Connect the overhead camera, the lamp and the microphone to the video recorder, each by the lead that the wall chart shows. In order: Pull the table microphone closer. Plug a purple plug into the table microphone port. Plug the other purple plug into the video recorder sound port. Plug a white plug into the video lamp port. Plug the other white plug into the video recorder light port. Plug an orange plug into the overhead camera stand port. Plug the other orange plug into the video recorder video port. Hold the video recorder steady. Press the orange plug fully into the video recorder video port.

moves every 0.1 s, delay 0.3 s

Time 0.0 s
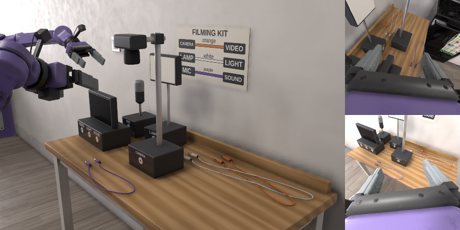C516 R437542460536540584593478470094e369589418 L413547608570549447440499420094e293531653

hold
B505500500
B518500500
B534500500
B544500500
B545500500
B537500500
B521500500
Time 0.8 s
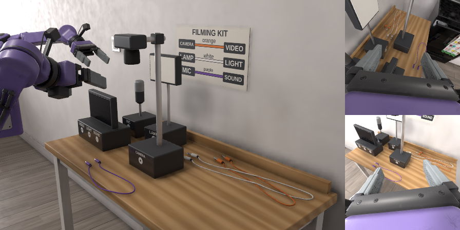C516 R444542464537539584593477470094e375589422 L420547612570548447440499420094e299531657

hold
hold
hold
hold
hold
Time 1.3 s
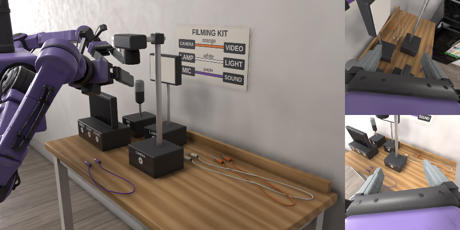C516 R456542472536540584593478470094e389589430 L433547619569549447440499420094e313531665

hold
hold
hold
hold
hold
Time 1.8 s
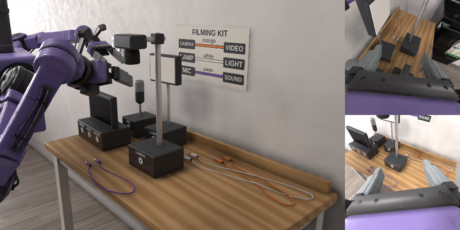C516 R456542472536540584593478470094e388589430 L433548619570549447440499420094e312531665

L506503502499498499460
L511506503499497497460
L521512507498494493469
L530517511496491490500
L537522519495488486500
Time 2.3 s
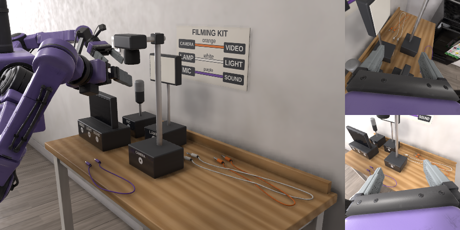C516 R456542472536540584593478470094e388589430 L433548620570548448441499419067e312531665

L539524527494488484500
L532524538494490484500
L521522549495494485500
L505521558496499489500
L492520563498503493500
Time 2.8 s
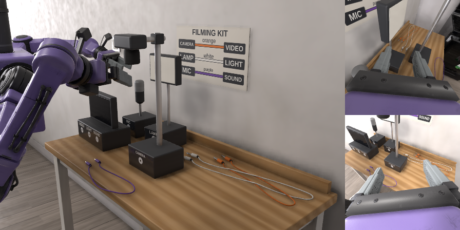C516 R456542471537540584593478470094e388589430 L446555626583533455452502413051e317533666

L484525561499508498500
L481532555500512502500
L484544544501514504500
L489554535501515505500
L495564525501515505500
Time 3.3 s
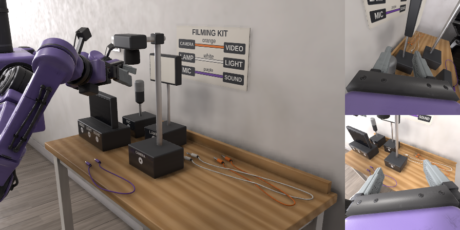C516 R456542472536540584593478470094e388589430 L446565649585522452450504414051e316546667

L499568519501514504500
L502565513501512503500
L503558509500511502500
L502544506500508501500e532522495
L501531504499506500500
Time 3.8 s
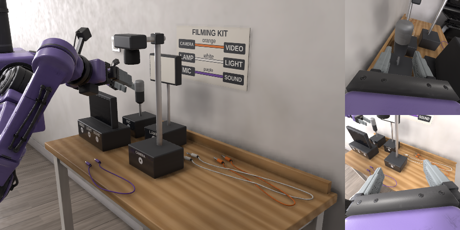C516 R456542472537540584593478470094e388589430 L443588662572527436433501426051e326552668

L500517503
L500508501500501500500
hold
hold
hold
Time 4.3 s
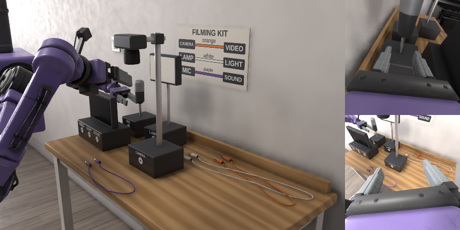C516 R456542472536540584593478470094e388589430 L443604664564527428426500433051e338560666

hold
L504501496500501500500
L510504490500502500500
L518507481500503500500e516510495
L524510474500503500500e519513493
L527511471
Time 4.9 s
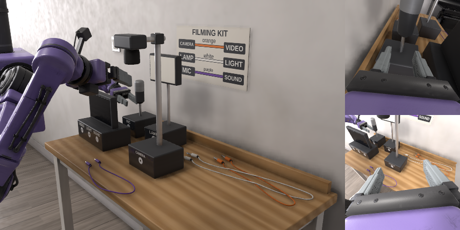C516 R456542472536540584593478470094e388589430 L444604664564527428426500433051e339560666

L526511470500501500500
L522510474
L518508478e512511494
L512505485e506511495
L508503490e505507497
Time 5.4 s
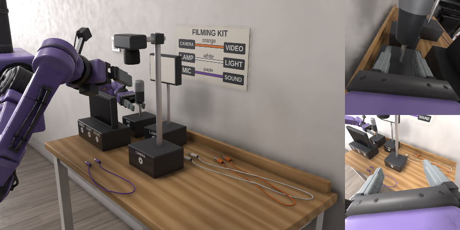C516 R456542472537540584593478470094e388589429 L454608653562527426423500436051e347564663

L504501496e502503498
hold
hold
hold
L500500500500500500460
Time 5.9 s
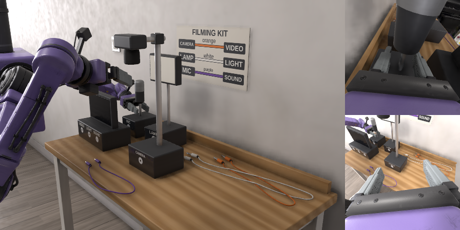C516 R456542472536540584593478470094e388589430 L458610648562528426423500436051e350567661

L500500500500500500460
L500500500500500500463
hold
hold
hold
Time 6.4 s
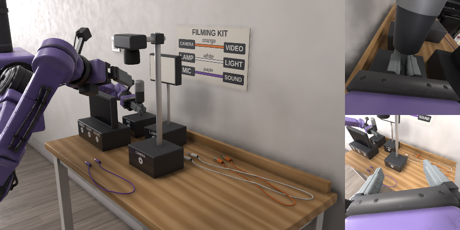C516 R456542472536540584593478470094e388589430 L458610648562528426423500436016e350567661

L501498501
L501495501
L503491502
L505486504
L509483507
L512482509
L513488510
L514492509
L511496508
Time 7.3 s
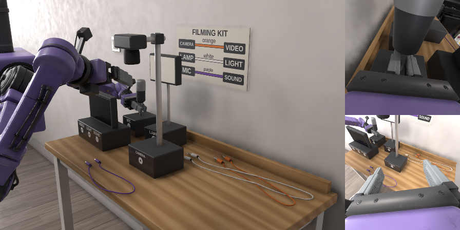C516 R456542472536540584593478470094e388589430 L459609649562528427424499436014e351566661

L507498506
L503500503
L501502502
L500504502
L501505502
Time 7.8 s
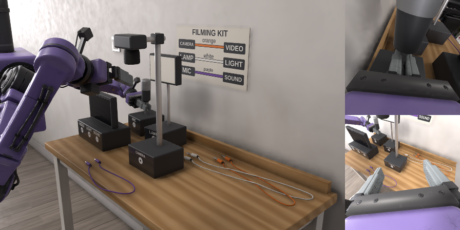C516 R456542472536540584593478470094e388589430 L465608653561528426423499436012e359567658

hold
hold
hold
hold
R503500502499500501500
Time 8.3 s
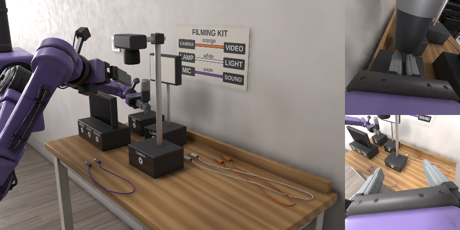C516 R455542472537539584593478470094e388589430 L464609654562526426423500436012e361568656

R505499505498499503500
R509499510495497506500e509482487
R513499517493495510500e514470481
R517500525490493514500e521458477
R520503534488492518500e529449478
R522508542486491521500e536443481
R522514549484490523500e543441487
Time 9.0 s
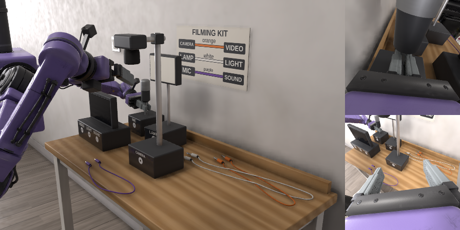C516 R457541474532545583595482474094e391584426 L464609654562526426423500436012e361568656

R520521555484490524500e552442497
R517527559483491525500e555447505
R512533559484491525500e555454512
R507536556485492523500e553462518
R502536550486493521500
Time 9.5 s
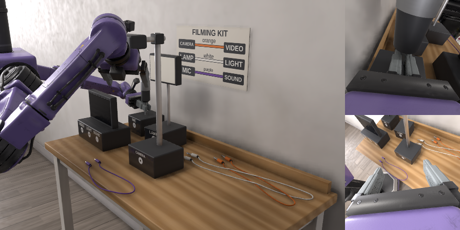C516 R465545491505567574599506488094e406562419 L464609654562526426423500436012e361568656

R500532542488495517500
R498525531491496512500
R499517520495498508500
R500509510
hold
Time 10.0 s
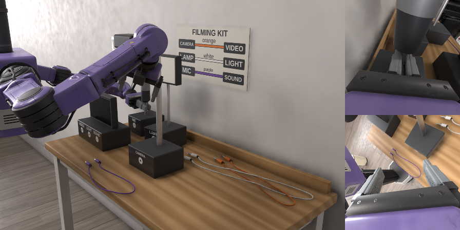C516 R467558513473578557593536495094e427546426 L464609654562526426423500436012e360568656

R501501501500500500500
hold
hold
hold
hold
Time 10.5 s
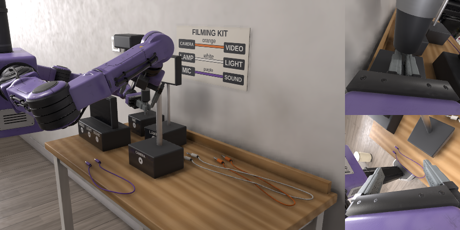C516 R466562518467578553590542495094e432545429 L464609654562526426423500436012e360568656

R503501501
R504502501
hold
hold
R502501500
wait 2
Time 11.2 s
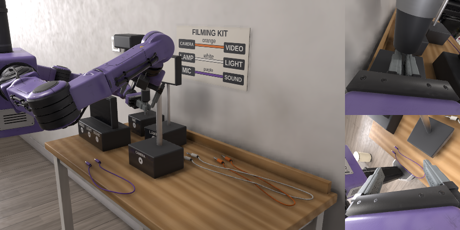C516 R467563518467578553591542495094e432545430 L464609654562526426423500436012e360568656

R500506500500499498460
R498514499500497496460 L502505500
R494526497499493493460
R490536495498490491473 L501506500
R486546493496486488500
R484553491495484487500 L501507499
R483556490493482487500
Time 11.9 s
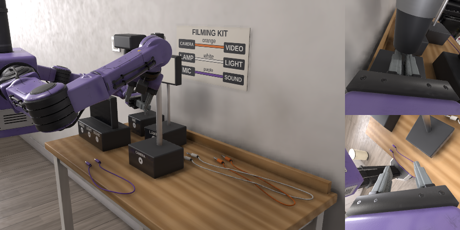C516 R465568518469580551593537499038e430545429 L464609654562525426423500436012e360568656

R484555491492481488500
R485553492490480489500
R486551494489479491500
R487549497487479492500
R488547501487480492500
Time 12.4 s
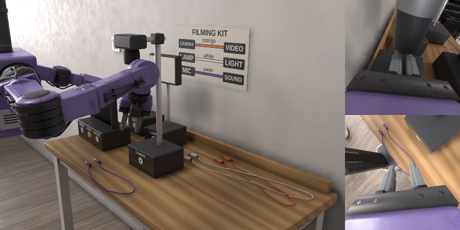C516 R459589514473589537596521519034e425548426 L464609654562525426423500436012e360568656

R488544508486480492500
R486542515487481492500
R483538525487481492500e541500535 Le500499500
R480535534489482491500
R475529544492484491500
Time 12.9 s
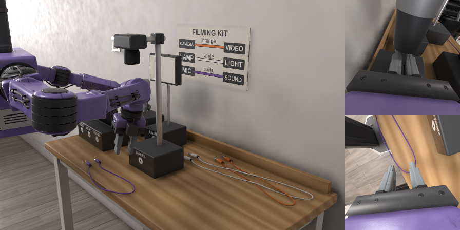C516 R453609514477597513589515543034e432548429 L464609654562526426423500436012e360568656

R471523551495487492500
R467515556499491493500
R464507559502494494500
R462497560506497496500e524508558
R461488558508499498500e518507553
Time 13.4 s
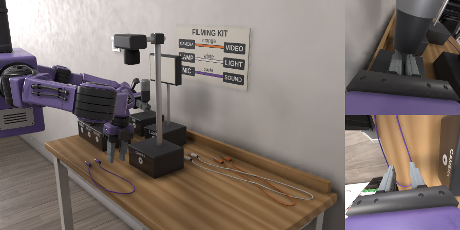C516 R443622530488599495578513561034e450548448 L464609654562526426424500436012e360568657

R464481552509501499500e512505546
R469478545508502500500e509502538
R477480534507502500500
R485484524
R493490513503501501500
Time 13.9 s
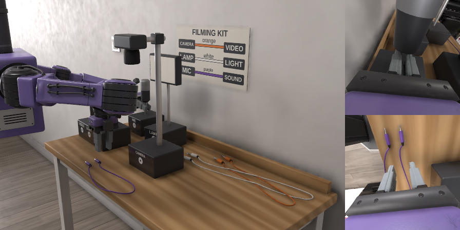C516 R427619553494600502576504564034e460551473 L464609654562526426424500436012e360568657

hold
hold
hold
R500507501
R499516502
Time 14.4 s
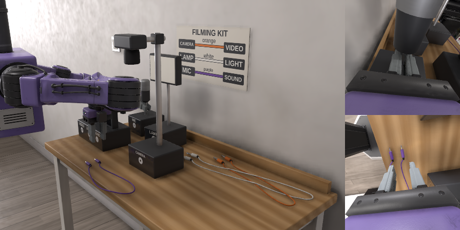C516 R422614561493599507577500563034e462550481 L464609654562526426424500436012e360568657

R498529504501500500500
R497540505
R497543505
R497541505
R498534504
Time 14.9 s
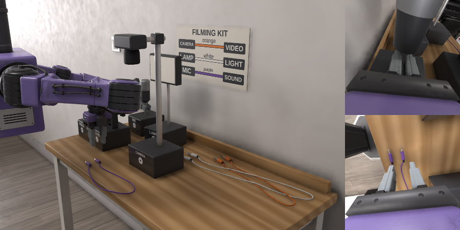C516 R421620562493599508577500563034e461552482 L464609654562526426424500436012e360568657

R499527503
R500519502
R500513501
hold
hold
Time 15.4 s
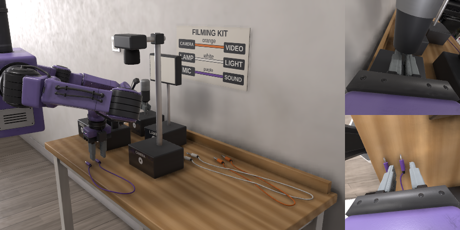C516 R420634564493599508577500563034e461560486 L464609654562526426424500436012e360568657

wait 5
R500500500
hold
hold
hold
hold
R502502500
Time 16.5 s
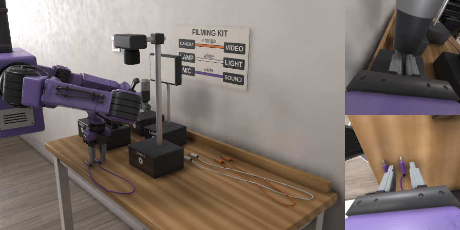C516 R420637564493599509577500563034e460561486 L464609654562526426424500436012e360568657

R502504499
R502506499499500500500
R502507500e499506500
R501508500
R501507500500500500500
R501500500 L501498501500500500500
hold
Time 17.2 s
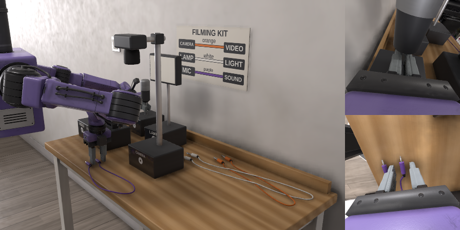C516 R420638563493599508577500563034e460562487 L464609654562526426424500436012e360568657

hold
hold
hold
hold
R500500500500500500466 L500498500
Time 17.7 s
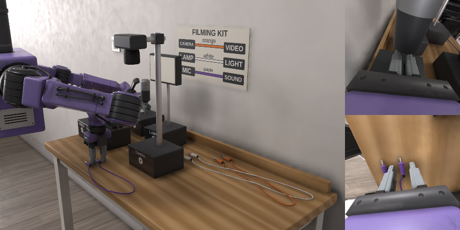C516 R420638564493599508577500563034e460563486 L464609654562526426424500436012e360568657

hold
hold
R499500499
hold
hold
hold
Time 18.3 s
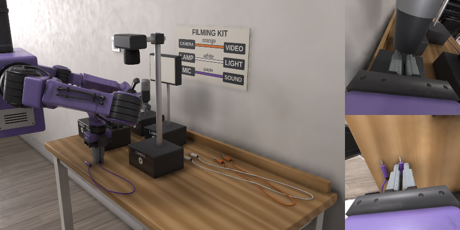C516 R420638564493599508577500563010e460563487 L464609654562526426423500436012e360568657

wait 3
R499500499
hold
hold
R499500499
hold
hold
R500497500 L500500500
R500492500501501501500 L500501500
R502486503503503502500 L499503500
R504482506505506503500 L499505500
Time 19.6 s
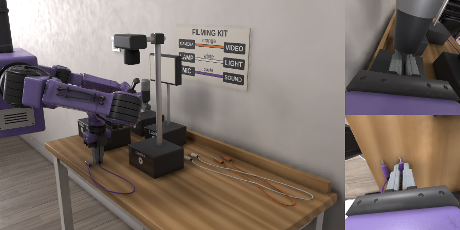C516 R420638563493599508577500563010e460563487 L464609654562526426423500436012e360568657

R508480511507510505500 L499506500
R510479516509514506500 L498507500
R513481520511517507500
R515483523512519507500 L499508499
R518484524512521507500
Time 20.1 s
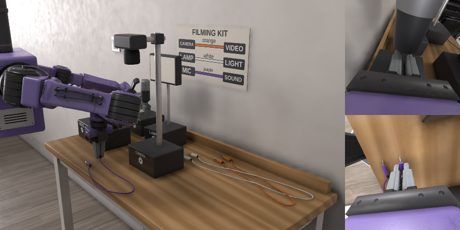C516 R421632566490599514582500557010e460561484 L464609654562526426423500436012e360568657

R520484525510522506500
R522484526508522505500
R523484526506523505500
R524485527504524504500
R524487527502524504500
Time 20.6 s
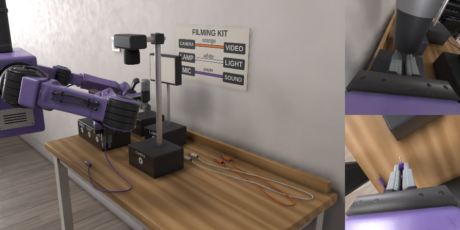C516 R428625575488594532595501532010e459563478 L464609654562526426424500436012e360568657

R524489526499524504500
R523490526497524504500e501503526
R521492525495523505500e501501529
R518494525493522506500
R514495523492520506500
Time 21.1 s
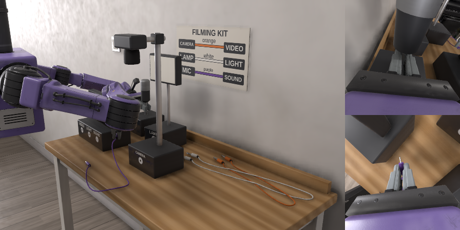C516 R437619586494592538600507499010e460564482 L464609654562525426424500435012e360568657

R510496521492517506500
R506497517494513505500
R504498512496509504500
R503499507
hold
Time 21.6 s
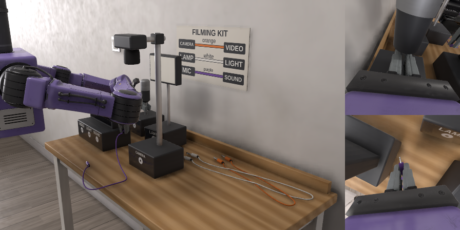C516 R443617595497595530594513469010e460564495 L464609654562525426424500435012e360568657

hold
R500500501
hold
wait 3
R502501501
R502501502
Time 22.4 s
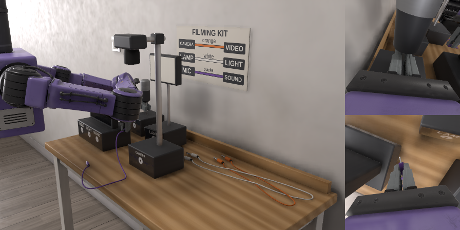C516 R444617598496596528592515463010e459563500 L464609654562525426424500435012e360568657

hold
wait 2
R501500500501501499500
R502499500502502498500
R504498500505504495500
R506497501508506493500
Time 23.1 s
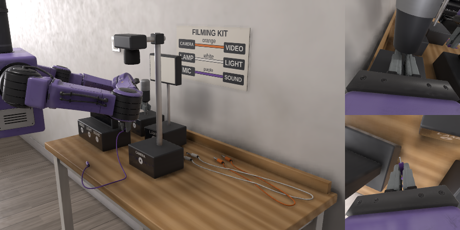C516 R444617598496596528592515463010e459563500 L464609654562525426424500435012e360568657

R508496502510508491500
R510495502512510490500
R511493503513512491500
R512493504514514493500
R511494505513514498500
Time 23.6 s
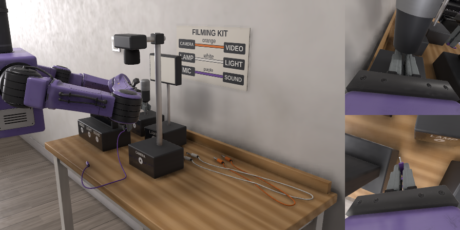C516 R446616598506593537590511458010e460564497 L464609654562525426424500436012e360568657

R509495506512514502500
R506497506511514508500
R503498507510513511500
R502499506508510513500
R501500506507508513500
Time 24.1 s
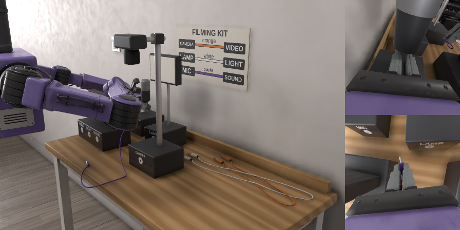C516 R450613600519584550581515443010e459567491 L464609654562525426424500436012e360568657

R500501504505505511500
R499500504504503508500
R499500502502502505500
R500500502
hold
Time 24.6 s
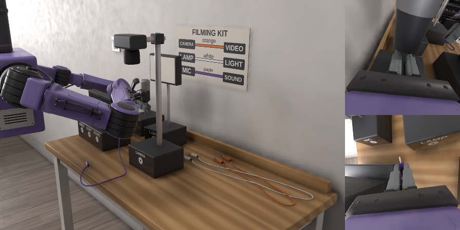C516 R451613602512582557569534436010e458572488 L464609654562525426424500436012e360568657

hold
hold
R503499502500500498500
R506497506501500496500
R511493512503501494500e499502508
R515491519506501493500
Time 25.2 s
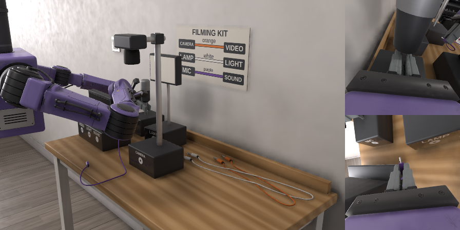C516 R451613603510581557567537435010e457573488 L464609654563525426424500435012e360568657

R516490527509501496500
R515492534511500499500
R510496538511499506500
R503500539509498511500
R497504537506496514500
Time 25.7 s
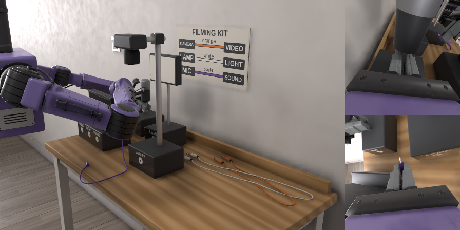C516 R455610609516576563569537437010e457573491 L464609654563525426424500435012e360568657

R492506534503495515500
R487507530500493514500
R483508527498492514500
R479509524495491513500
R476510522493491513500
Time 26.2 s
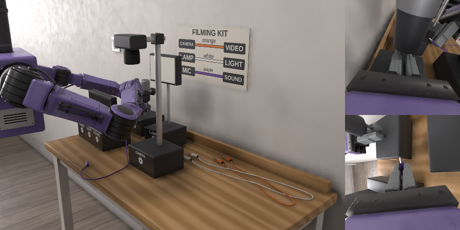C516 R455610624502572570564553444010e454577501 L464609654563525426424500435012e360568657

R474514521491491513500
R472519520489493512500
R475524519488496511500
R479528518488500509500
R486529516490504506500
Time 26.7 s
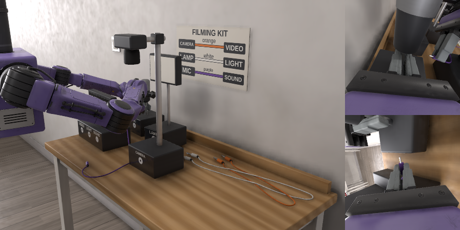C516 R446615634479576562560560447010e450577515 L464609654563525426424500435012e360568657

R492527513493506504500
R497521509495506502500
R500515505497505500500
R501508503499504500500
hold
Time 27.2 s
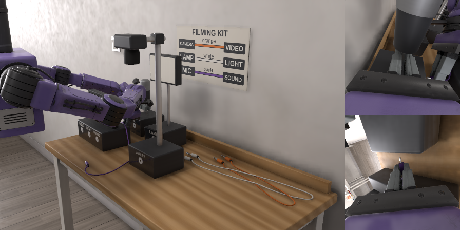C516 R439626640472581551553558438010e443576529 L464609654563525426424500435012e360568657

R501502501500501500500
hold
hold
hold
R503500502
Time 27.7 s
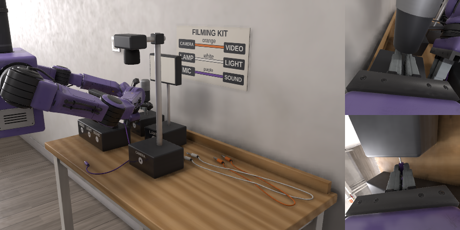C516 R439628641474582551550557435010e441576531 L464609654563525426424500435012e360568657

R505500503
R507500505
R507500506
R508501507
R509501507
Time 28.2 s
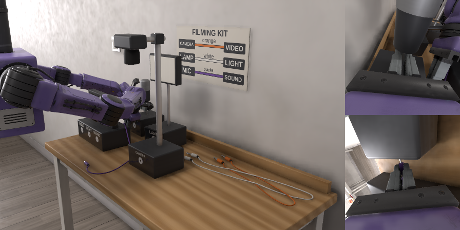C516 R440628642474582551550556434010e440576531 L464609654563525426424500435012e360568657

R510501507
R511500509
R511500509
R512501510
R510501509501501498500
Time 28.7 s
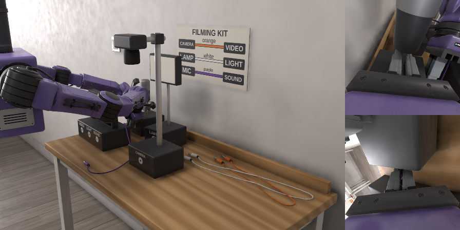C516 R442628644473582550550557434010e438574535 L464609654563525426424500435012e360568657

R508500506
R504500503 L498508499
R500500500
R499500499
hold
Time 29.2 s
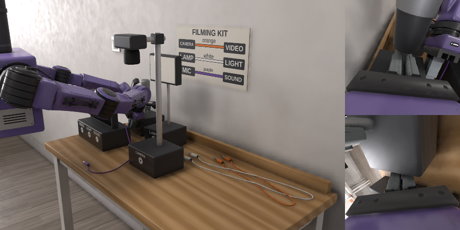C516 R444628645472583549550556434010e435572539 L464609654563525426424500435012e360569656

hold
hold
hold
R500500500
hold
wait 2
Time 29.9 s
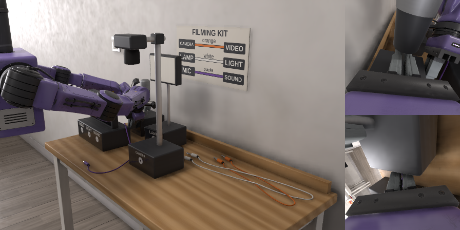C516 R444629645475582551550556434010e437573536 L464609654563525426424500435012e360568657

hold
hold
hold
R500500500
R500500500500500500524
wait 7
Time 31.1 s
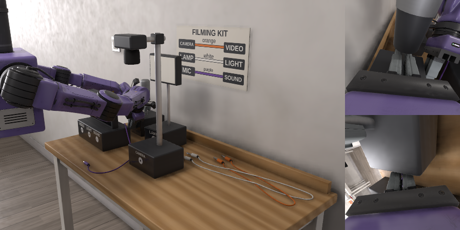C516 R444629645474582551550556434021e437573536 L464609654563525426424500435012e360568657

L500497501500500500500
hold
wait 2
L499496500
hold
hold
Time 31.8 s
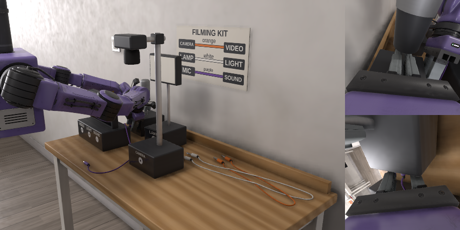C516 R444629645474582551550556434034e437573536 L464609654563525426424500435012e359568657

hold
L499496499
hold
hold
hold
hold
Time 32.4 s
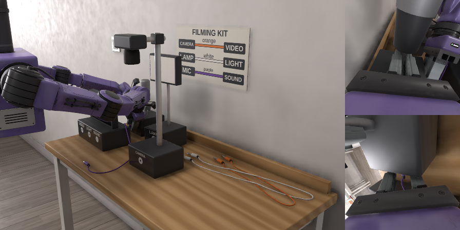C516 R444629645474582551550556434034e437573536 L464609654563525426424500435012e359568657

R498497496 L499499499500500500522
R497493493
R498488486500499499500
R500484480500498497500
R505480471501496493500
R508478464501494490500
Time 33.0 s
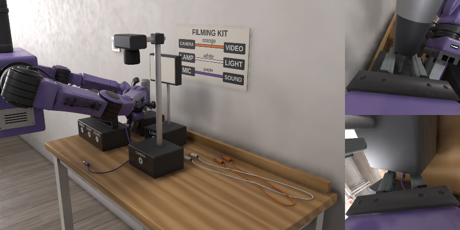C516 R443628644474582551550556434034e438574535 L464608654563524426424500435034e359568657

R512478460502492486500 L497505502
R514479460502490484500 L494508505501500501500
R515483464503490483500 L490507511
R515486467503489483500 L486502516501500501500
R514487470504489483500 L482495522502498502500
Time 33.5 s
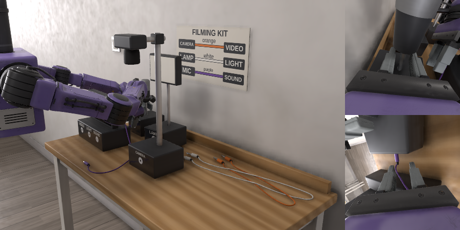C516 R446620633480584551560551438034e449572521 L464609654563525426424500435034e359568657

R513488470505488484500 L479490526503496503500
R511489470506487484500 L478486527505493506500
R510490470507486484500 L479483526507491508500
R508491470508485484500 L483479521509488511500
R505492470508485484500 L487475516509485512500
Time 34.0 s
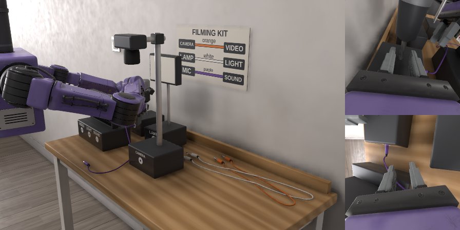C516 R452614619493584554579537451034e457568506 L458609661563528428425500434034e355567659

R500494469508484485500 L491470510509483512500
R494496469508483486500e498502459 L493466507508481512500
R489499471506483487500e497502463 L495461505507480511500
R486501475505485489500e496503469 L495458503505479511500
R486503481503488492500 L496456502504479509500
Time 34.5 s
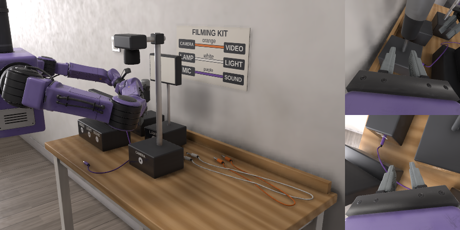C516 R455610607500578562594522473034e459567489 L451601669569545444438498422034e339557666

R488503487502491495500 L495455501503478508500
R492502492 L495455500502477507500
L495456499501477507500
L494458497500476506500
L494460497500476505500
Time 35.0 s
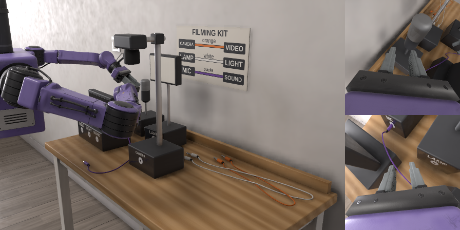C516 R450611597498574568599508493034e458568476 L449584671574559469463497407034e327545668

L493463496500476504500
L492464495501476503500
R500500500 L492466494501476502500
L492467493501476501500
L492468492501476500500
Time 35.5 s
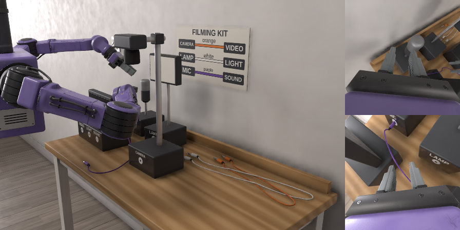C516 R449611596498574568600508495034e458567475 L447567670575566495496497400034e322536667

L491470492502476500500
L491474493502477499500
L492477493502480499500
L494483495501485499500
L496488496501489500500
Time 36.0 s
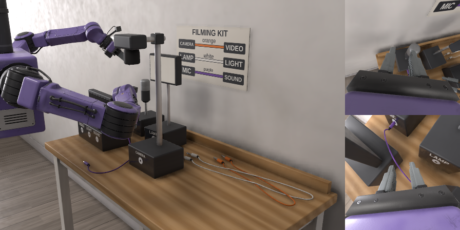C516 R449611596498574568600508495034e458567475 L443553667571567521530498405034e321529665

hold
L499498499
hold
hold
hold
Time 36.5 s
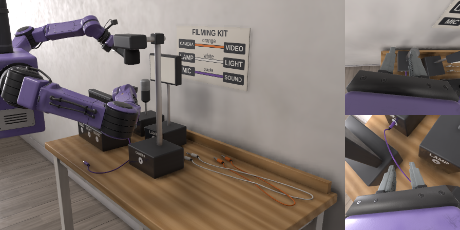C516 R449611596498574568600508495034e458567475 L441546665566565537550500413034e324524664

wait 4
B496500500
B483500500
R498499499 B468500500
B458500500
B458500499
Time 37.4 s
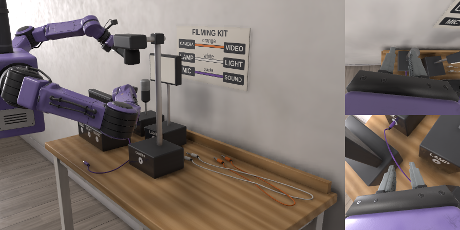C516 R448611596497574568600508495034e457567475 L440547664565566538550500413034e324523664

B467500499
B484500500
hold
hold
hold
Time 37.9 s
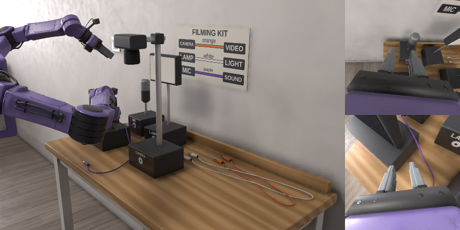C516 R430610585498573568600507495034e441567466 L422545653566565538550500413034e308523654

hold
hold
L499499499
R502501501
hold
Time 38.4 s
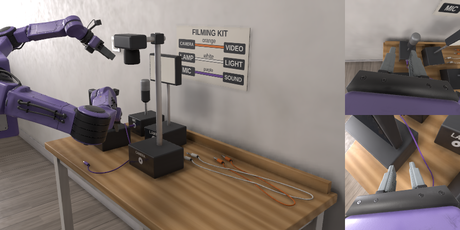C516 R431611586498574568600508495034e441567465 L423546654566565538550500413034e307523654

hold
hold
hold
hold
R500501497500498500500
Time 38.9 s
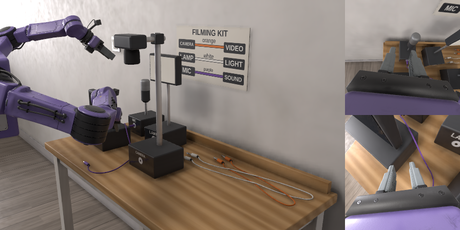C516 R432611586498574568600508495034e441567465 L424546655565565538550500413034e307523654

R499501493501496499500
R497502486501492498500
R495504479502488498500
R493506472502484497500
R491507466503481497500
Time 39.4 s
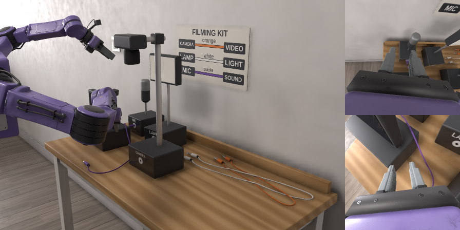C516 R431611585496573568600507498034e440567464 L424546655565565538550500413034e307523654

R490508462502479497500
R488508460502478497500
R487509458502478498500
R486509457501478499500
R487509456501478500500
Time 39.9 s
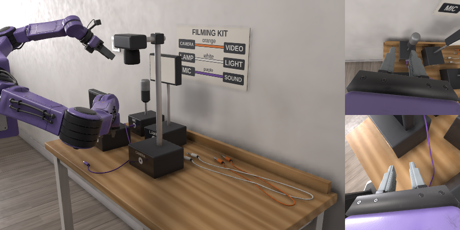C516 R428614572483572568598502522034e438565453 L424546655566565538550500413034e307523654

R488508456501478500500
R489507458502479501500
R491506463502482501500
R494505471501486501500
R496504480500490501500
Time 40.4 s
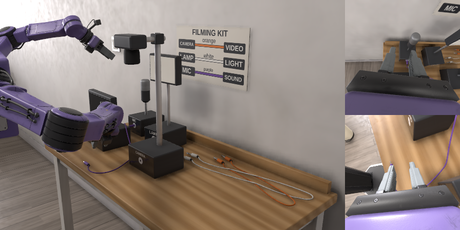C516 R423617555465571561586500550034e432562440 L424546655566565538550500413034e307523654

R498502488500494501500
hold
hold
hold
hold
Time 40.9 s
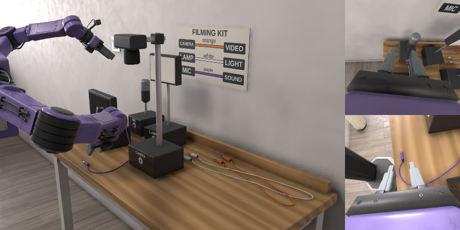C516 R421619545454569556577500564034e429560435 L424546654565565538550500413034e307523654

R496505504
R492511509
R485520517499499500500
R480527523e509521521
R477531527
R477531526
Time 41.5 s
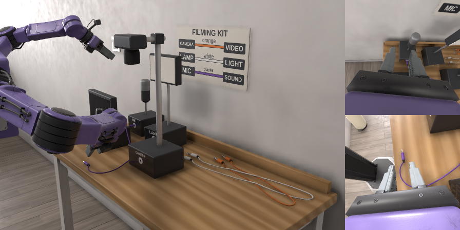C516 R420621546454569555577500564034e429561436 L423546654565565538550500413034e307523654

R482526522
R486521517
R491515511
R494510506
R497506503
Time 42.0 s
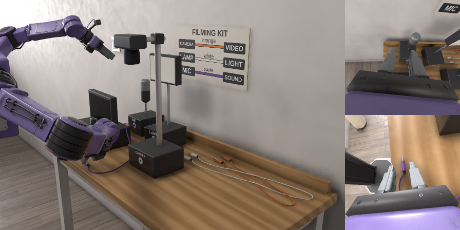C516 R411633556453570554576501565034e433569445 L424546655565565538550500413034e307523654

hold
hold
hold
R500500499500500500466
hold
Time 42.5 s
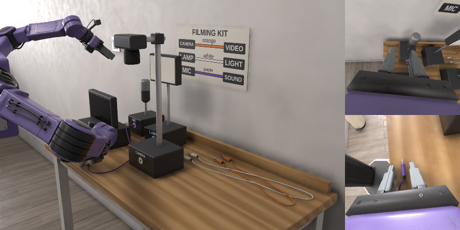C516 R409636558453570554576500565034e433572449 L423546654565565538550500413034e307523654

hold
R500500500
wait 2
R500497501
R500493502500501500500
R500487505499504500500
R500482508497507499500
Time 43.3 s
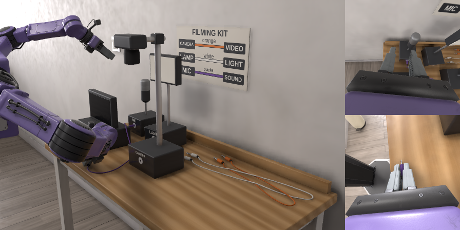C516 R409636558453570554576500565010e433572448 L423546654565565538550500413034e307523654

R499479514495511499500
R498479519494515499500
R498482523494519499500
R498485525494521499500
R498488526494522499500
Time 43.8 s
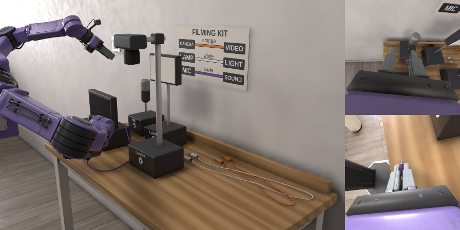C516 R409630561458572555581502558010e434570449 L424546654565565538550500413034e307523654

R498489526494523499500
R498490524494524499500
R497490523495524499500
R497492521496524499500e503510528
R496493520497524499500
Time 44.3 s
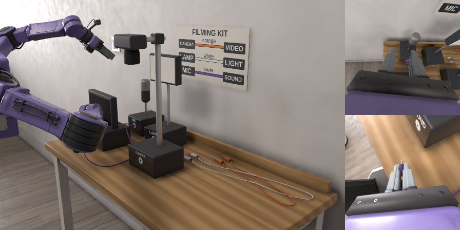C516 R408625572476578558595505531010e438570457 L424546654565565538550500413034e307523654

R495495519498524499500
R495496518499524499500
R494498517499524499500
R494499516500524498500
R494500515501524498500
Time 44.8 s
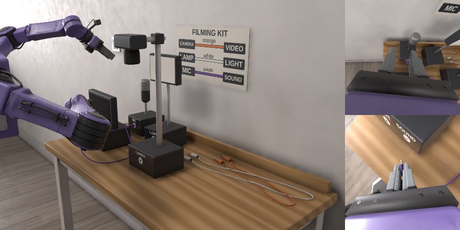C516 R407622580497581558600505498010e439573469 L424546654565565538550500413034e307523654

R494501514501524497500
R494502512502523497500
R495503512503523497500
R496505511504523496500
R497505510505523496500
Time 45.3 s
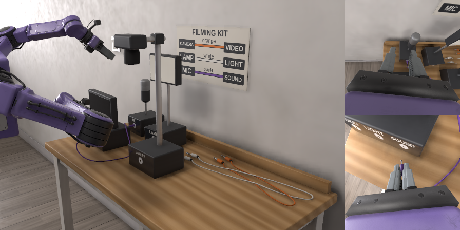C516 R404622586519581556593503464010e439576483 L423546655565565538550500413034e307523654

R497506509505522495500e488505535
R498506508505522494500e487504534
R498507507505520494500
R499506506505518494500
R500505505504513495500
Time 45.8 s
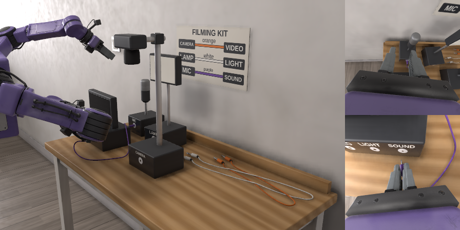C516 R403624591541576551577501437010e435578497 L423546655565565538550500413034e307523654

R500503503503509497500
R500502501501505498500
hold
hold
hold
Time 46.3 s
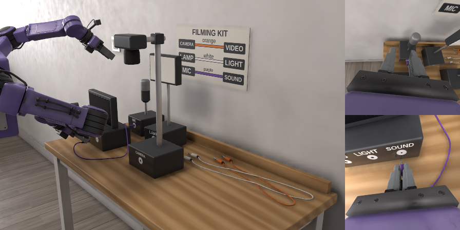C516 R403626593556570545562501422010e430579508 L423546655565565538550500413034e307523654

hold
R501500501499500501500
R503500501498500503500
R505500502497501504500
R507500503496501506500
R506501503496501505500
R505500502497500504500
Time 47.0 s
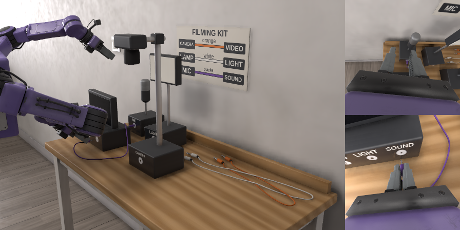C516 R403626593556570543561500421010e430578509 L423546655565565538550500413034e307523654

R503500501498500503500
hold
hold
R500500500
hold
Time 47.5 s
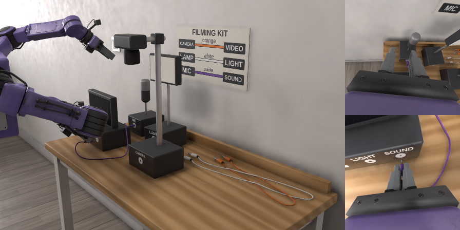C516 R405626594552576539561500420010e430579508 L423546655565565538550500413034e307523654

hold
R501500501500500499500
R503500502
R505500503
R506500504
R507500505
R507500505
R506500504
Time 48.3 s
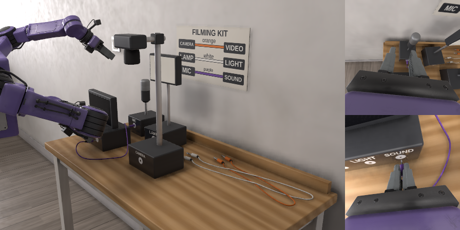C516 R406626595552576539560500420010e430579508 L423546655565565538550500413034e307523654

hold
hold
hold
R501500501
R498500498502500498500
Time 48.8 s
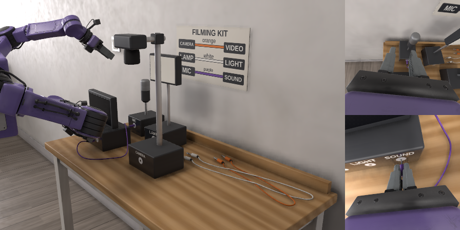C516 R407627596551577538561500420010e430579508 L423546654566565538550500413034e307523654

R496500497503500496500
R496499497504500495500
R497499498505500493500
R498499499505500493500
R499500500504500495500
hold
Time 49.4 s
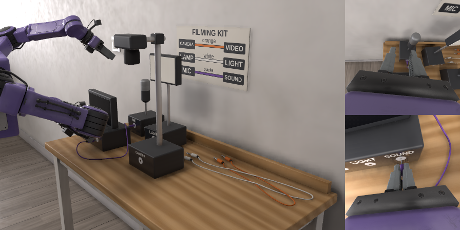C516 R407627595554574541561500420010e430579508 L424546655565566538550500413034e307523654

hold
hold
hold
R502499501
R504499503
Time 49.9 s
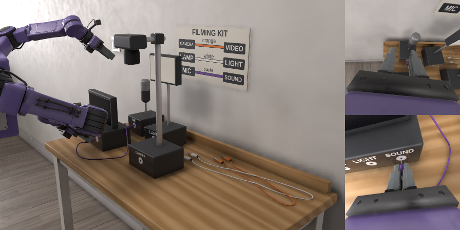C516 R406626595558568544561500420010e430578509 L424546655565565538550500413034e307523654

R507499504
R508499505
R509500506
R510499508
R512499509
R512499509
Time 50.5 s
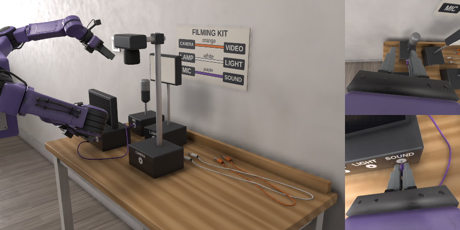C516 R408626596558569544560500420010e430578509 L423546654565565538550500413034e307523654

hold
hold
R503500502
R499500499
R498500498
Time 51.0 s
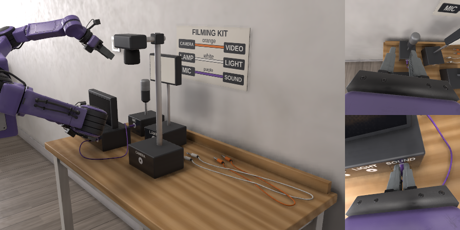C516 R410626598557570543561500420010e430578509 L423546654566565538550500413034e307523654

hold
hold
hold
R498500498500500500524
hold
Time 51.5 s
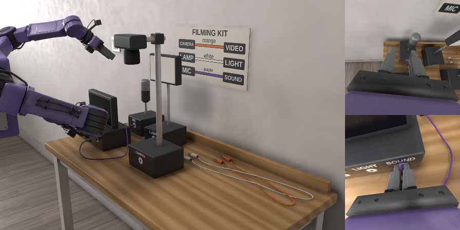C516 R410626598558568544561500420010e430578509 L424546655565566538550500413034e307523654

hold
R500499500
hold
hold
R500500500
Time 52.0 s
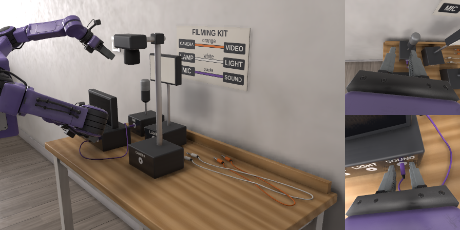C516 R409626597558568544561500420034e430578509 L423546654565565538550500413034e307523654

hold
R498498499 L501499498500498500500
R497494497 L503498496500495500500
R495487493499499500500 L506497491500491500500
R495482488499497501500 L508496487501487500500
R498478483498493502500e513492481 L510496483501483500500
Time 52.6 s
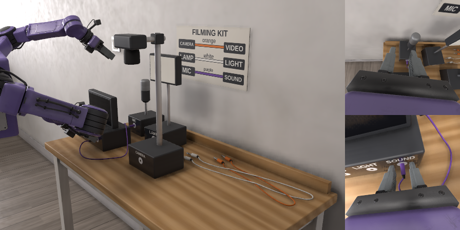C516 R409626597558568544561500420034e430578509 L424546654565566538551500414034e307523654

R503477479498489503500 L511495480501480499500
R512479475497484503500 L512495480501480499500
R520484473496480503500 L510495481501481499500
R527489471496478503500 L508496485501485500500
R530493471496477503500 L505498489500489500500
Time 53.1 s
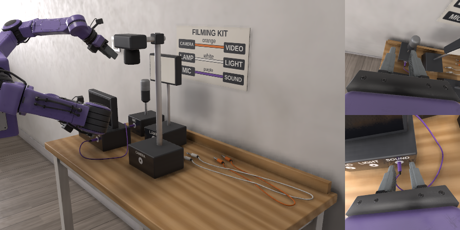C516 R408618592553571548567500426034e434575504 L427545649556565552568500427034e317516651

R531496470497477503500
R531498468497477503500 L501499498
R531499465498477502500
R531499462500476502500
R529499458502476502500
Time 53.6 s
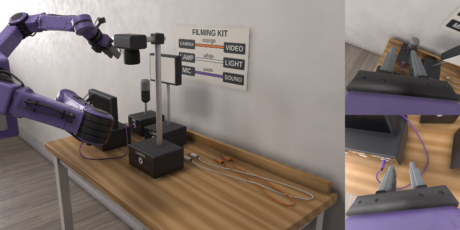C516 R420614580533575557587499451034e440572477 L430544644546565561580500440034e328509645

R527499455503477502500
R522499455505480502500
R518498457506483502500
R512498465506487501500
R508498474505491501500
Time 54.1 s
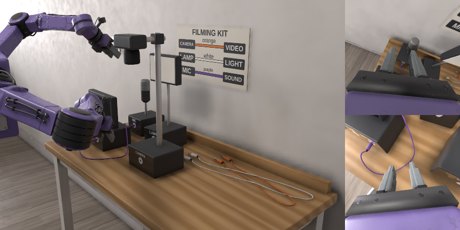C516 R432614563510576564598502482034e436564447 L430543644546565561580500440034e328509644

R504499485
hold
hold
hold
hold
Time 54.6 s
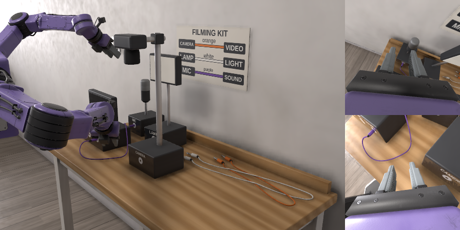C516 R436613551499571570600504498034e426557431 L430543644546565561580500440034e328509644

B502500504
B508500517
R500501501 L500501501 B516501536
R501501503 L500502504500500500500 B524501552
R501502505 B528502561
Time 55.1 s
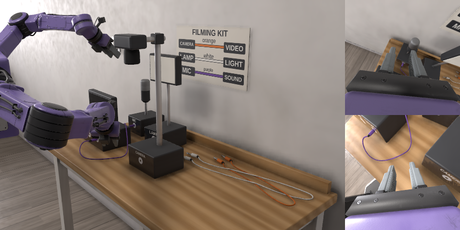C516 R436613552498571570600504499034e427557431 L429543644546564561580500440034e328509644

B530502564
R499500501500499500500 B528502560
B524501549
B516501535
R500499498 B508500518
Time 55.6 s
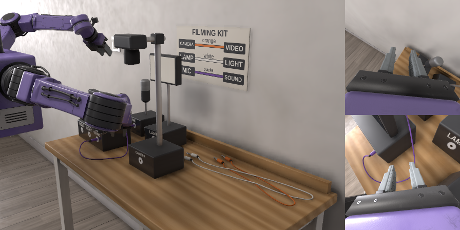C516 R439614582484571568598504519034e452557459 L413544672532564569591500458034e315509650

L500498497
R500498497 L500498496
R500499498500501500500
hold
hold
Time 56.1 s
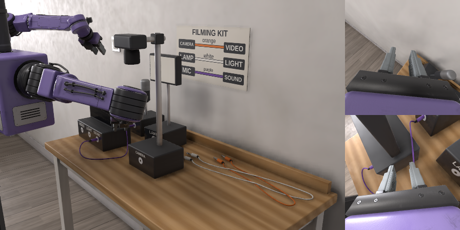C516 R438614595477571566596504528034e465557477 L405544681526564572594500466034e307509652

R500500500500500500500
hold
hold
hold
hold
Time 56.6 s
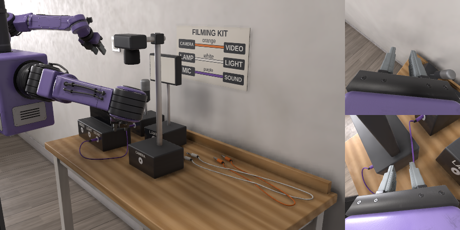C516 R438614594478571567596504527034e464557477 L405544681526564572594500466034e308509652

R503500495501499500500
R506500488501498500500
R511500476502496500500
R516499465502494499500
R522496454503492499500
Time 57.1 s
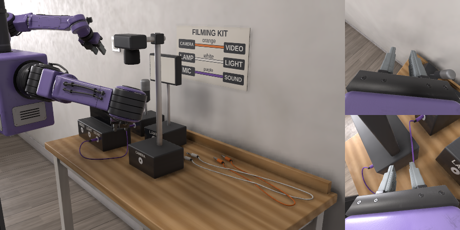C516 R439614594477571567596504528034e464556476 L405544681526564572594500466034e308509652

R526492447502491498500
R528488442501491498500
R529485441500490497500
R532485442500490497500
R535485444499490497500e470484474
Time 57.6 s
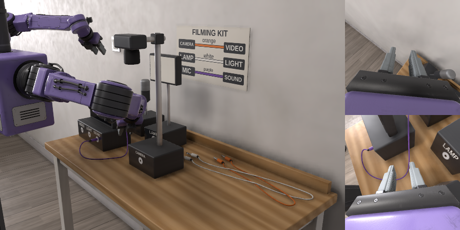C516 R447612577473570566593502537034e457550463 L405544681526564572594500466034e308509652

R540489447498491497500e479488484
R545492451497491497500e488493491
R551496459496491497500e500498500
R556498468496491496500e512504509
R560501481495491496500
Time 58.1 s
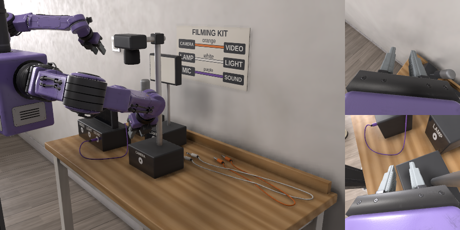C516 R461607554468572562587498548034e443542449 L405544681526564572594500466034e308509652

R563503494495491496500
R563505508495491496500
R562506519495492495500
R560508528495493496500
R559510533495493496500e538524562
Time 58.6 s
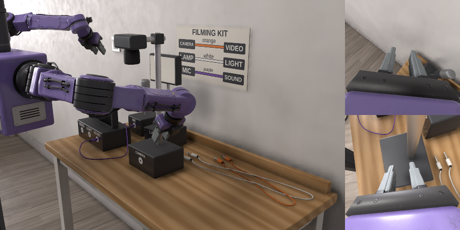C516 R485606544464577553580496559034e448544453 L405543681526564572594500466034e308508652

R558513534495493498500
R557516534495494498500
R551516530496495499500
R545516526496495500500
R534512520
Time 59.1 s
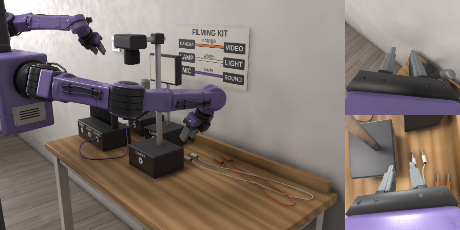C516 R509610555462581545573497568034e464553475 L405544681526564572594500466034e308508652

R524509515498498500500
R514504509498499499500
hold
hold
hold
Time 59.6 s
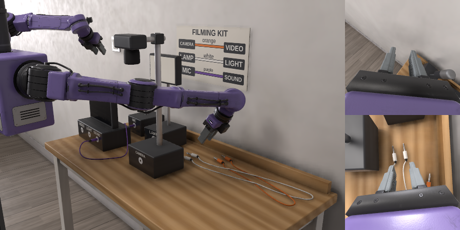C516 R525616564459582539569500573034e470557510 L405544681526564572594500466034e308508652

hold
hold
R497506504
R494513507
R488524513
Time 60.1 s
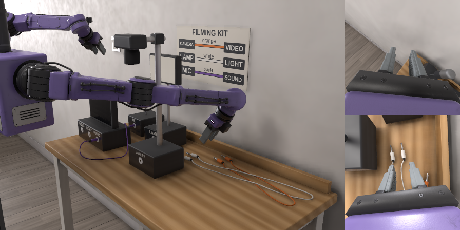C516 R526616565459583538569500573034e469558518 L405544681526564572594500466034e308509652

R484533517500499500500
R481538519
R482537519
R485531516
R488525512
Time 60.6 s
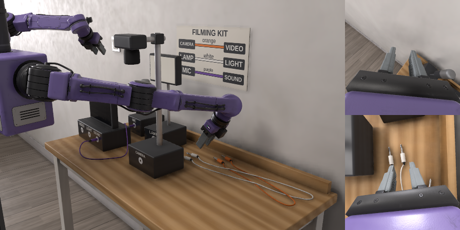C516 R522624569459583538568500573034e469560516 L405544681526564572594500466034e308509652

R492518508
R495512505
R498506502
R499503501
hold
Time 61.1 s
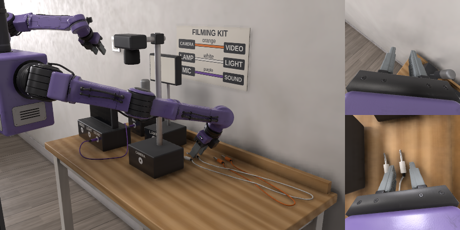C516 R517636574459583538568500573034e468566516 L405544681526564572594500466034e308509652

hold
hold
R500500500500500500466
hold
hold
hold
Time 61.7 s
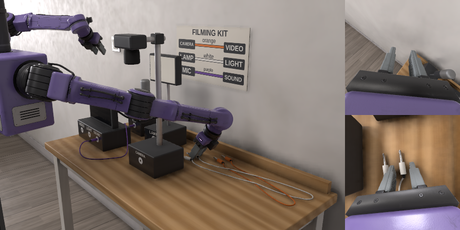C516 R516637575459583538568500573034e468567517 L405544681526564572594500466034e308509652

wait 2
R500496500
R500490499
R499479495
R497469489500501500500
R494458480499503501500
R490452470498504501500
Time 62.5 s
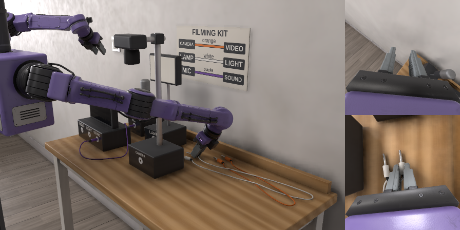C516 R516636575459583538568500573013e468567516 L405544681526564572594500466034e308509652

R486452460497505502500
R481456451497506503500
R476463445497506504500
R471468441496507505500
R466474441495507505500
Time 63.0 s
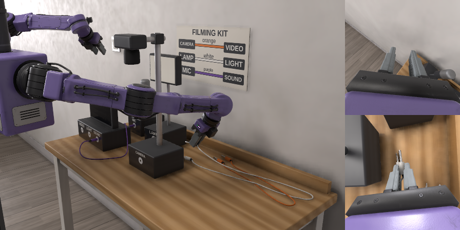C516 R514620566461584538571501570013e470559496 L405544681526564572594500466034e308509652

R460478442495508506500
R453482447495508507500
R447485454495509508500
R440488465495509509500
R435491476494509509500e460483462
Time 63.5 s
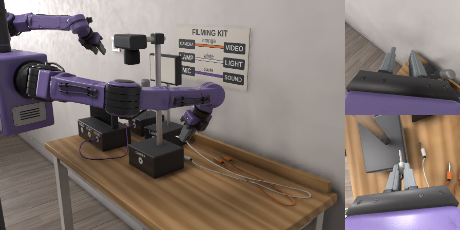C516 R503607543461584537578509562013e461550469 L405544681526564572594500466034e308509652

R432494490495509510500e465483471
R431497504495509510500
R433500518496510510500
R437503531497511509500
R444507542498512508500
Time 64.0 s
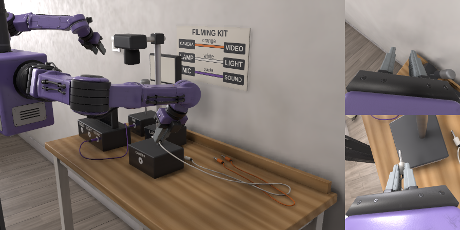C516 R479602529457582537584521551013e444543450 L405544681526564572594500466034e308508652

R451510551499514507500
R461513558500516505500
R469515563501517503500
R479517567502519500500
R487519568502521498500
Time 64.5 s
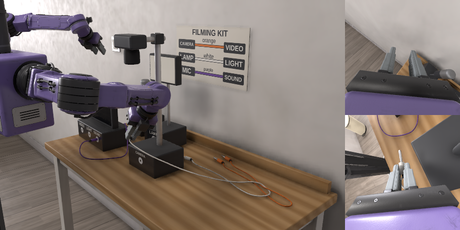C516 R454604542453579540587533536013e441543447 L405543681526564572594500466034e308509652

R495520565501523496500
R502520560501524494500
R507519552500524493500
R511518544499524492500
R514517535498524491500
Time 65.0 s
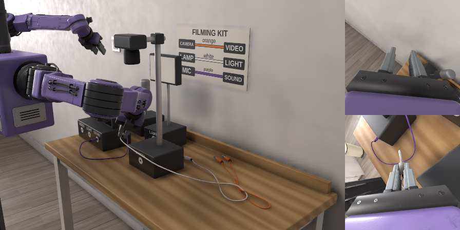C516 R445611568465579551593534512013e453549459 L405544681526564572594500466034e308509652

R517515527498524491500
R518514520497524491500
R518513514497524491500
R518512510496524491500e509512523
R518511506496524491500
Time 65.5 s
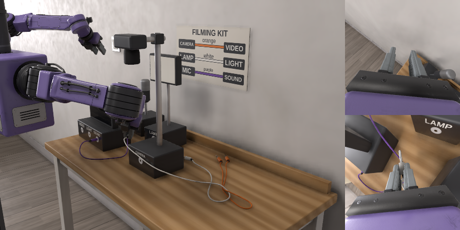C516 R449619585492582556595523480013e463554473 L405544681526564572594500466034e308509652

R518511504496524491500
R517510502496524491500
R515509500496523492500
R512508499497520492500
R509506499498516494500
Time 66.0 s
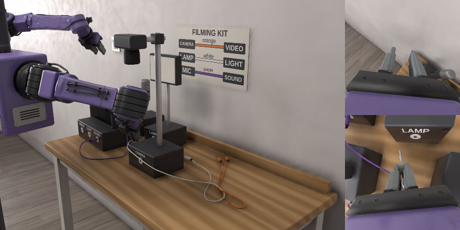C516 R456624589520584550585511449013e466558483 L405544681526564572594500466034e308509652

R506504500499511496500
R503503500499506498500
hold
hold
hold
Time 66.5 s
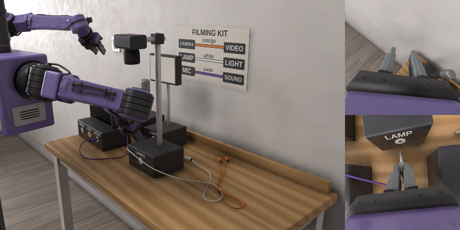C516 R461627589539583539569501428013e468561491 L405544681526564572594500466034e308509652

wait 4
R506500505
R511500509500499499500
R513500511
R511500510
R510499510
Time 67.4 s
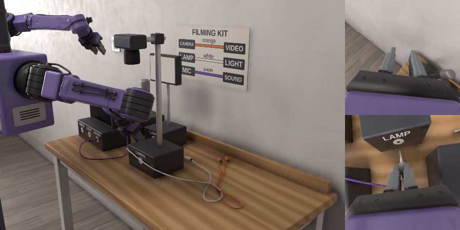C516 R462627589541583538568500427013e469561492 L405544681526564572594500466034e308509652

R510499510
R511499511
R511500511
R511500511
R513500512
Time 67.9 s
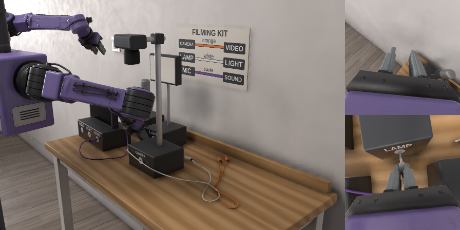C516 R466627593541583538569499427013e469561495 L405544681526564572594500466034e308509652

R513500513e500504506
R515500514
hold
hold
R503499503
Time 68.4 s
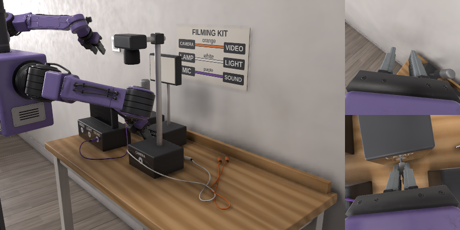C516 R469627596540584537568499427013e469561497 L405543680526564572594500466034e308509652

R499499499
hold
R498499499
hold
hold
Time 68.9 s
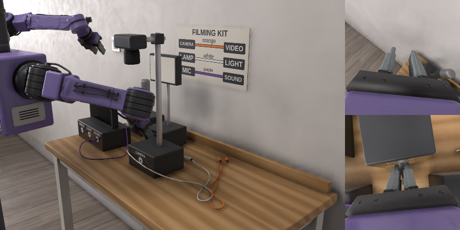C516 R471627597540584537569499427013e469562498 L405543681526564572594500466034e308509652

hold
hold
R498499500500500500521
hold
hold
R500500499
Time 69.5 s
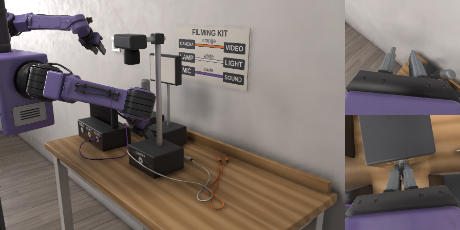C516 R471627597541583538568499427013e469562498 L405544681526564572594500466034e308508652

hold
hold
hold
hold
R498497499
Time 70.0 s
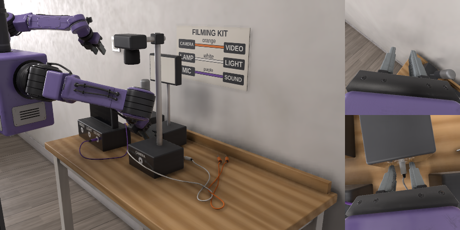C516 R470627597541583538568499427034e469562498 L405544681526564572594500466034e308508652

R496494497500499500500
R493488494501497500500
R491484491501495500500
R489481489502491500500
R488481488502487500500
R488485488503482501500
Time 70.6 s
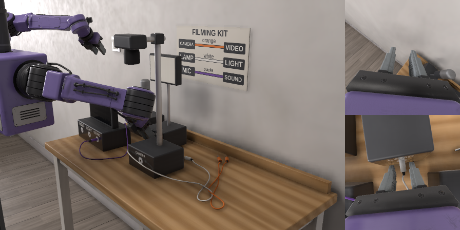C516 R469625596541583539570500428034e469561496 L405544681526564572594500466034e308508652

R489489489504478501500
R490493490504476501500
R490495491504475500500
R490495491505475500500
R490495490505475501500
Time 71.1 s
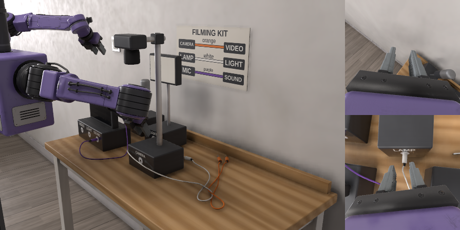C516 R464619591530581550584502446034e467557485 L405544681526564572594500466034e308509652

R489494487505475501500
R488493485505475501500
R487491482504475501500
R487489479504475501500
R488487474504475501500
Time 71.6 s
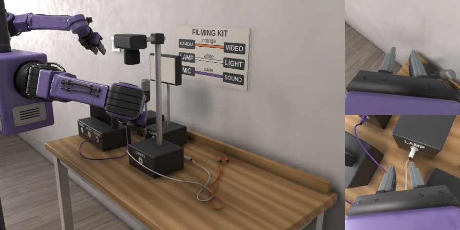C516 R460616587509578562598505479034e463553473 L405544681526564572594500466034e308509652

R490486468504475501500
R494485460503476500500
R499485453503476499500
R508487447503476498500
R517489443502477498500e471489475
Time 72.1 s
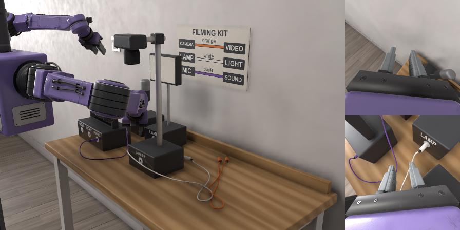C516 R455612576486574565599506514034e455549461 L405544681526564572594500466034e308509652

R529493443501479497500e477490481
R539496446500481496500e487493490
R549500455499483496500e502498502
R557501466498484496500
R563502481497486496500
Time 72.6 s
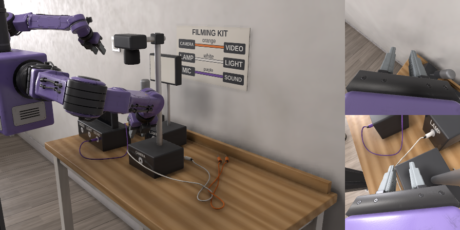C516 R462607554470574561590501544034e443545449 L405543681526564572594500466034e308508652

R567502493496487497500
R568503506496487497500
R568505516495488498500
R566510524495488498500
R563513528494488498500
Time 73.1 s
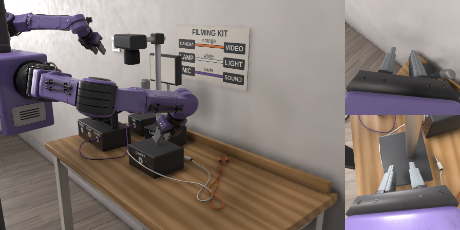C516 R486607544462577552578497562034e449546454 L405543681526564572594500466034e308509652

R556516529494489498500
R547517526495491497500
R535515521496493497500
R523512514497495498500
R513507508497497498500
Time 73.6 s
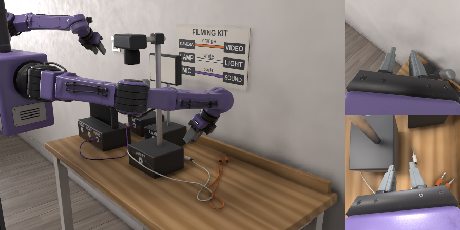C516 R512612553456580540566499575034e467552482 L405544681526564572594500466034e308509652

R506504504498499499500
hold
hold
hold
hold
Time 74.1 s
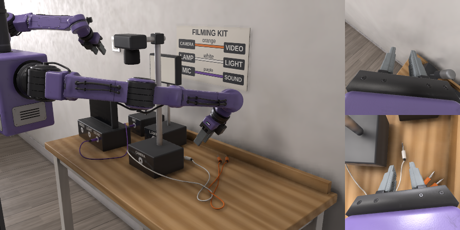C516 R520616558455583535562500579034e471555502 L405544681526564572594500466034e308509652

R497506503
R493513506
R487524512500501500500
R482533516
R480538518
R480537517500501499500
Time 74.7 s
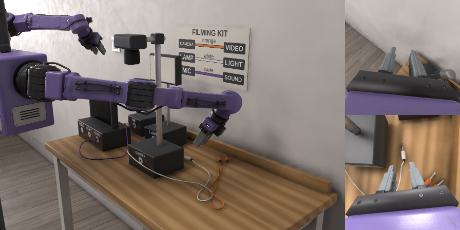C516 R519618559456583534562501579034e471556502 L405544681526564572594500466034e308509652

R483531514
R487525511
R491517507
R495512504
R498506502
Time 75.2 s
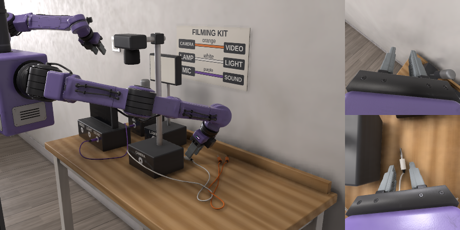C516 R511633566456583535563500578034e470561501 L405544681526564572594500466034e308509652

R499504501
hold
hold
hold
R500500500500500500467
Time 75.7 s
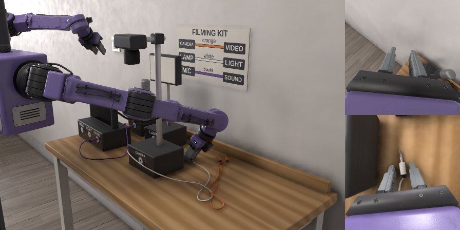C516 R509637567457583535563500578034e469563502 L405544681526564572594500466034e308509652

hold
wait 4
R500495500
R500490499500501500500
R501478498501502500500
R501467495502502500500
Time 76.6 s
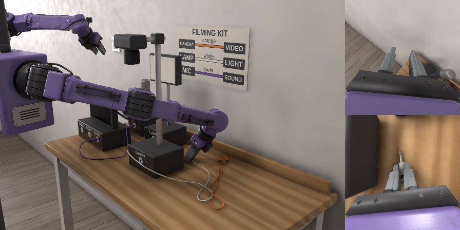C516 R509637567457583535563500578013e469563502 L405544681526564572594500466034e308509652

R501454489504504500500
R500446481505506500500
R497445470507508501500
R492449460507510501500
R485457450506510501500
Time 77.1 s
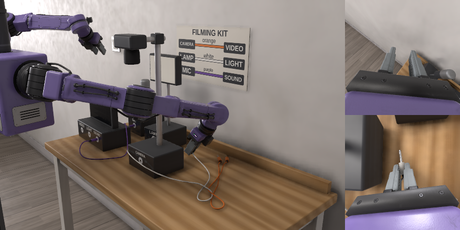C516 R510628566458583537565498576013e469559496 L405544681526564572594500466034e308509652

R479466445505510502500
R469476444502509503500
R460485446498507505500
R450494452494505506500e460483455
R442501461490502507500e464484464
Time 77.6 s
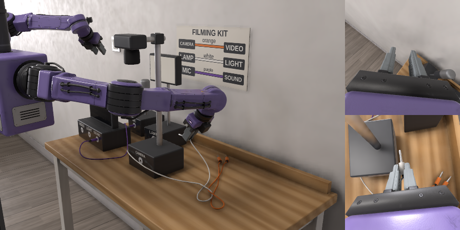C516 R507608550464579550574492566013e462551471 L405544681526564572594500466034e308509652

R435507473487500508500e470484473
R431511484485498508500
R429512498485496508500
R429512509486496507500
R432512520487496506500
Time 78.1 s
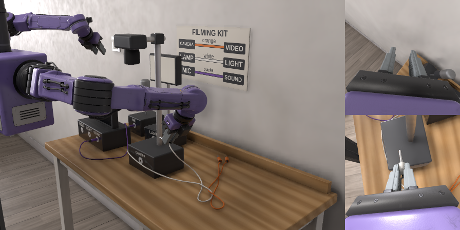C516 R487605531462580546579503561013e446544451 L405544681526564572594500466034e308508652

R434511528488496505500
R437510535490497503500
R440508540491498502500
R443507544493499501500
R445506547494500501500
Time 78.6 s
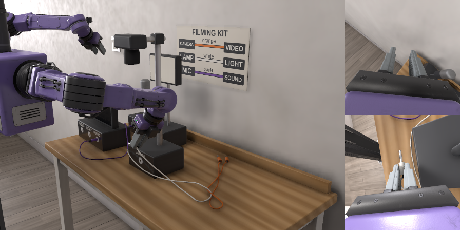C516 R458610535453584528575522562013e444543449 L405544681526564572594500466034e308508652

R447506550496501500500
R449505552497502500500e534521549
R450505553497504499500e532526555
R450505555498505499500e529528561
R450505556499508499500
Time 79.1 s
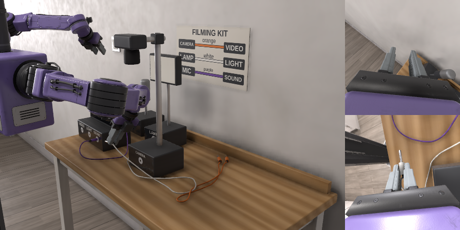C516 R435613553451586517574530560013e456549462 L405544681526564572594500466034e308508652

R451505557500510499500
R453505556501513498500
R454505555501516497500
R457505551502519497500
R460505546503522497500e496522556
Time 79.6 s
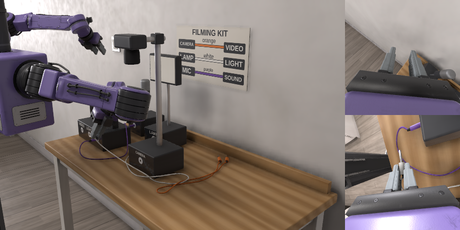C516 R414616575454587517579531553013e467559487 L405544681526564572594500466034e308508652

R466505540503524497500e492521549
R471505533504525496500
R477504526504525496500
R482505521504525496500
R485505517503525496500
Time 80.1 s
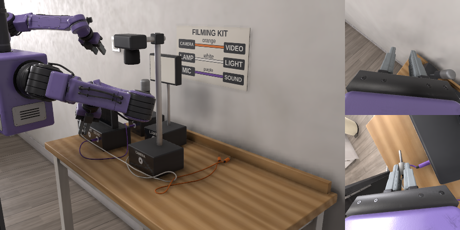C516 R397618595464588529591527531013e468568512 L405544681526564572594500466034e308508652

R488505513503525495500
R491505510503525494500
R493505508503525494500
R494505506502525494500
R496505505502525494500
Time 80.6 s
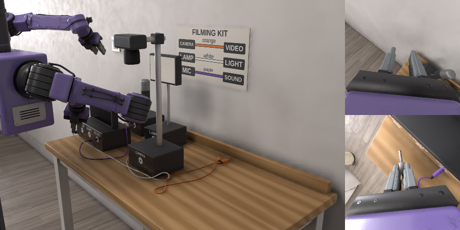C516 R389620604482588543598521498013e463573526 L405544681526564572594500466034e308508652

R497506503502525494500
R498506502502525494500
R499506501501524493500
R500506500500524493500
R501507500500524493500
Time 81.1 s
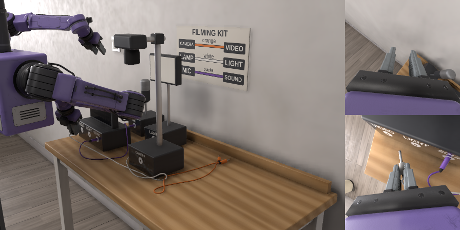C516 R387622606506587548593513465013e457573540 L405544681526564572594500466034e308508652

R502507499500524493500
R502507499500522493500
R502506499499519494500
R501505499499515495500
R501503499499511497500
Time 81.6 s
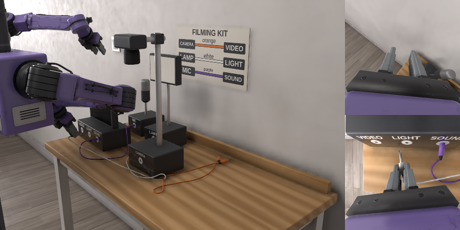C516 R387625606530585543576506435013e449571553 L405544681526564572594500466034e308508652

hold
R501500500500503499500
R500500500
hold
hold
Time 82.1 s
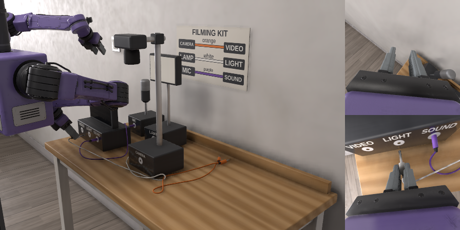C516 R388627606544583534561500421013e442569560 L405544681526564572594500466034e308508652

R505500503
R510501506499499500500
R512501508e507505492
R511500508
R510500507
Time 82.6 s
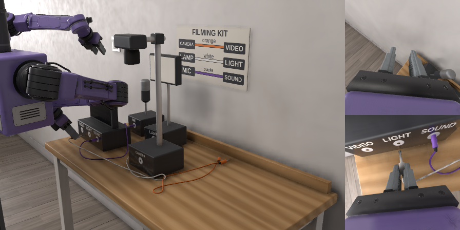C516 R388627606545583534560500420013e442569561 L405544681526564572594500466034e308508652

R510500508
R511500508
R512500509
R512500509
R514500511
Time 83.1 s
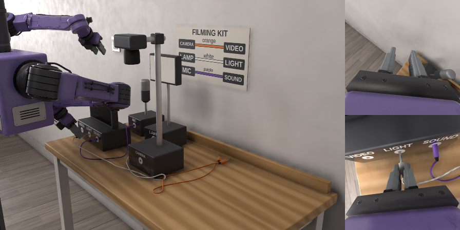C516 R392627609544583533561499421013e444570558 L405544681526564572594500466034e308508652

R514500510
R516500512
hold
hold
R503500502
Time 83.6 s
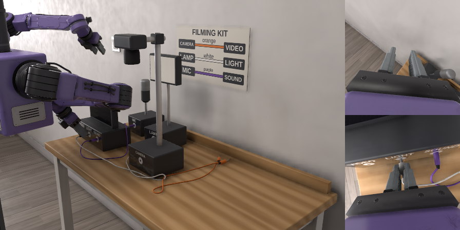C516 R396627612543584533561499421013e446570556 L405543681526564572594500466034e308508652

R499500499
R498500498
hold
hold
hold
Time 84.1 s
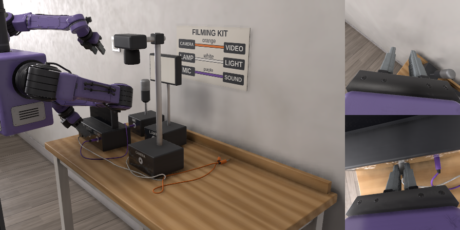C516 R397627613543584533561499421013e447570555 L405543681526564572594500466034e308508652

R499500499500500500521
hold
hold
hold
hold
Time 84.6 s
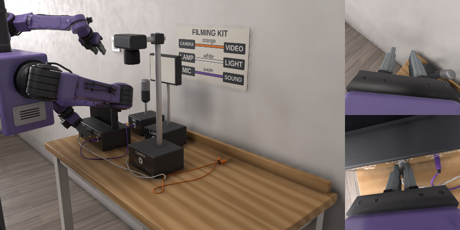C516 R397627613544583534561500421018e446570556 L405544681526564572594500466034e308508652

hold
R498497498
R496494497
R493488495500498501500
R491483493500496502500
R491477492500492505500
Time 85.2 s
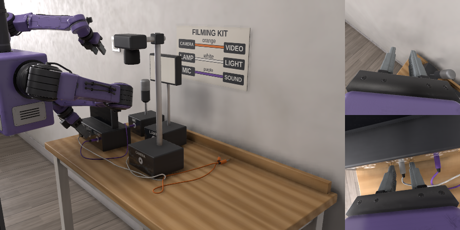C516 R397627613544583534561500421034e446570556 L405544681526564572594500466034e308508652

R491475492500489507500
R495475494500485509500
R499476495500482510500
R503478497500479511500
R506479497499478511500
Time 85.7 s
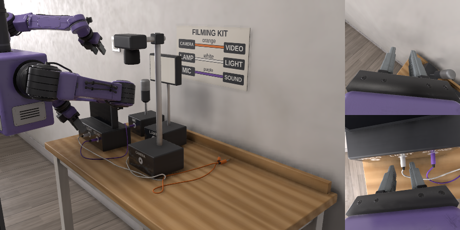C516 R393619610536586537568503427034e449567555 L405544681526564572594500466034e308508652

R509481497499478510500
R511482496499478509500
R513484495500478509500
R515485493500478509500
R519487491500477509500
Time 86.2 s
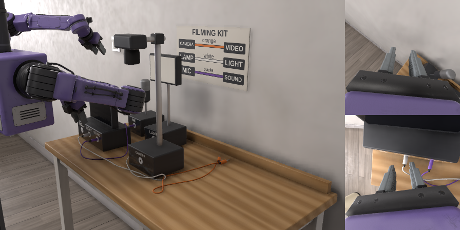C516 R395610608511590543585514450034e458569541 L405544681526564572594500466034e308508652

R522489488501477508500
R526493484502477507500e510503447
R530496480504478507500
R536500475505478506500
R541503470507479505500
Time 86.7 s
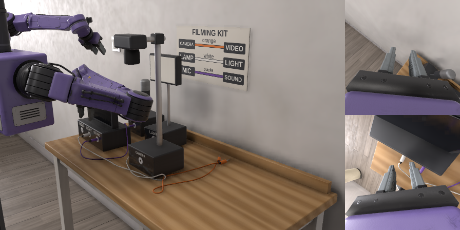C516 R402605605486590542595525480034e465571523 L405544681526564572594500466034e308508652

R546506465509481504500
R548509461511484504500
R550510458512488502500
R549510455512491501500
R549508453513494499500
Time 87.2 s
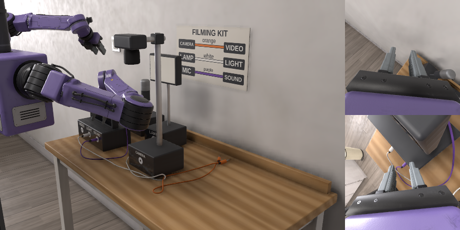C516 R418605594466584543594532511034e467568496 L405544681526564572594500466034e308509652

R548506451512496497500
R547502449512499495500
R547499448511501493500e462443456
R547496448511504491500
R549493450510506490500
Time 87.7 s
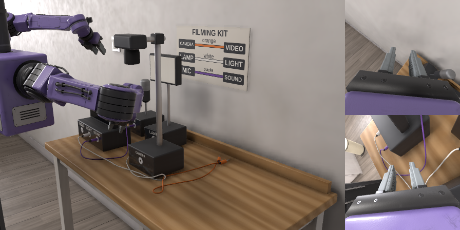C516 R438609575461576553592529527034e459553466 L405544681526564572594500466034e308509652

R552492453508508489500
R556493457507509490500
R561495463506510491500e478492487
R564498469505511492500e489498494
R568501477504511494500
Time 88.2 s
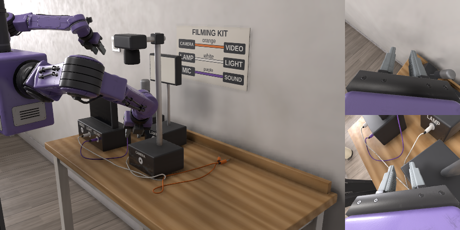C516 R459607554475571566596513523034e442533450 L405544681526564572594500466034e308508652

R570505484504512495500
R571508491503512497500
R571511495503512498500
R571514499503511499500
R571517502503511499500
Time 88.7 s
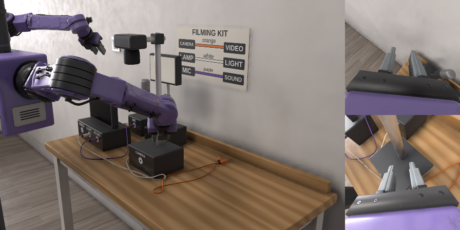C516 R486607543492568573600502508034e438533447 L405544681526564572594500466034e308509652

R570519505502511499500
R569521506502511499500
R562521506502511499500
R554520506502510499500
R541516505501508499500
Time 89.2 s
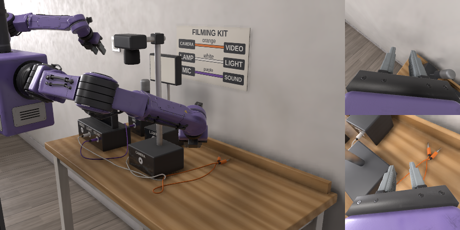C516 R515613543505565576600501493034e449544454 L405544681526564572594500466034e308509652

R529512504
R516507502500503499500
hold
R502501501
hold
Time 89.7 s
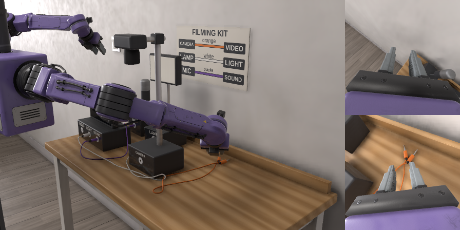C516 R534620545513563576598501482034e458552465 L405544681526564572594500466034e308509652

R500500501
hold
R501502504500500500486
R502505511
R504511522
R506517534500499500500
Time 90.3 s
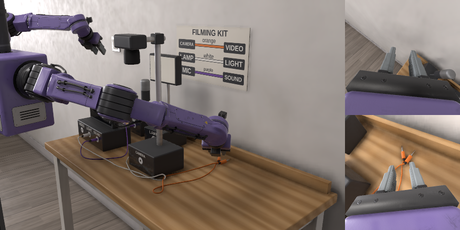C516 R535620545514563576598500481034e459553467 L405544681526564572594500466034e308509652

R508521540e513522531
R508523541500499500500
R506523534
R504521525
R502518516
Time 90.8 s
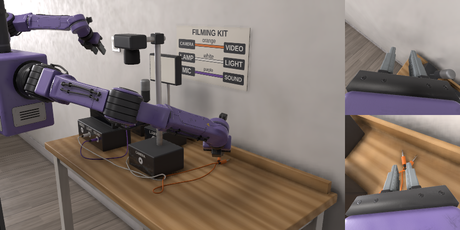C516 R537625555514563577598500482020e463558474 L405544681526564572594500466034e308509652

R502513508500500499500
R500508504
R497505502
R495504501
R494504500
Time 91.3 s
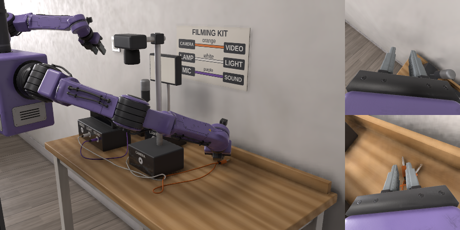C516 R539633565513563577599500483020e465565484 L405544681526564572594500466034e308509652

R495504500
R497504500
hold
hold
hold
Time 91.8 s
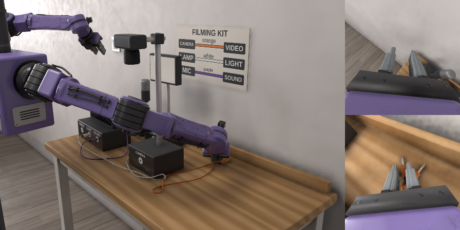C516 R538635565513563577599500483020e465565483 L405544681526564572594500466034e308509652

R500500500500500500480
hold
hold
hold
hold
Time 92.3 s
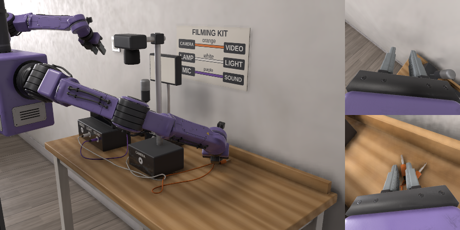C516 R537636565513563577599500483018e465566483 L405544681526564572594500466034e308509652

hold
R500496500
R499492500
R497482499499501500500
R494473497499502501500
R488464493498505501500
R480458489498507502500
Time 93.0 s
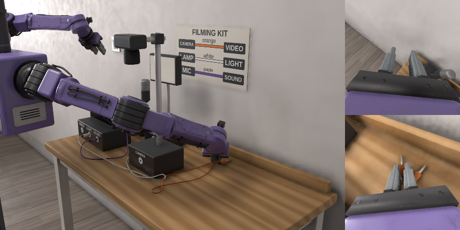C516 R537635565513563577599500483013e465565483 L405544681526564572594500466034e308509652

R471456485497510501500
R464458481497513501500
R462463481498513501500
R464469483499513500500
R472477487500510500500
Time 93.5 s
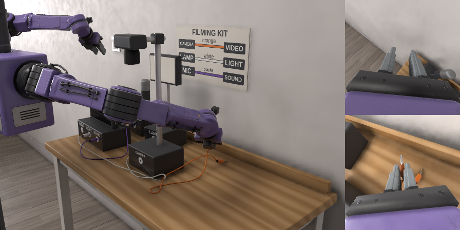C516 R530619561520566573596500473013e462555471 L405544681526564572594500466034e308509652

R480484491500508500500
R489491495
R495496498500502500500
hold
hold
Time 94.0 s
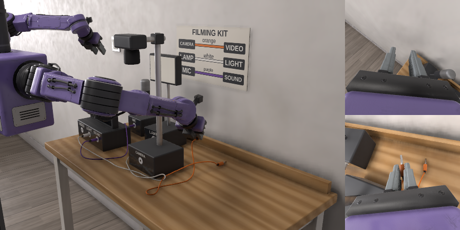C516 R518608555531566568591500458013e451546456 L405544681526564572594500466034e308509652

hold
hold
hold
hold
hold
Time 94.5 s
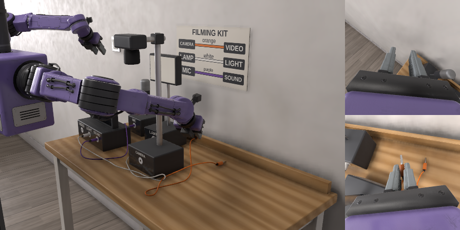C516 R518608555532566568591500458013e450546455 L405544681526564572594500466034e308509652

B498500500
R499500500 B490500500
B477500500
B463500499
B451500497
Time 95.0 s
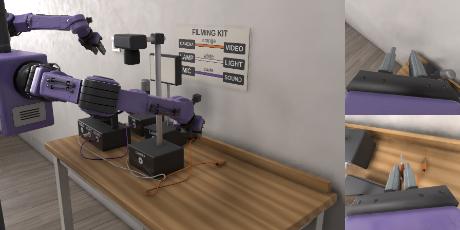C516 R517608555532567568591500458013e450546455 L405544681526564572594500466034e307509652

R497497496 B443500497
B439500498
B440500499
B444500500
B451500500
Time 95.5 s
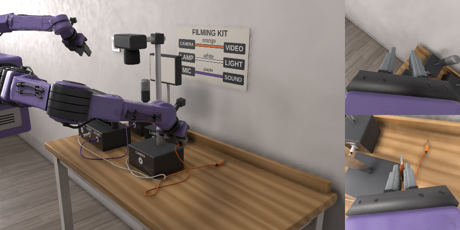C516 R501608538532566568591500458013e436546440 L389543663526564572594500466034e293509636

B462500500
B476500500
hold
hold
hold
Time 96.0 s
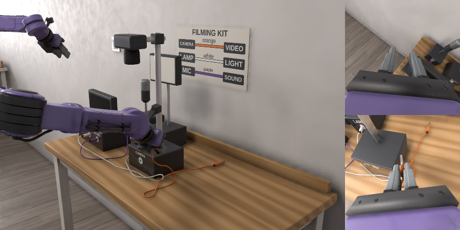C516 R483607518532566568591499458013e418546420 L371543644526564572594500466034e275509616

hold
hold
hold
hold
hold
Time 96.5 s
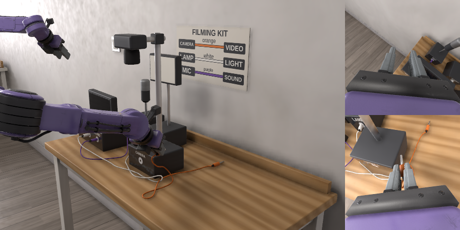C516 R483608518532567568591500458013e416546418 L371544644526564572594500466034e273509615

hold
hold
hold
R494499500500501500500
R488499500500503500500
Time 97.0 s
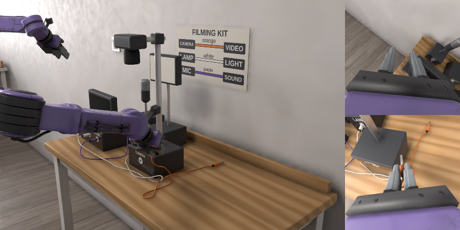C516 R483608518532567568591500458013e416546418 L371544644526564572594500466034e273509615

R476499500499505500500
R465501500499508500500
R455506501499510501500
R450513503499511502500
R452523508499513503500
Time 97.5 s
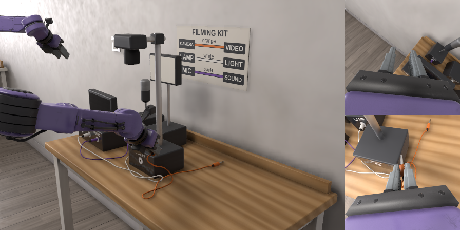C516 R479608518534567566589499454013e415545417 L371544644526564572594500466034e273509615

R457530515499514502500
R466533523501516501500
R473533528502516498500
R481526530504516496500
R486520528504515495500
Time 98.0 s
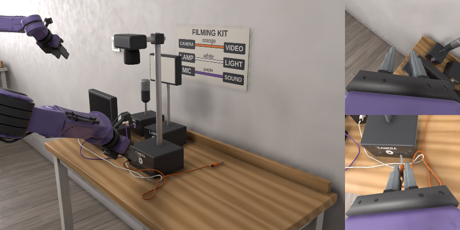C516 R459616521543569558580501440013e412544415 L371543644526564572594500466034e273509615

R491512523504512495500
R494507516503508496500
R497503509502505497500
hold
hold
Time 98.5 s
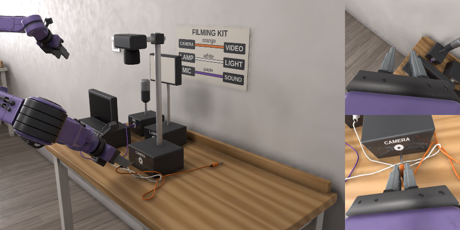C516 R453626532557565551566500425013e424553427 L371544644526564572594500466034e273509615

hold
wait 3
R507499504
R513499507
R515499509
R512500508
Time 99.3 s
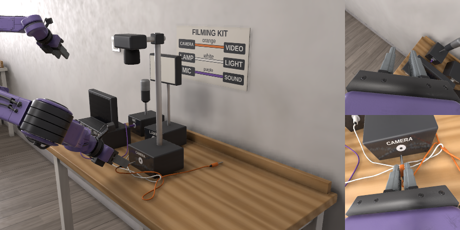C516 R452626533560563550564500423013e426555431 L371544644526564572594500466034e273509615

R510500508
R510500509
R511499509
R511500510
R512500510
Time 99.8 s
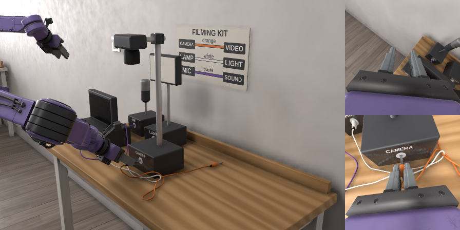C516 R457626536560563550564500423013e427555433 L371544644526564572594500466034e273509615

R513500511
R513500511
R515499512
R515499511
R510499508
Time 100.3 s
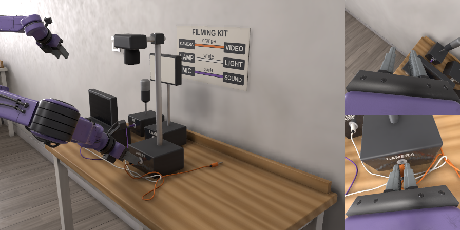C516 R460626539560564549563500423013e429556436 L370543644526564572594500466034e273509615

R503499503 L501501502
R499499499
R498499499
R498499498 L501501501
hold
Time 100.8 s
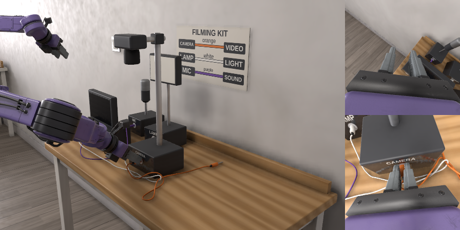C516 R462626541559564549564500423013e429556438 L370543644526564572594500466034e273509615

hold
hold
hold
R498499499500499500521
hold
R499499499
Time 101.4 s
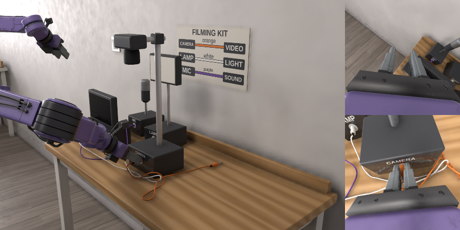C516 R462626541560563549564500423013e429556438 L371544644526564572594500466034e273509615

hold
hold
hold
hold
hold
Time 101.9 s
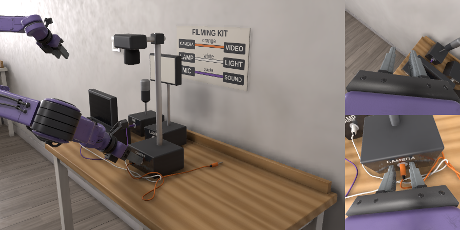C516 R462626540560563550564500423034e429556437 L371544644526564572594500466034e273509615

R498497499
R497494497
R495488494500501500500
R496481490
R501473486500502500500
R510468482500503500500
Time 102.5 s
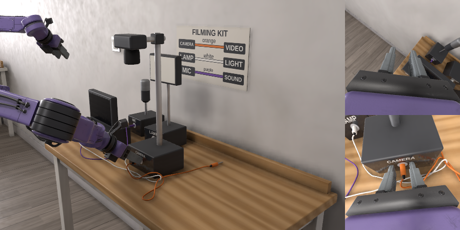C516 R461625540560563550564500423034e429555437 L371544644526564572594500466034e273509615

R524467480500504500500
R536470480499504500500
R543476482499505501500
R544482486
R536489490500503501500
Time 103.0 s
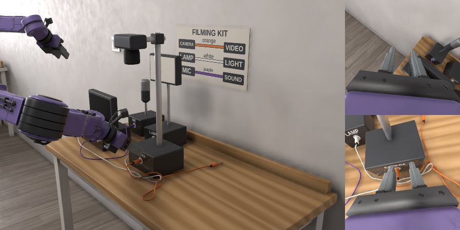C516 R465614533561563548561500421034e425552429 L371544644526564572594500466034e273509615

R526494493500502500500
R515497496500502500500
hold
hold
hold
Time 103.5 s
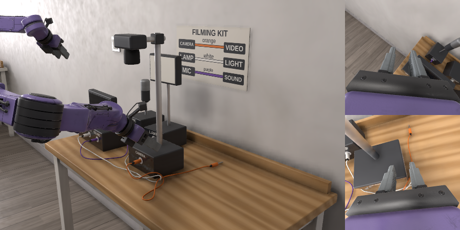C516 R480608529563564544558500418034e423550427 L371544644526564572594500466034e273509615

B501500500
B510500500
R500500500 B525500500
B538500500
B543500500
B539500500
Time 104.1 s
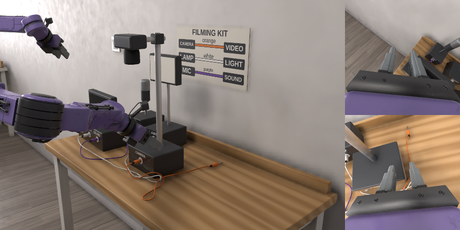C516 R482607529563564544557500418034e424550428 L371543644526564572594500466034e274509616

B527500500
hold
hold
hold
hold
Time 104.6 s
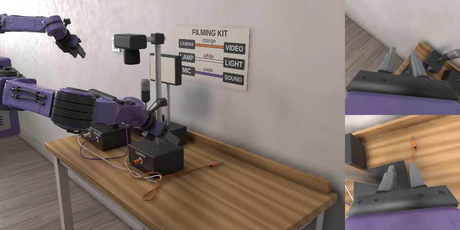C516 R496609544563565543557500418034e437550442 L386545660526565572594500466034e287509629

hold
hold
hold
hold
hold
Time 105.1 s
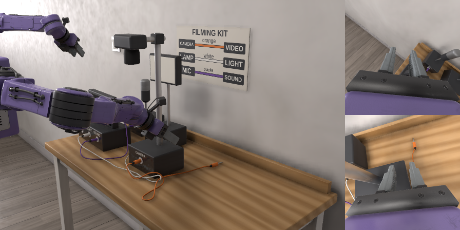C516 R495608543563564544557500418034e437550442 L385544659526564572594500466034e287509630

hold
hold
hold
hold
R505499499
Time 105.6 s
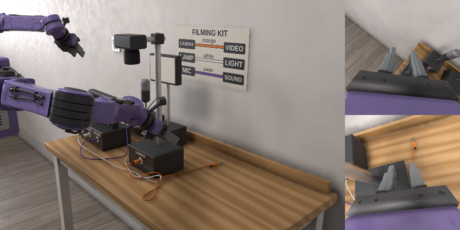C516 R495608543563564544557500418034e437550442 L385544659526564572594500466034e287509630

R512500499499500501500
R523501498498500503500
R533504497497500504500
R543508497496500506500
R548512498495499507500
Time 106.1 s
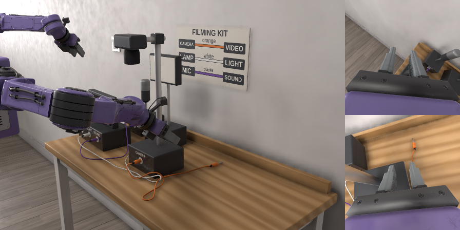C516 R496608543563564543557500418034e437550442 L385544659526564572594500466034e287509630

R545516499494499509500
R538518501494499509500
R528517501495499508500
R518513502496499506500
R509507501
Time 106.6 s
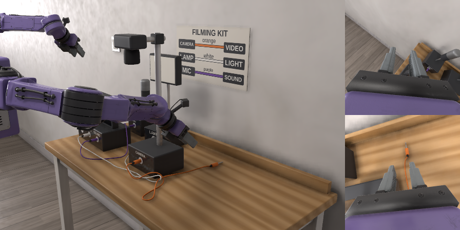C516 R513612542557572540557500418034e442550450 L385544659526564572594500466034e287509630

hold
hold
hold
R504506503
R509512506
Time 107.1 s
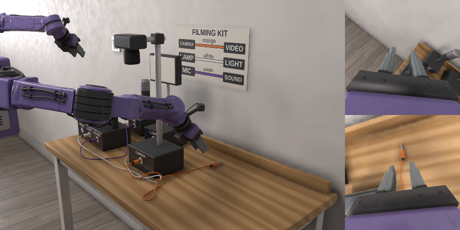C516 R521617543550579536558500419034e446551457 L385544659526564572594500466034e287509630

R516523512
R522531517499501500500
R524536519
R524536519
R520531515500501500500
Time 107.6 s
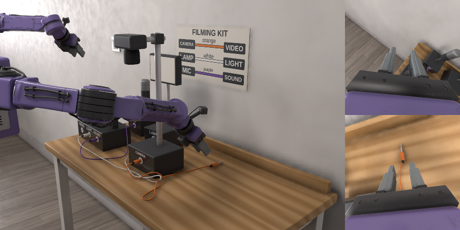C516 R524621545550579536558500419034e447552461 L385544659526564572594500466034e287509630

R516525511
R511517507
R506511504
R503507502
hold
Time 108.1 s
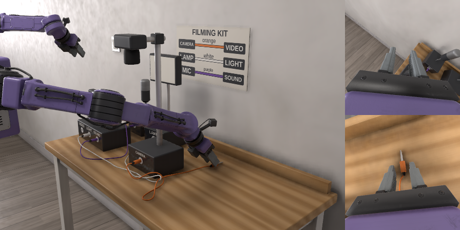C516 R533634552550579535557500418034e450559477 L385544659526564572594500466034e287509630

hold
hold
R500500499500500500466
hold
hold
hold
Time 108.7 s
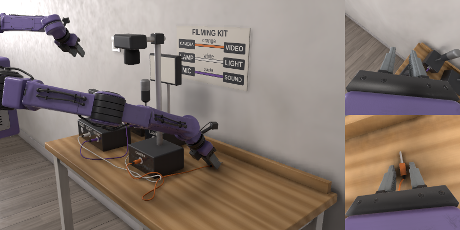C516 R534637553550579535557500418034e450561480 L385544659526564572594500466034e287509630

R500500500
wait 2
R500496500
R498491499
R494482494
R487473489
R478466480500501501500
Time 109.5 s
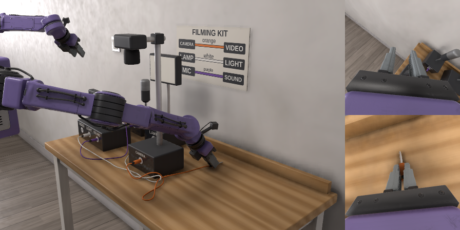C516 R534637552550579535557500418013e450561480 L385544659526564572594500466034e287509630

R468462473499501502500
R458463466498501502500
R451467462497501502500
R445472461497502502500
R441476462496502502500
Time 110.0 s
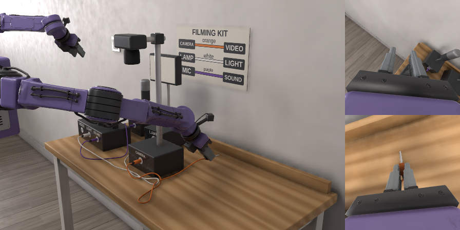C516 R528626547551579534556500417013e449554468 L385544659526564572594500466034e287509630

R438479466495502502500
R435481471494502502500
R433484481493503502500
R432486491492503502500
R434488506491503501500
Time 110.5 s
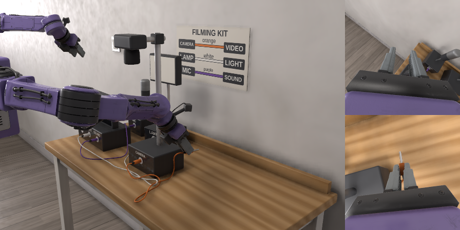C516 R506614531550581530555497416013e439549444 L385544659526564572594500466034e287509630

R436491519490503501500
R440493532491503500500
R443496542492503500500e533501548 Le499500500
R445498549494501500500
R446500552
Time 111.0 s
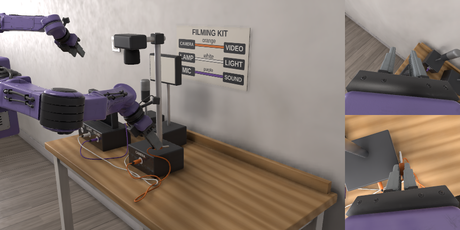C516 R479608529550585519551489415013e434549437 L385543659526564572594500466034e287509630

R447499553499499501500
R446499552502498501500
R444499551504496502500
R442500549506495502500
R440501546508495503500e505507556
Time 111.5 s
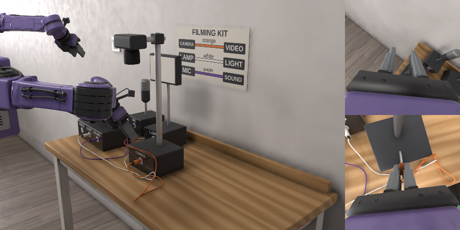C516 R457607548550586511550482415013e447549460 L385544659526564572594500466034e287509630

R438501544510494503500e501512553
R436502543511494504500
R436503542511494504500
R436505542511494504500
R437508542510495503500
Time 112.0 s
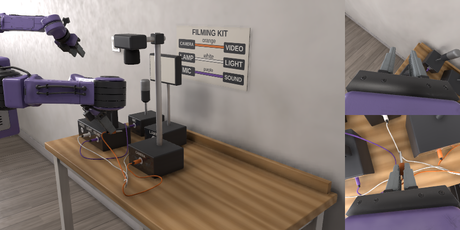C516 R433607567547586521555490417013e451551485 L385544659526564572594500466034e287509630

R438510543508495503500
R441512543507496502500
R447513541506497501500
R455513537505498501500e470517546
R466510530
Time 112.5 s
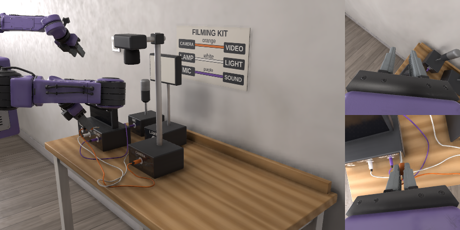C516 R407609585541584536561504421013e446556509 L385544659526564572594500466034e287509630

R477508521
R488505512501499500500
hold
hold
hold
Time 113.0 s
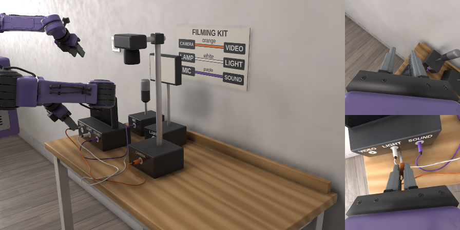C516 R389614599539582542563509423013e435561527 L385544659526564572594500466034e287509630

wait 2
R497501503500500498500
R494502508500500496500
R487506515500501493500
R482511523500501492500
R477517531500501492500
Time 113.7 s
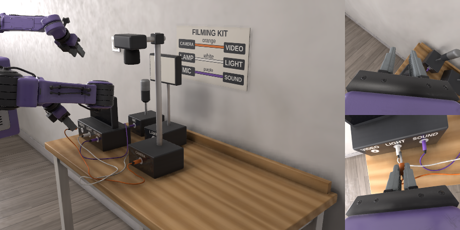C516 R387615601539582542564509423013e434562529 L385544659526564572594500466034e287509630

R476521537500501493500
R478523538499501496500
R483522536498501499500
R489517529498501502500
R493513520498501503500
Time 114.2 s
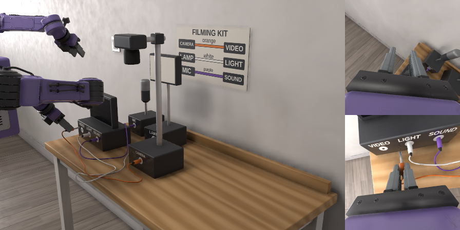C516 R380620610548577541563502422013e422562541 L385544659526564572594500466034e287509630

R497507511
R499503505
R500501502500500500500
hold
hold
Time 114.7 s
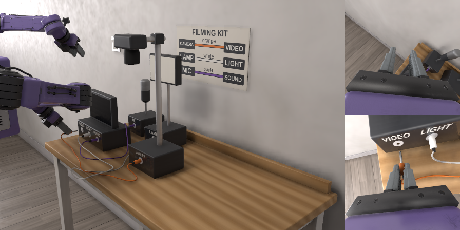C516 R375627621549579538561500421013e411567546 L385544659526564572594500466034e287509630

hold
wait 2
R505499504
R510499507500501500500
R513499509
R511499508
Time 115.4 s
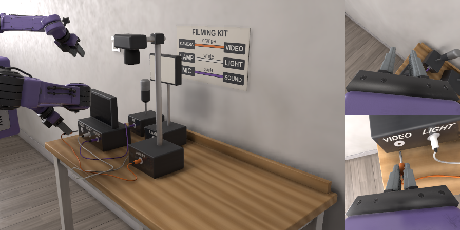C516 R375627622549579538561500421013e410568546 L385544659526564572594500466034e287509630

R510499507
R510500507
R511500508
R512500509
R512500509
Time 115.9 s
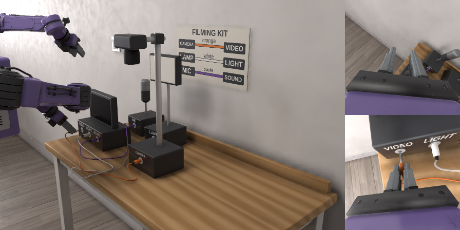C516 R379627625549579537561500421013e411568546 L385544659526564572594500466034e287509630

R514500511
R514500511
R516500512
R515500511
hold
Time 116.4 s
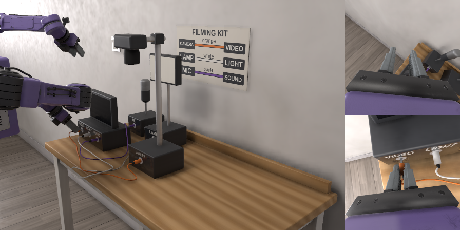C516 R383627628548580536561500420013e411568546 L385543659526564572594500466034e287509630

R505500502
R500500497
R499500497
hold
R499500497
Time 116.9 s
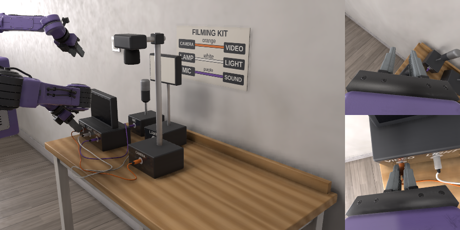C516 R385627630548580536561500421013e411568546 L384543659526564572594500466034e287509630

hold
hold
hold
R500499499500500500500
hold
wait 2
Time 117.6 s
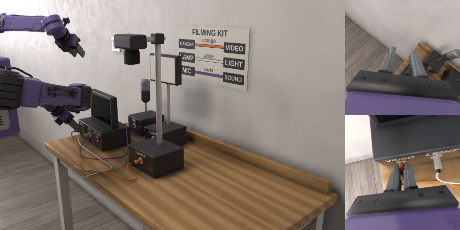C516 R385627630549579538561500421013e411568546 L385544659526564572594500466034e287509630

R500500499
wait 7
R500500500500500500521
hold
hold
hold
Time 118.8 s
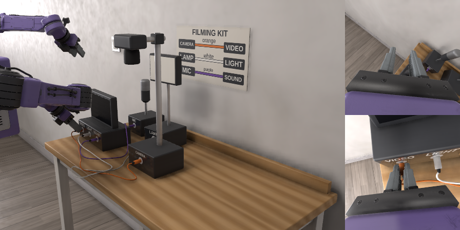C516 R385627630549579538561501420013e411568546 L385544659526564572594500466034e287509630

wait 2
R499499498499501500500 L500502500500502500466
R497499497 L501504500499505500500
R497499497499501500500 L501508500498510501500
R498500499499501500500 L501512500498514501500
R499500500 L502516500497518501500
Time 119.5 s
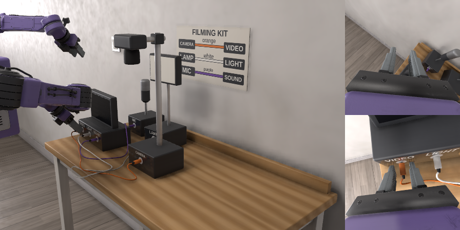C516 R385627630549579537560500420034e411568546 L385544659527564572594500465016e287509630

L502519499497522501500
L502521498496524502500
L502522497497525502500
L502523497497525502500
L502524496497525502500
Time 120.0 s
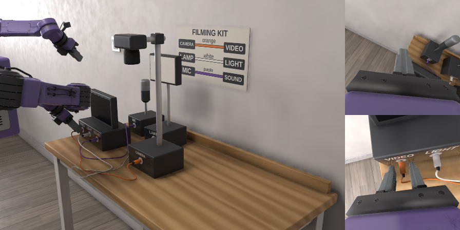C516 R384627629549579536559499420034e410568546 L386550659541567561583500445000e281515633

L501524496498525501500
L501525495498525501500
L500526495498525501500
L500527494499525501500
L500528493499524501500
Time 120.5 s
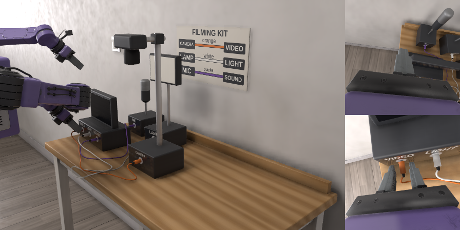C516 R384627629549579536559499420034e410568546 L386560658557571541559500419000e272524635

L499529492499524501500
L498530492499525501500
L498530491500525500500
L497531491500525500500
L496532490500525500500
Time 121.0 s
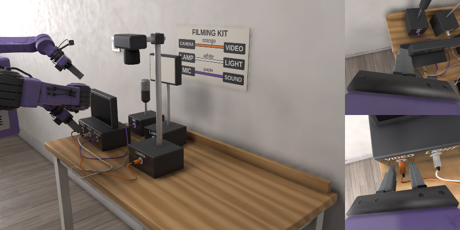C516 R384627629549579536559499420034e410568546 L386571655566573518527499404000e267532636

L496533490500525499500
L496533489500525498500
L497533489500525497500
L498532487500525497500
L500532487499525497500
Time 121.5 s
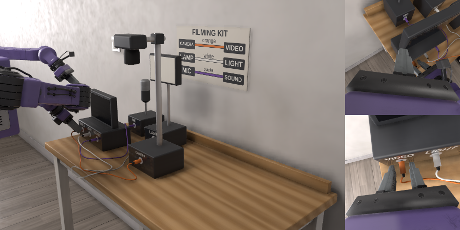C516 R384627629549579536559499420034e410568546 L385584651568573494492499400000e266538637

L502530486499525496500
L505529487498525496500
L508527487498525495500
L510524489498523495500
L511521490498519496500
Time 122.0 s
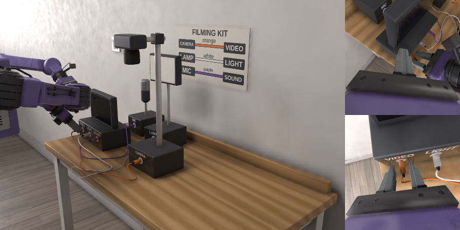C516 R384627629549579536559499420034e410568546 L385598646565570469457499410000e269544638

L510515492498515497500
L508512494499510498500
L505514497499506498500
L502519499
L501520500500501500500
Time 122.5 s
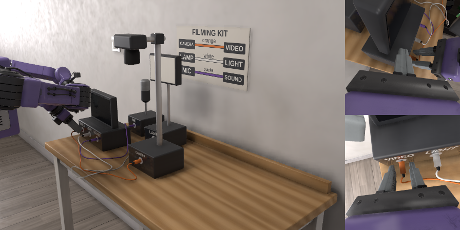C516 R384627629549579536559499420034e410568546 L389607642556565449433500425000e281550640

L500518501
L500514500
L500511500
L500508500
L500506500
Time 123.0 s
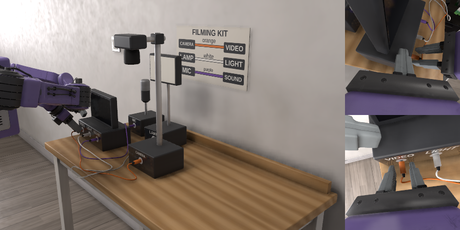C516 R384627629549579536559499420034e410568546 L390614642555564447431500428000e285554640

hold
hold
hold
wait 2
R501501501
hold
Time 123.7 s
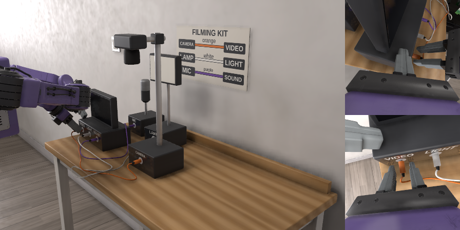C516 R384627629549579536559499420034e410568546 L390615642556564447431500428000e285555640

hold
R501501501500500500467
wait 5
R504500503
R506500504500500501500
R509500506
R512500508 L500507500
hold
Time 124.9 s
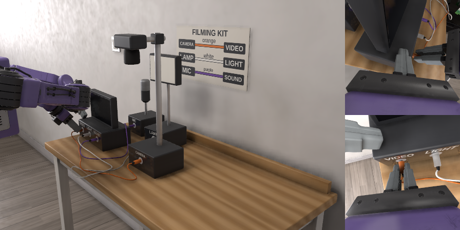C516 R384627629549579536559499420013e410568546 L390615642556564447431500428000e285555640

hold
R504500503
R500500499
hold
hold
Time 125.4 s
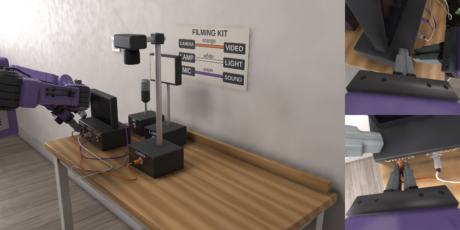C516 R385627630548581535560500420013e410568546 L389615641556564447431501428000e285555640

R500500499
hold
hold
R501500500500500500500
hold
hold
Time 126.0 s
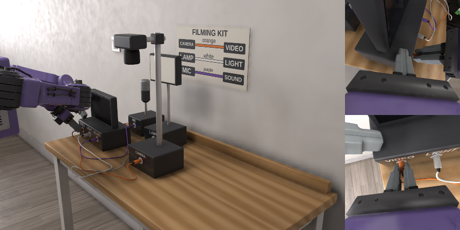C516 R385627630549579537560500420013e411568546 L390615642556564447431501428000e285555640

hold
R500500500500500500521 L499504499
L499500499
L499495499
L500489499
L500483500
R500500500 L500482500
L500487499
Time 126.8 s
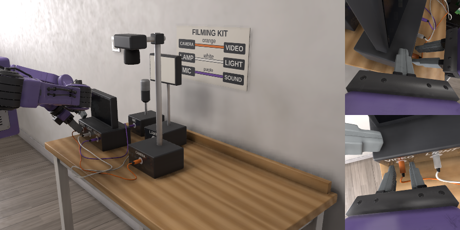C516 R385627630549579537560500420034e411568546 L390615641555564447431500428000e285555640

hold
L500498500
hold
hold
hold
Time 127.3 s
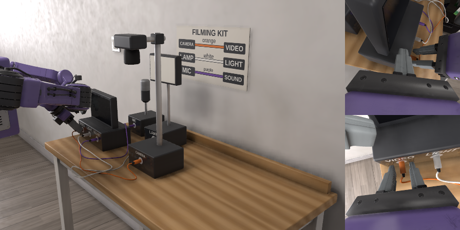C516 R385627630549579537560500420034e411568546 L390609641555565447431500428000e284552640

hold
R500499499500501500500
hold
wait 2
R498498498500500500532 L500497500500500500534
R496495496 L500494500
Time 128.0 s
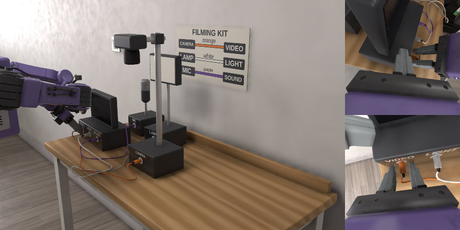C516 R385627630549579536559500419034e411568546 L390609641555564447431500428000e284552640

R492489493 L497487501
R490482491 L492482501
R486473489501500498500 L485475505500501500500
R484466488501500497500 L480471510
R482459486501500497500 L476467518
R481456486501500498500 L475465524
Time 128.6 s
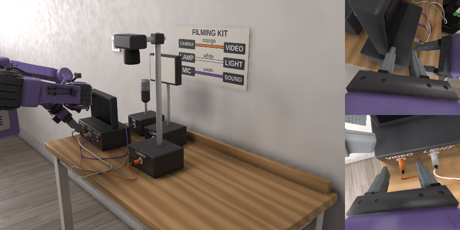C516 R383624628549579536559500420066e411566546 L389606642555565447431500428034e282551640

R482457487 L478466526
R485461489499500500500 L482468525
R489471491498500502500 L488475519500499500500
R492480494497500503500 L491482514
R495489496 L495490508
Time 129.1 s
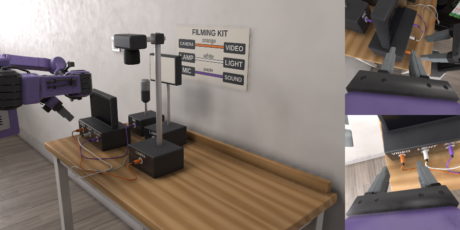C516 R376608623551577538560500420066e412555548 L379593649555564447430500428034e276546640

hold
L500498501
hold
hold
hold
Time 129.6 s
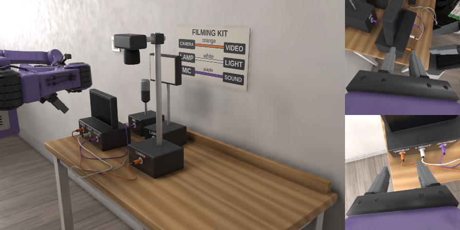C516 R372600620549579536560500420066e412550549 L376586655555564447431500428034e274544639

hold
hold
hold
hold
hold
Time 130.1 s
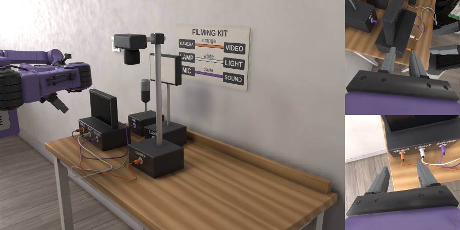C516 R372599620549579536560500420066e411550549 L376585655555564447431500428034e274544639

hold
hold
hold
hold
hold
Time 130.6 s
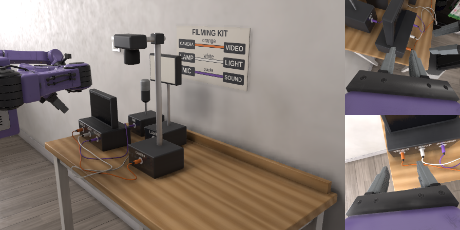C516 R372600620549579536560500420066e411550549 L376585655555564447431500428034e274544639

done
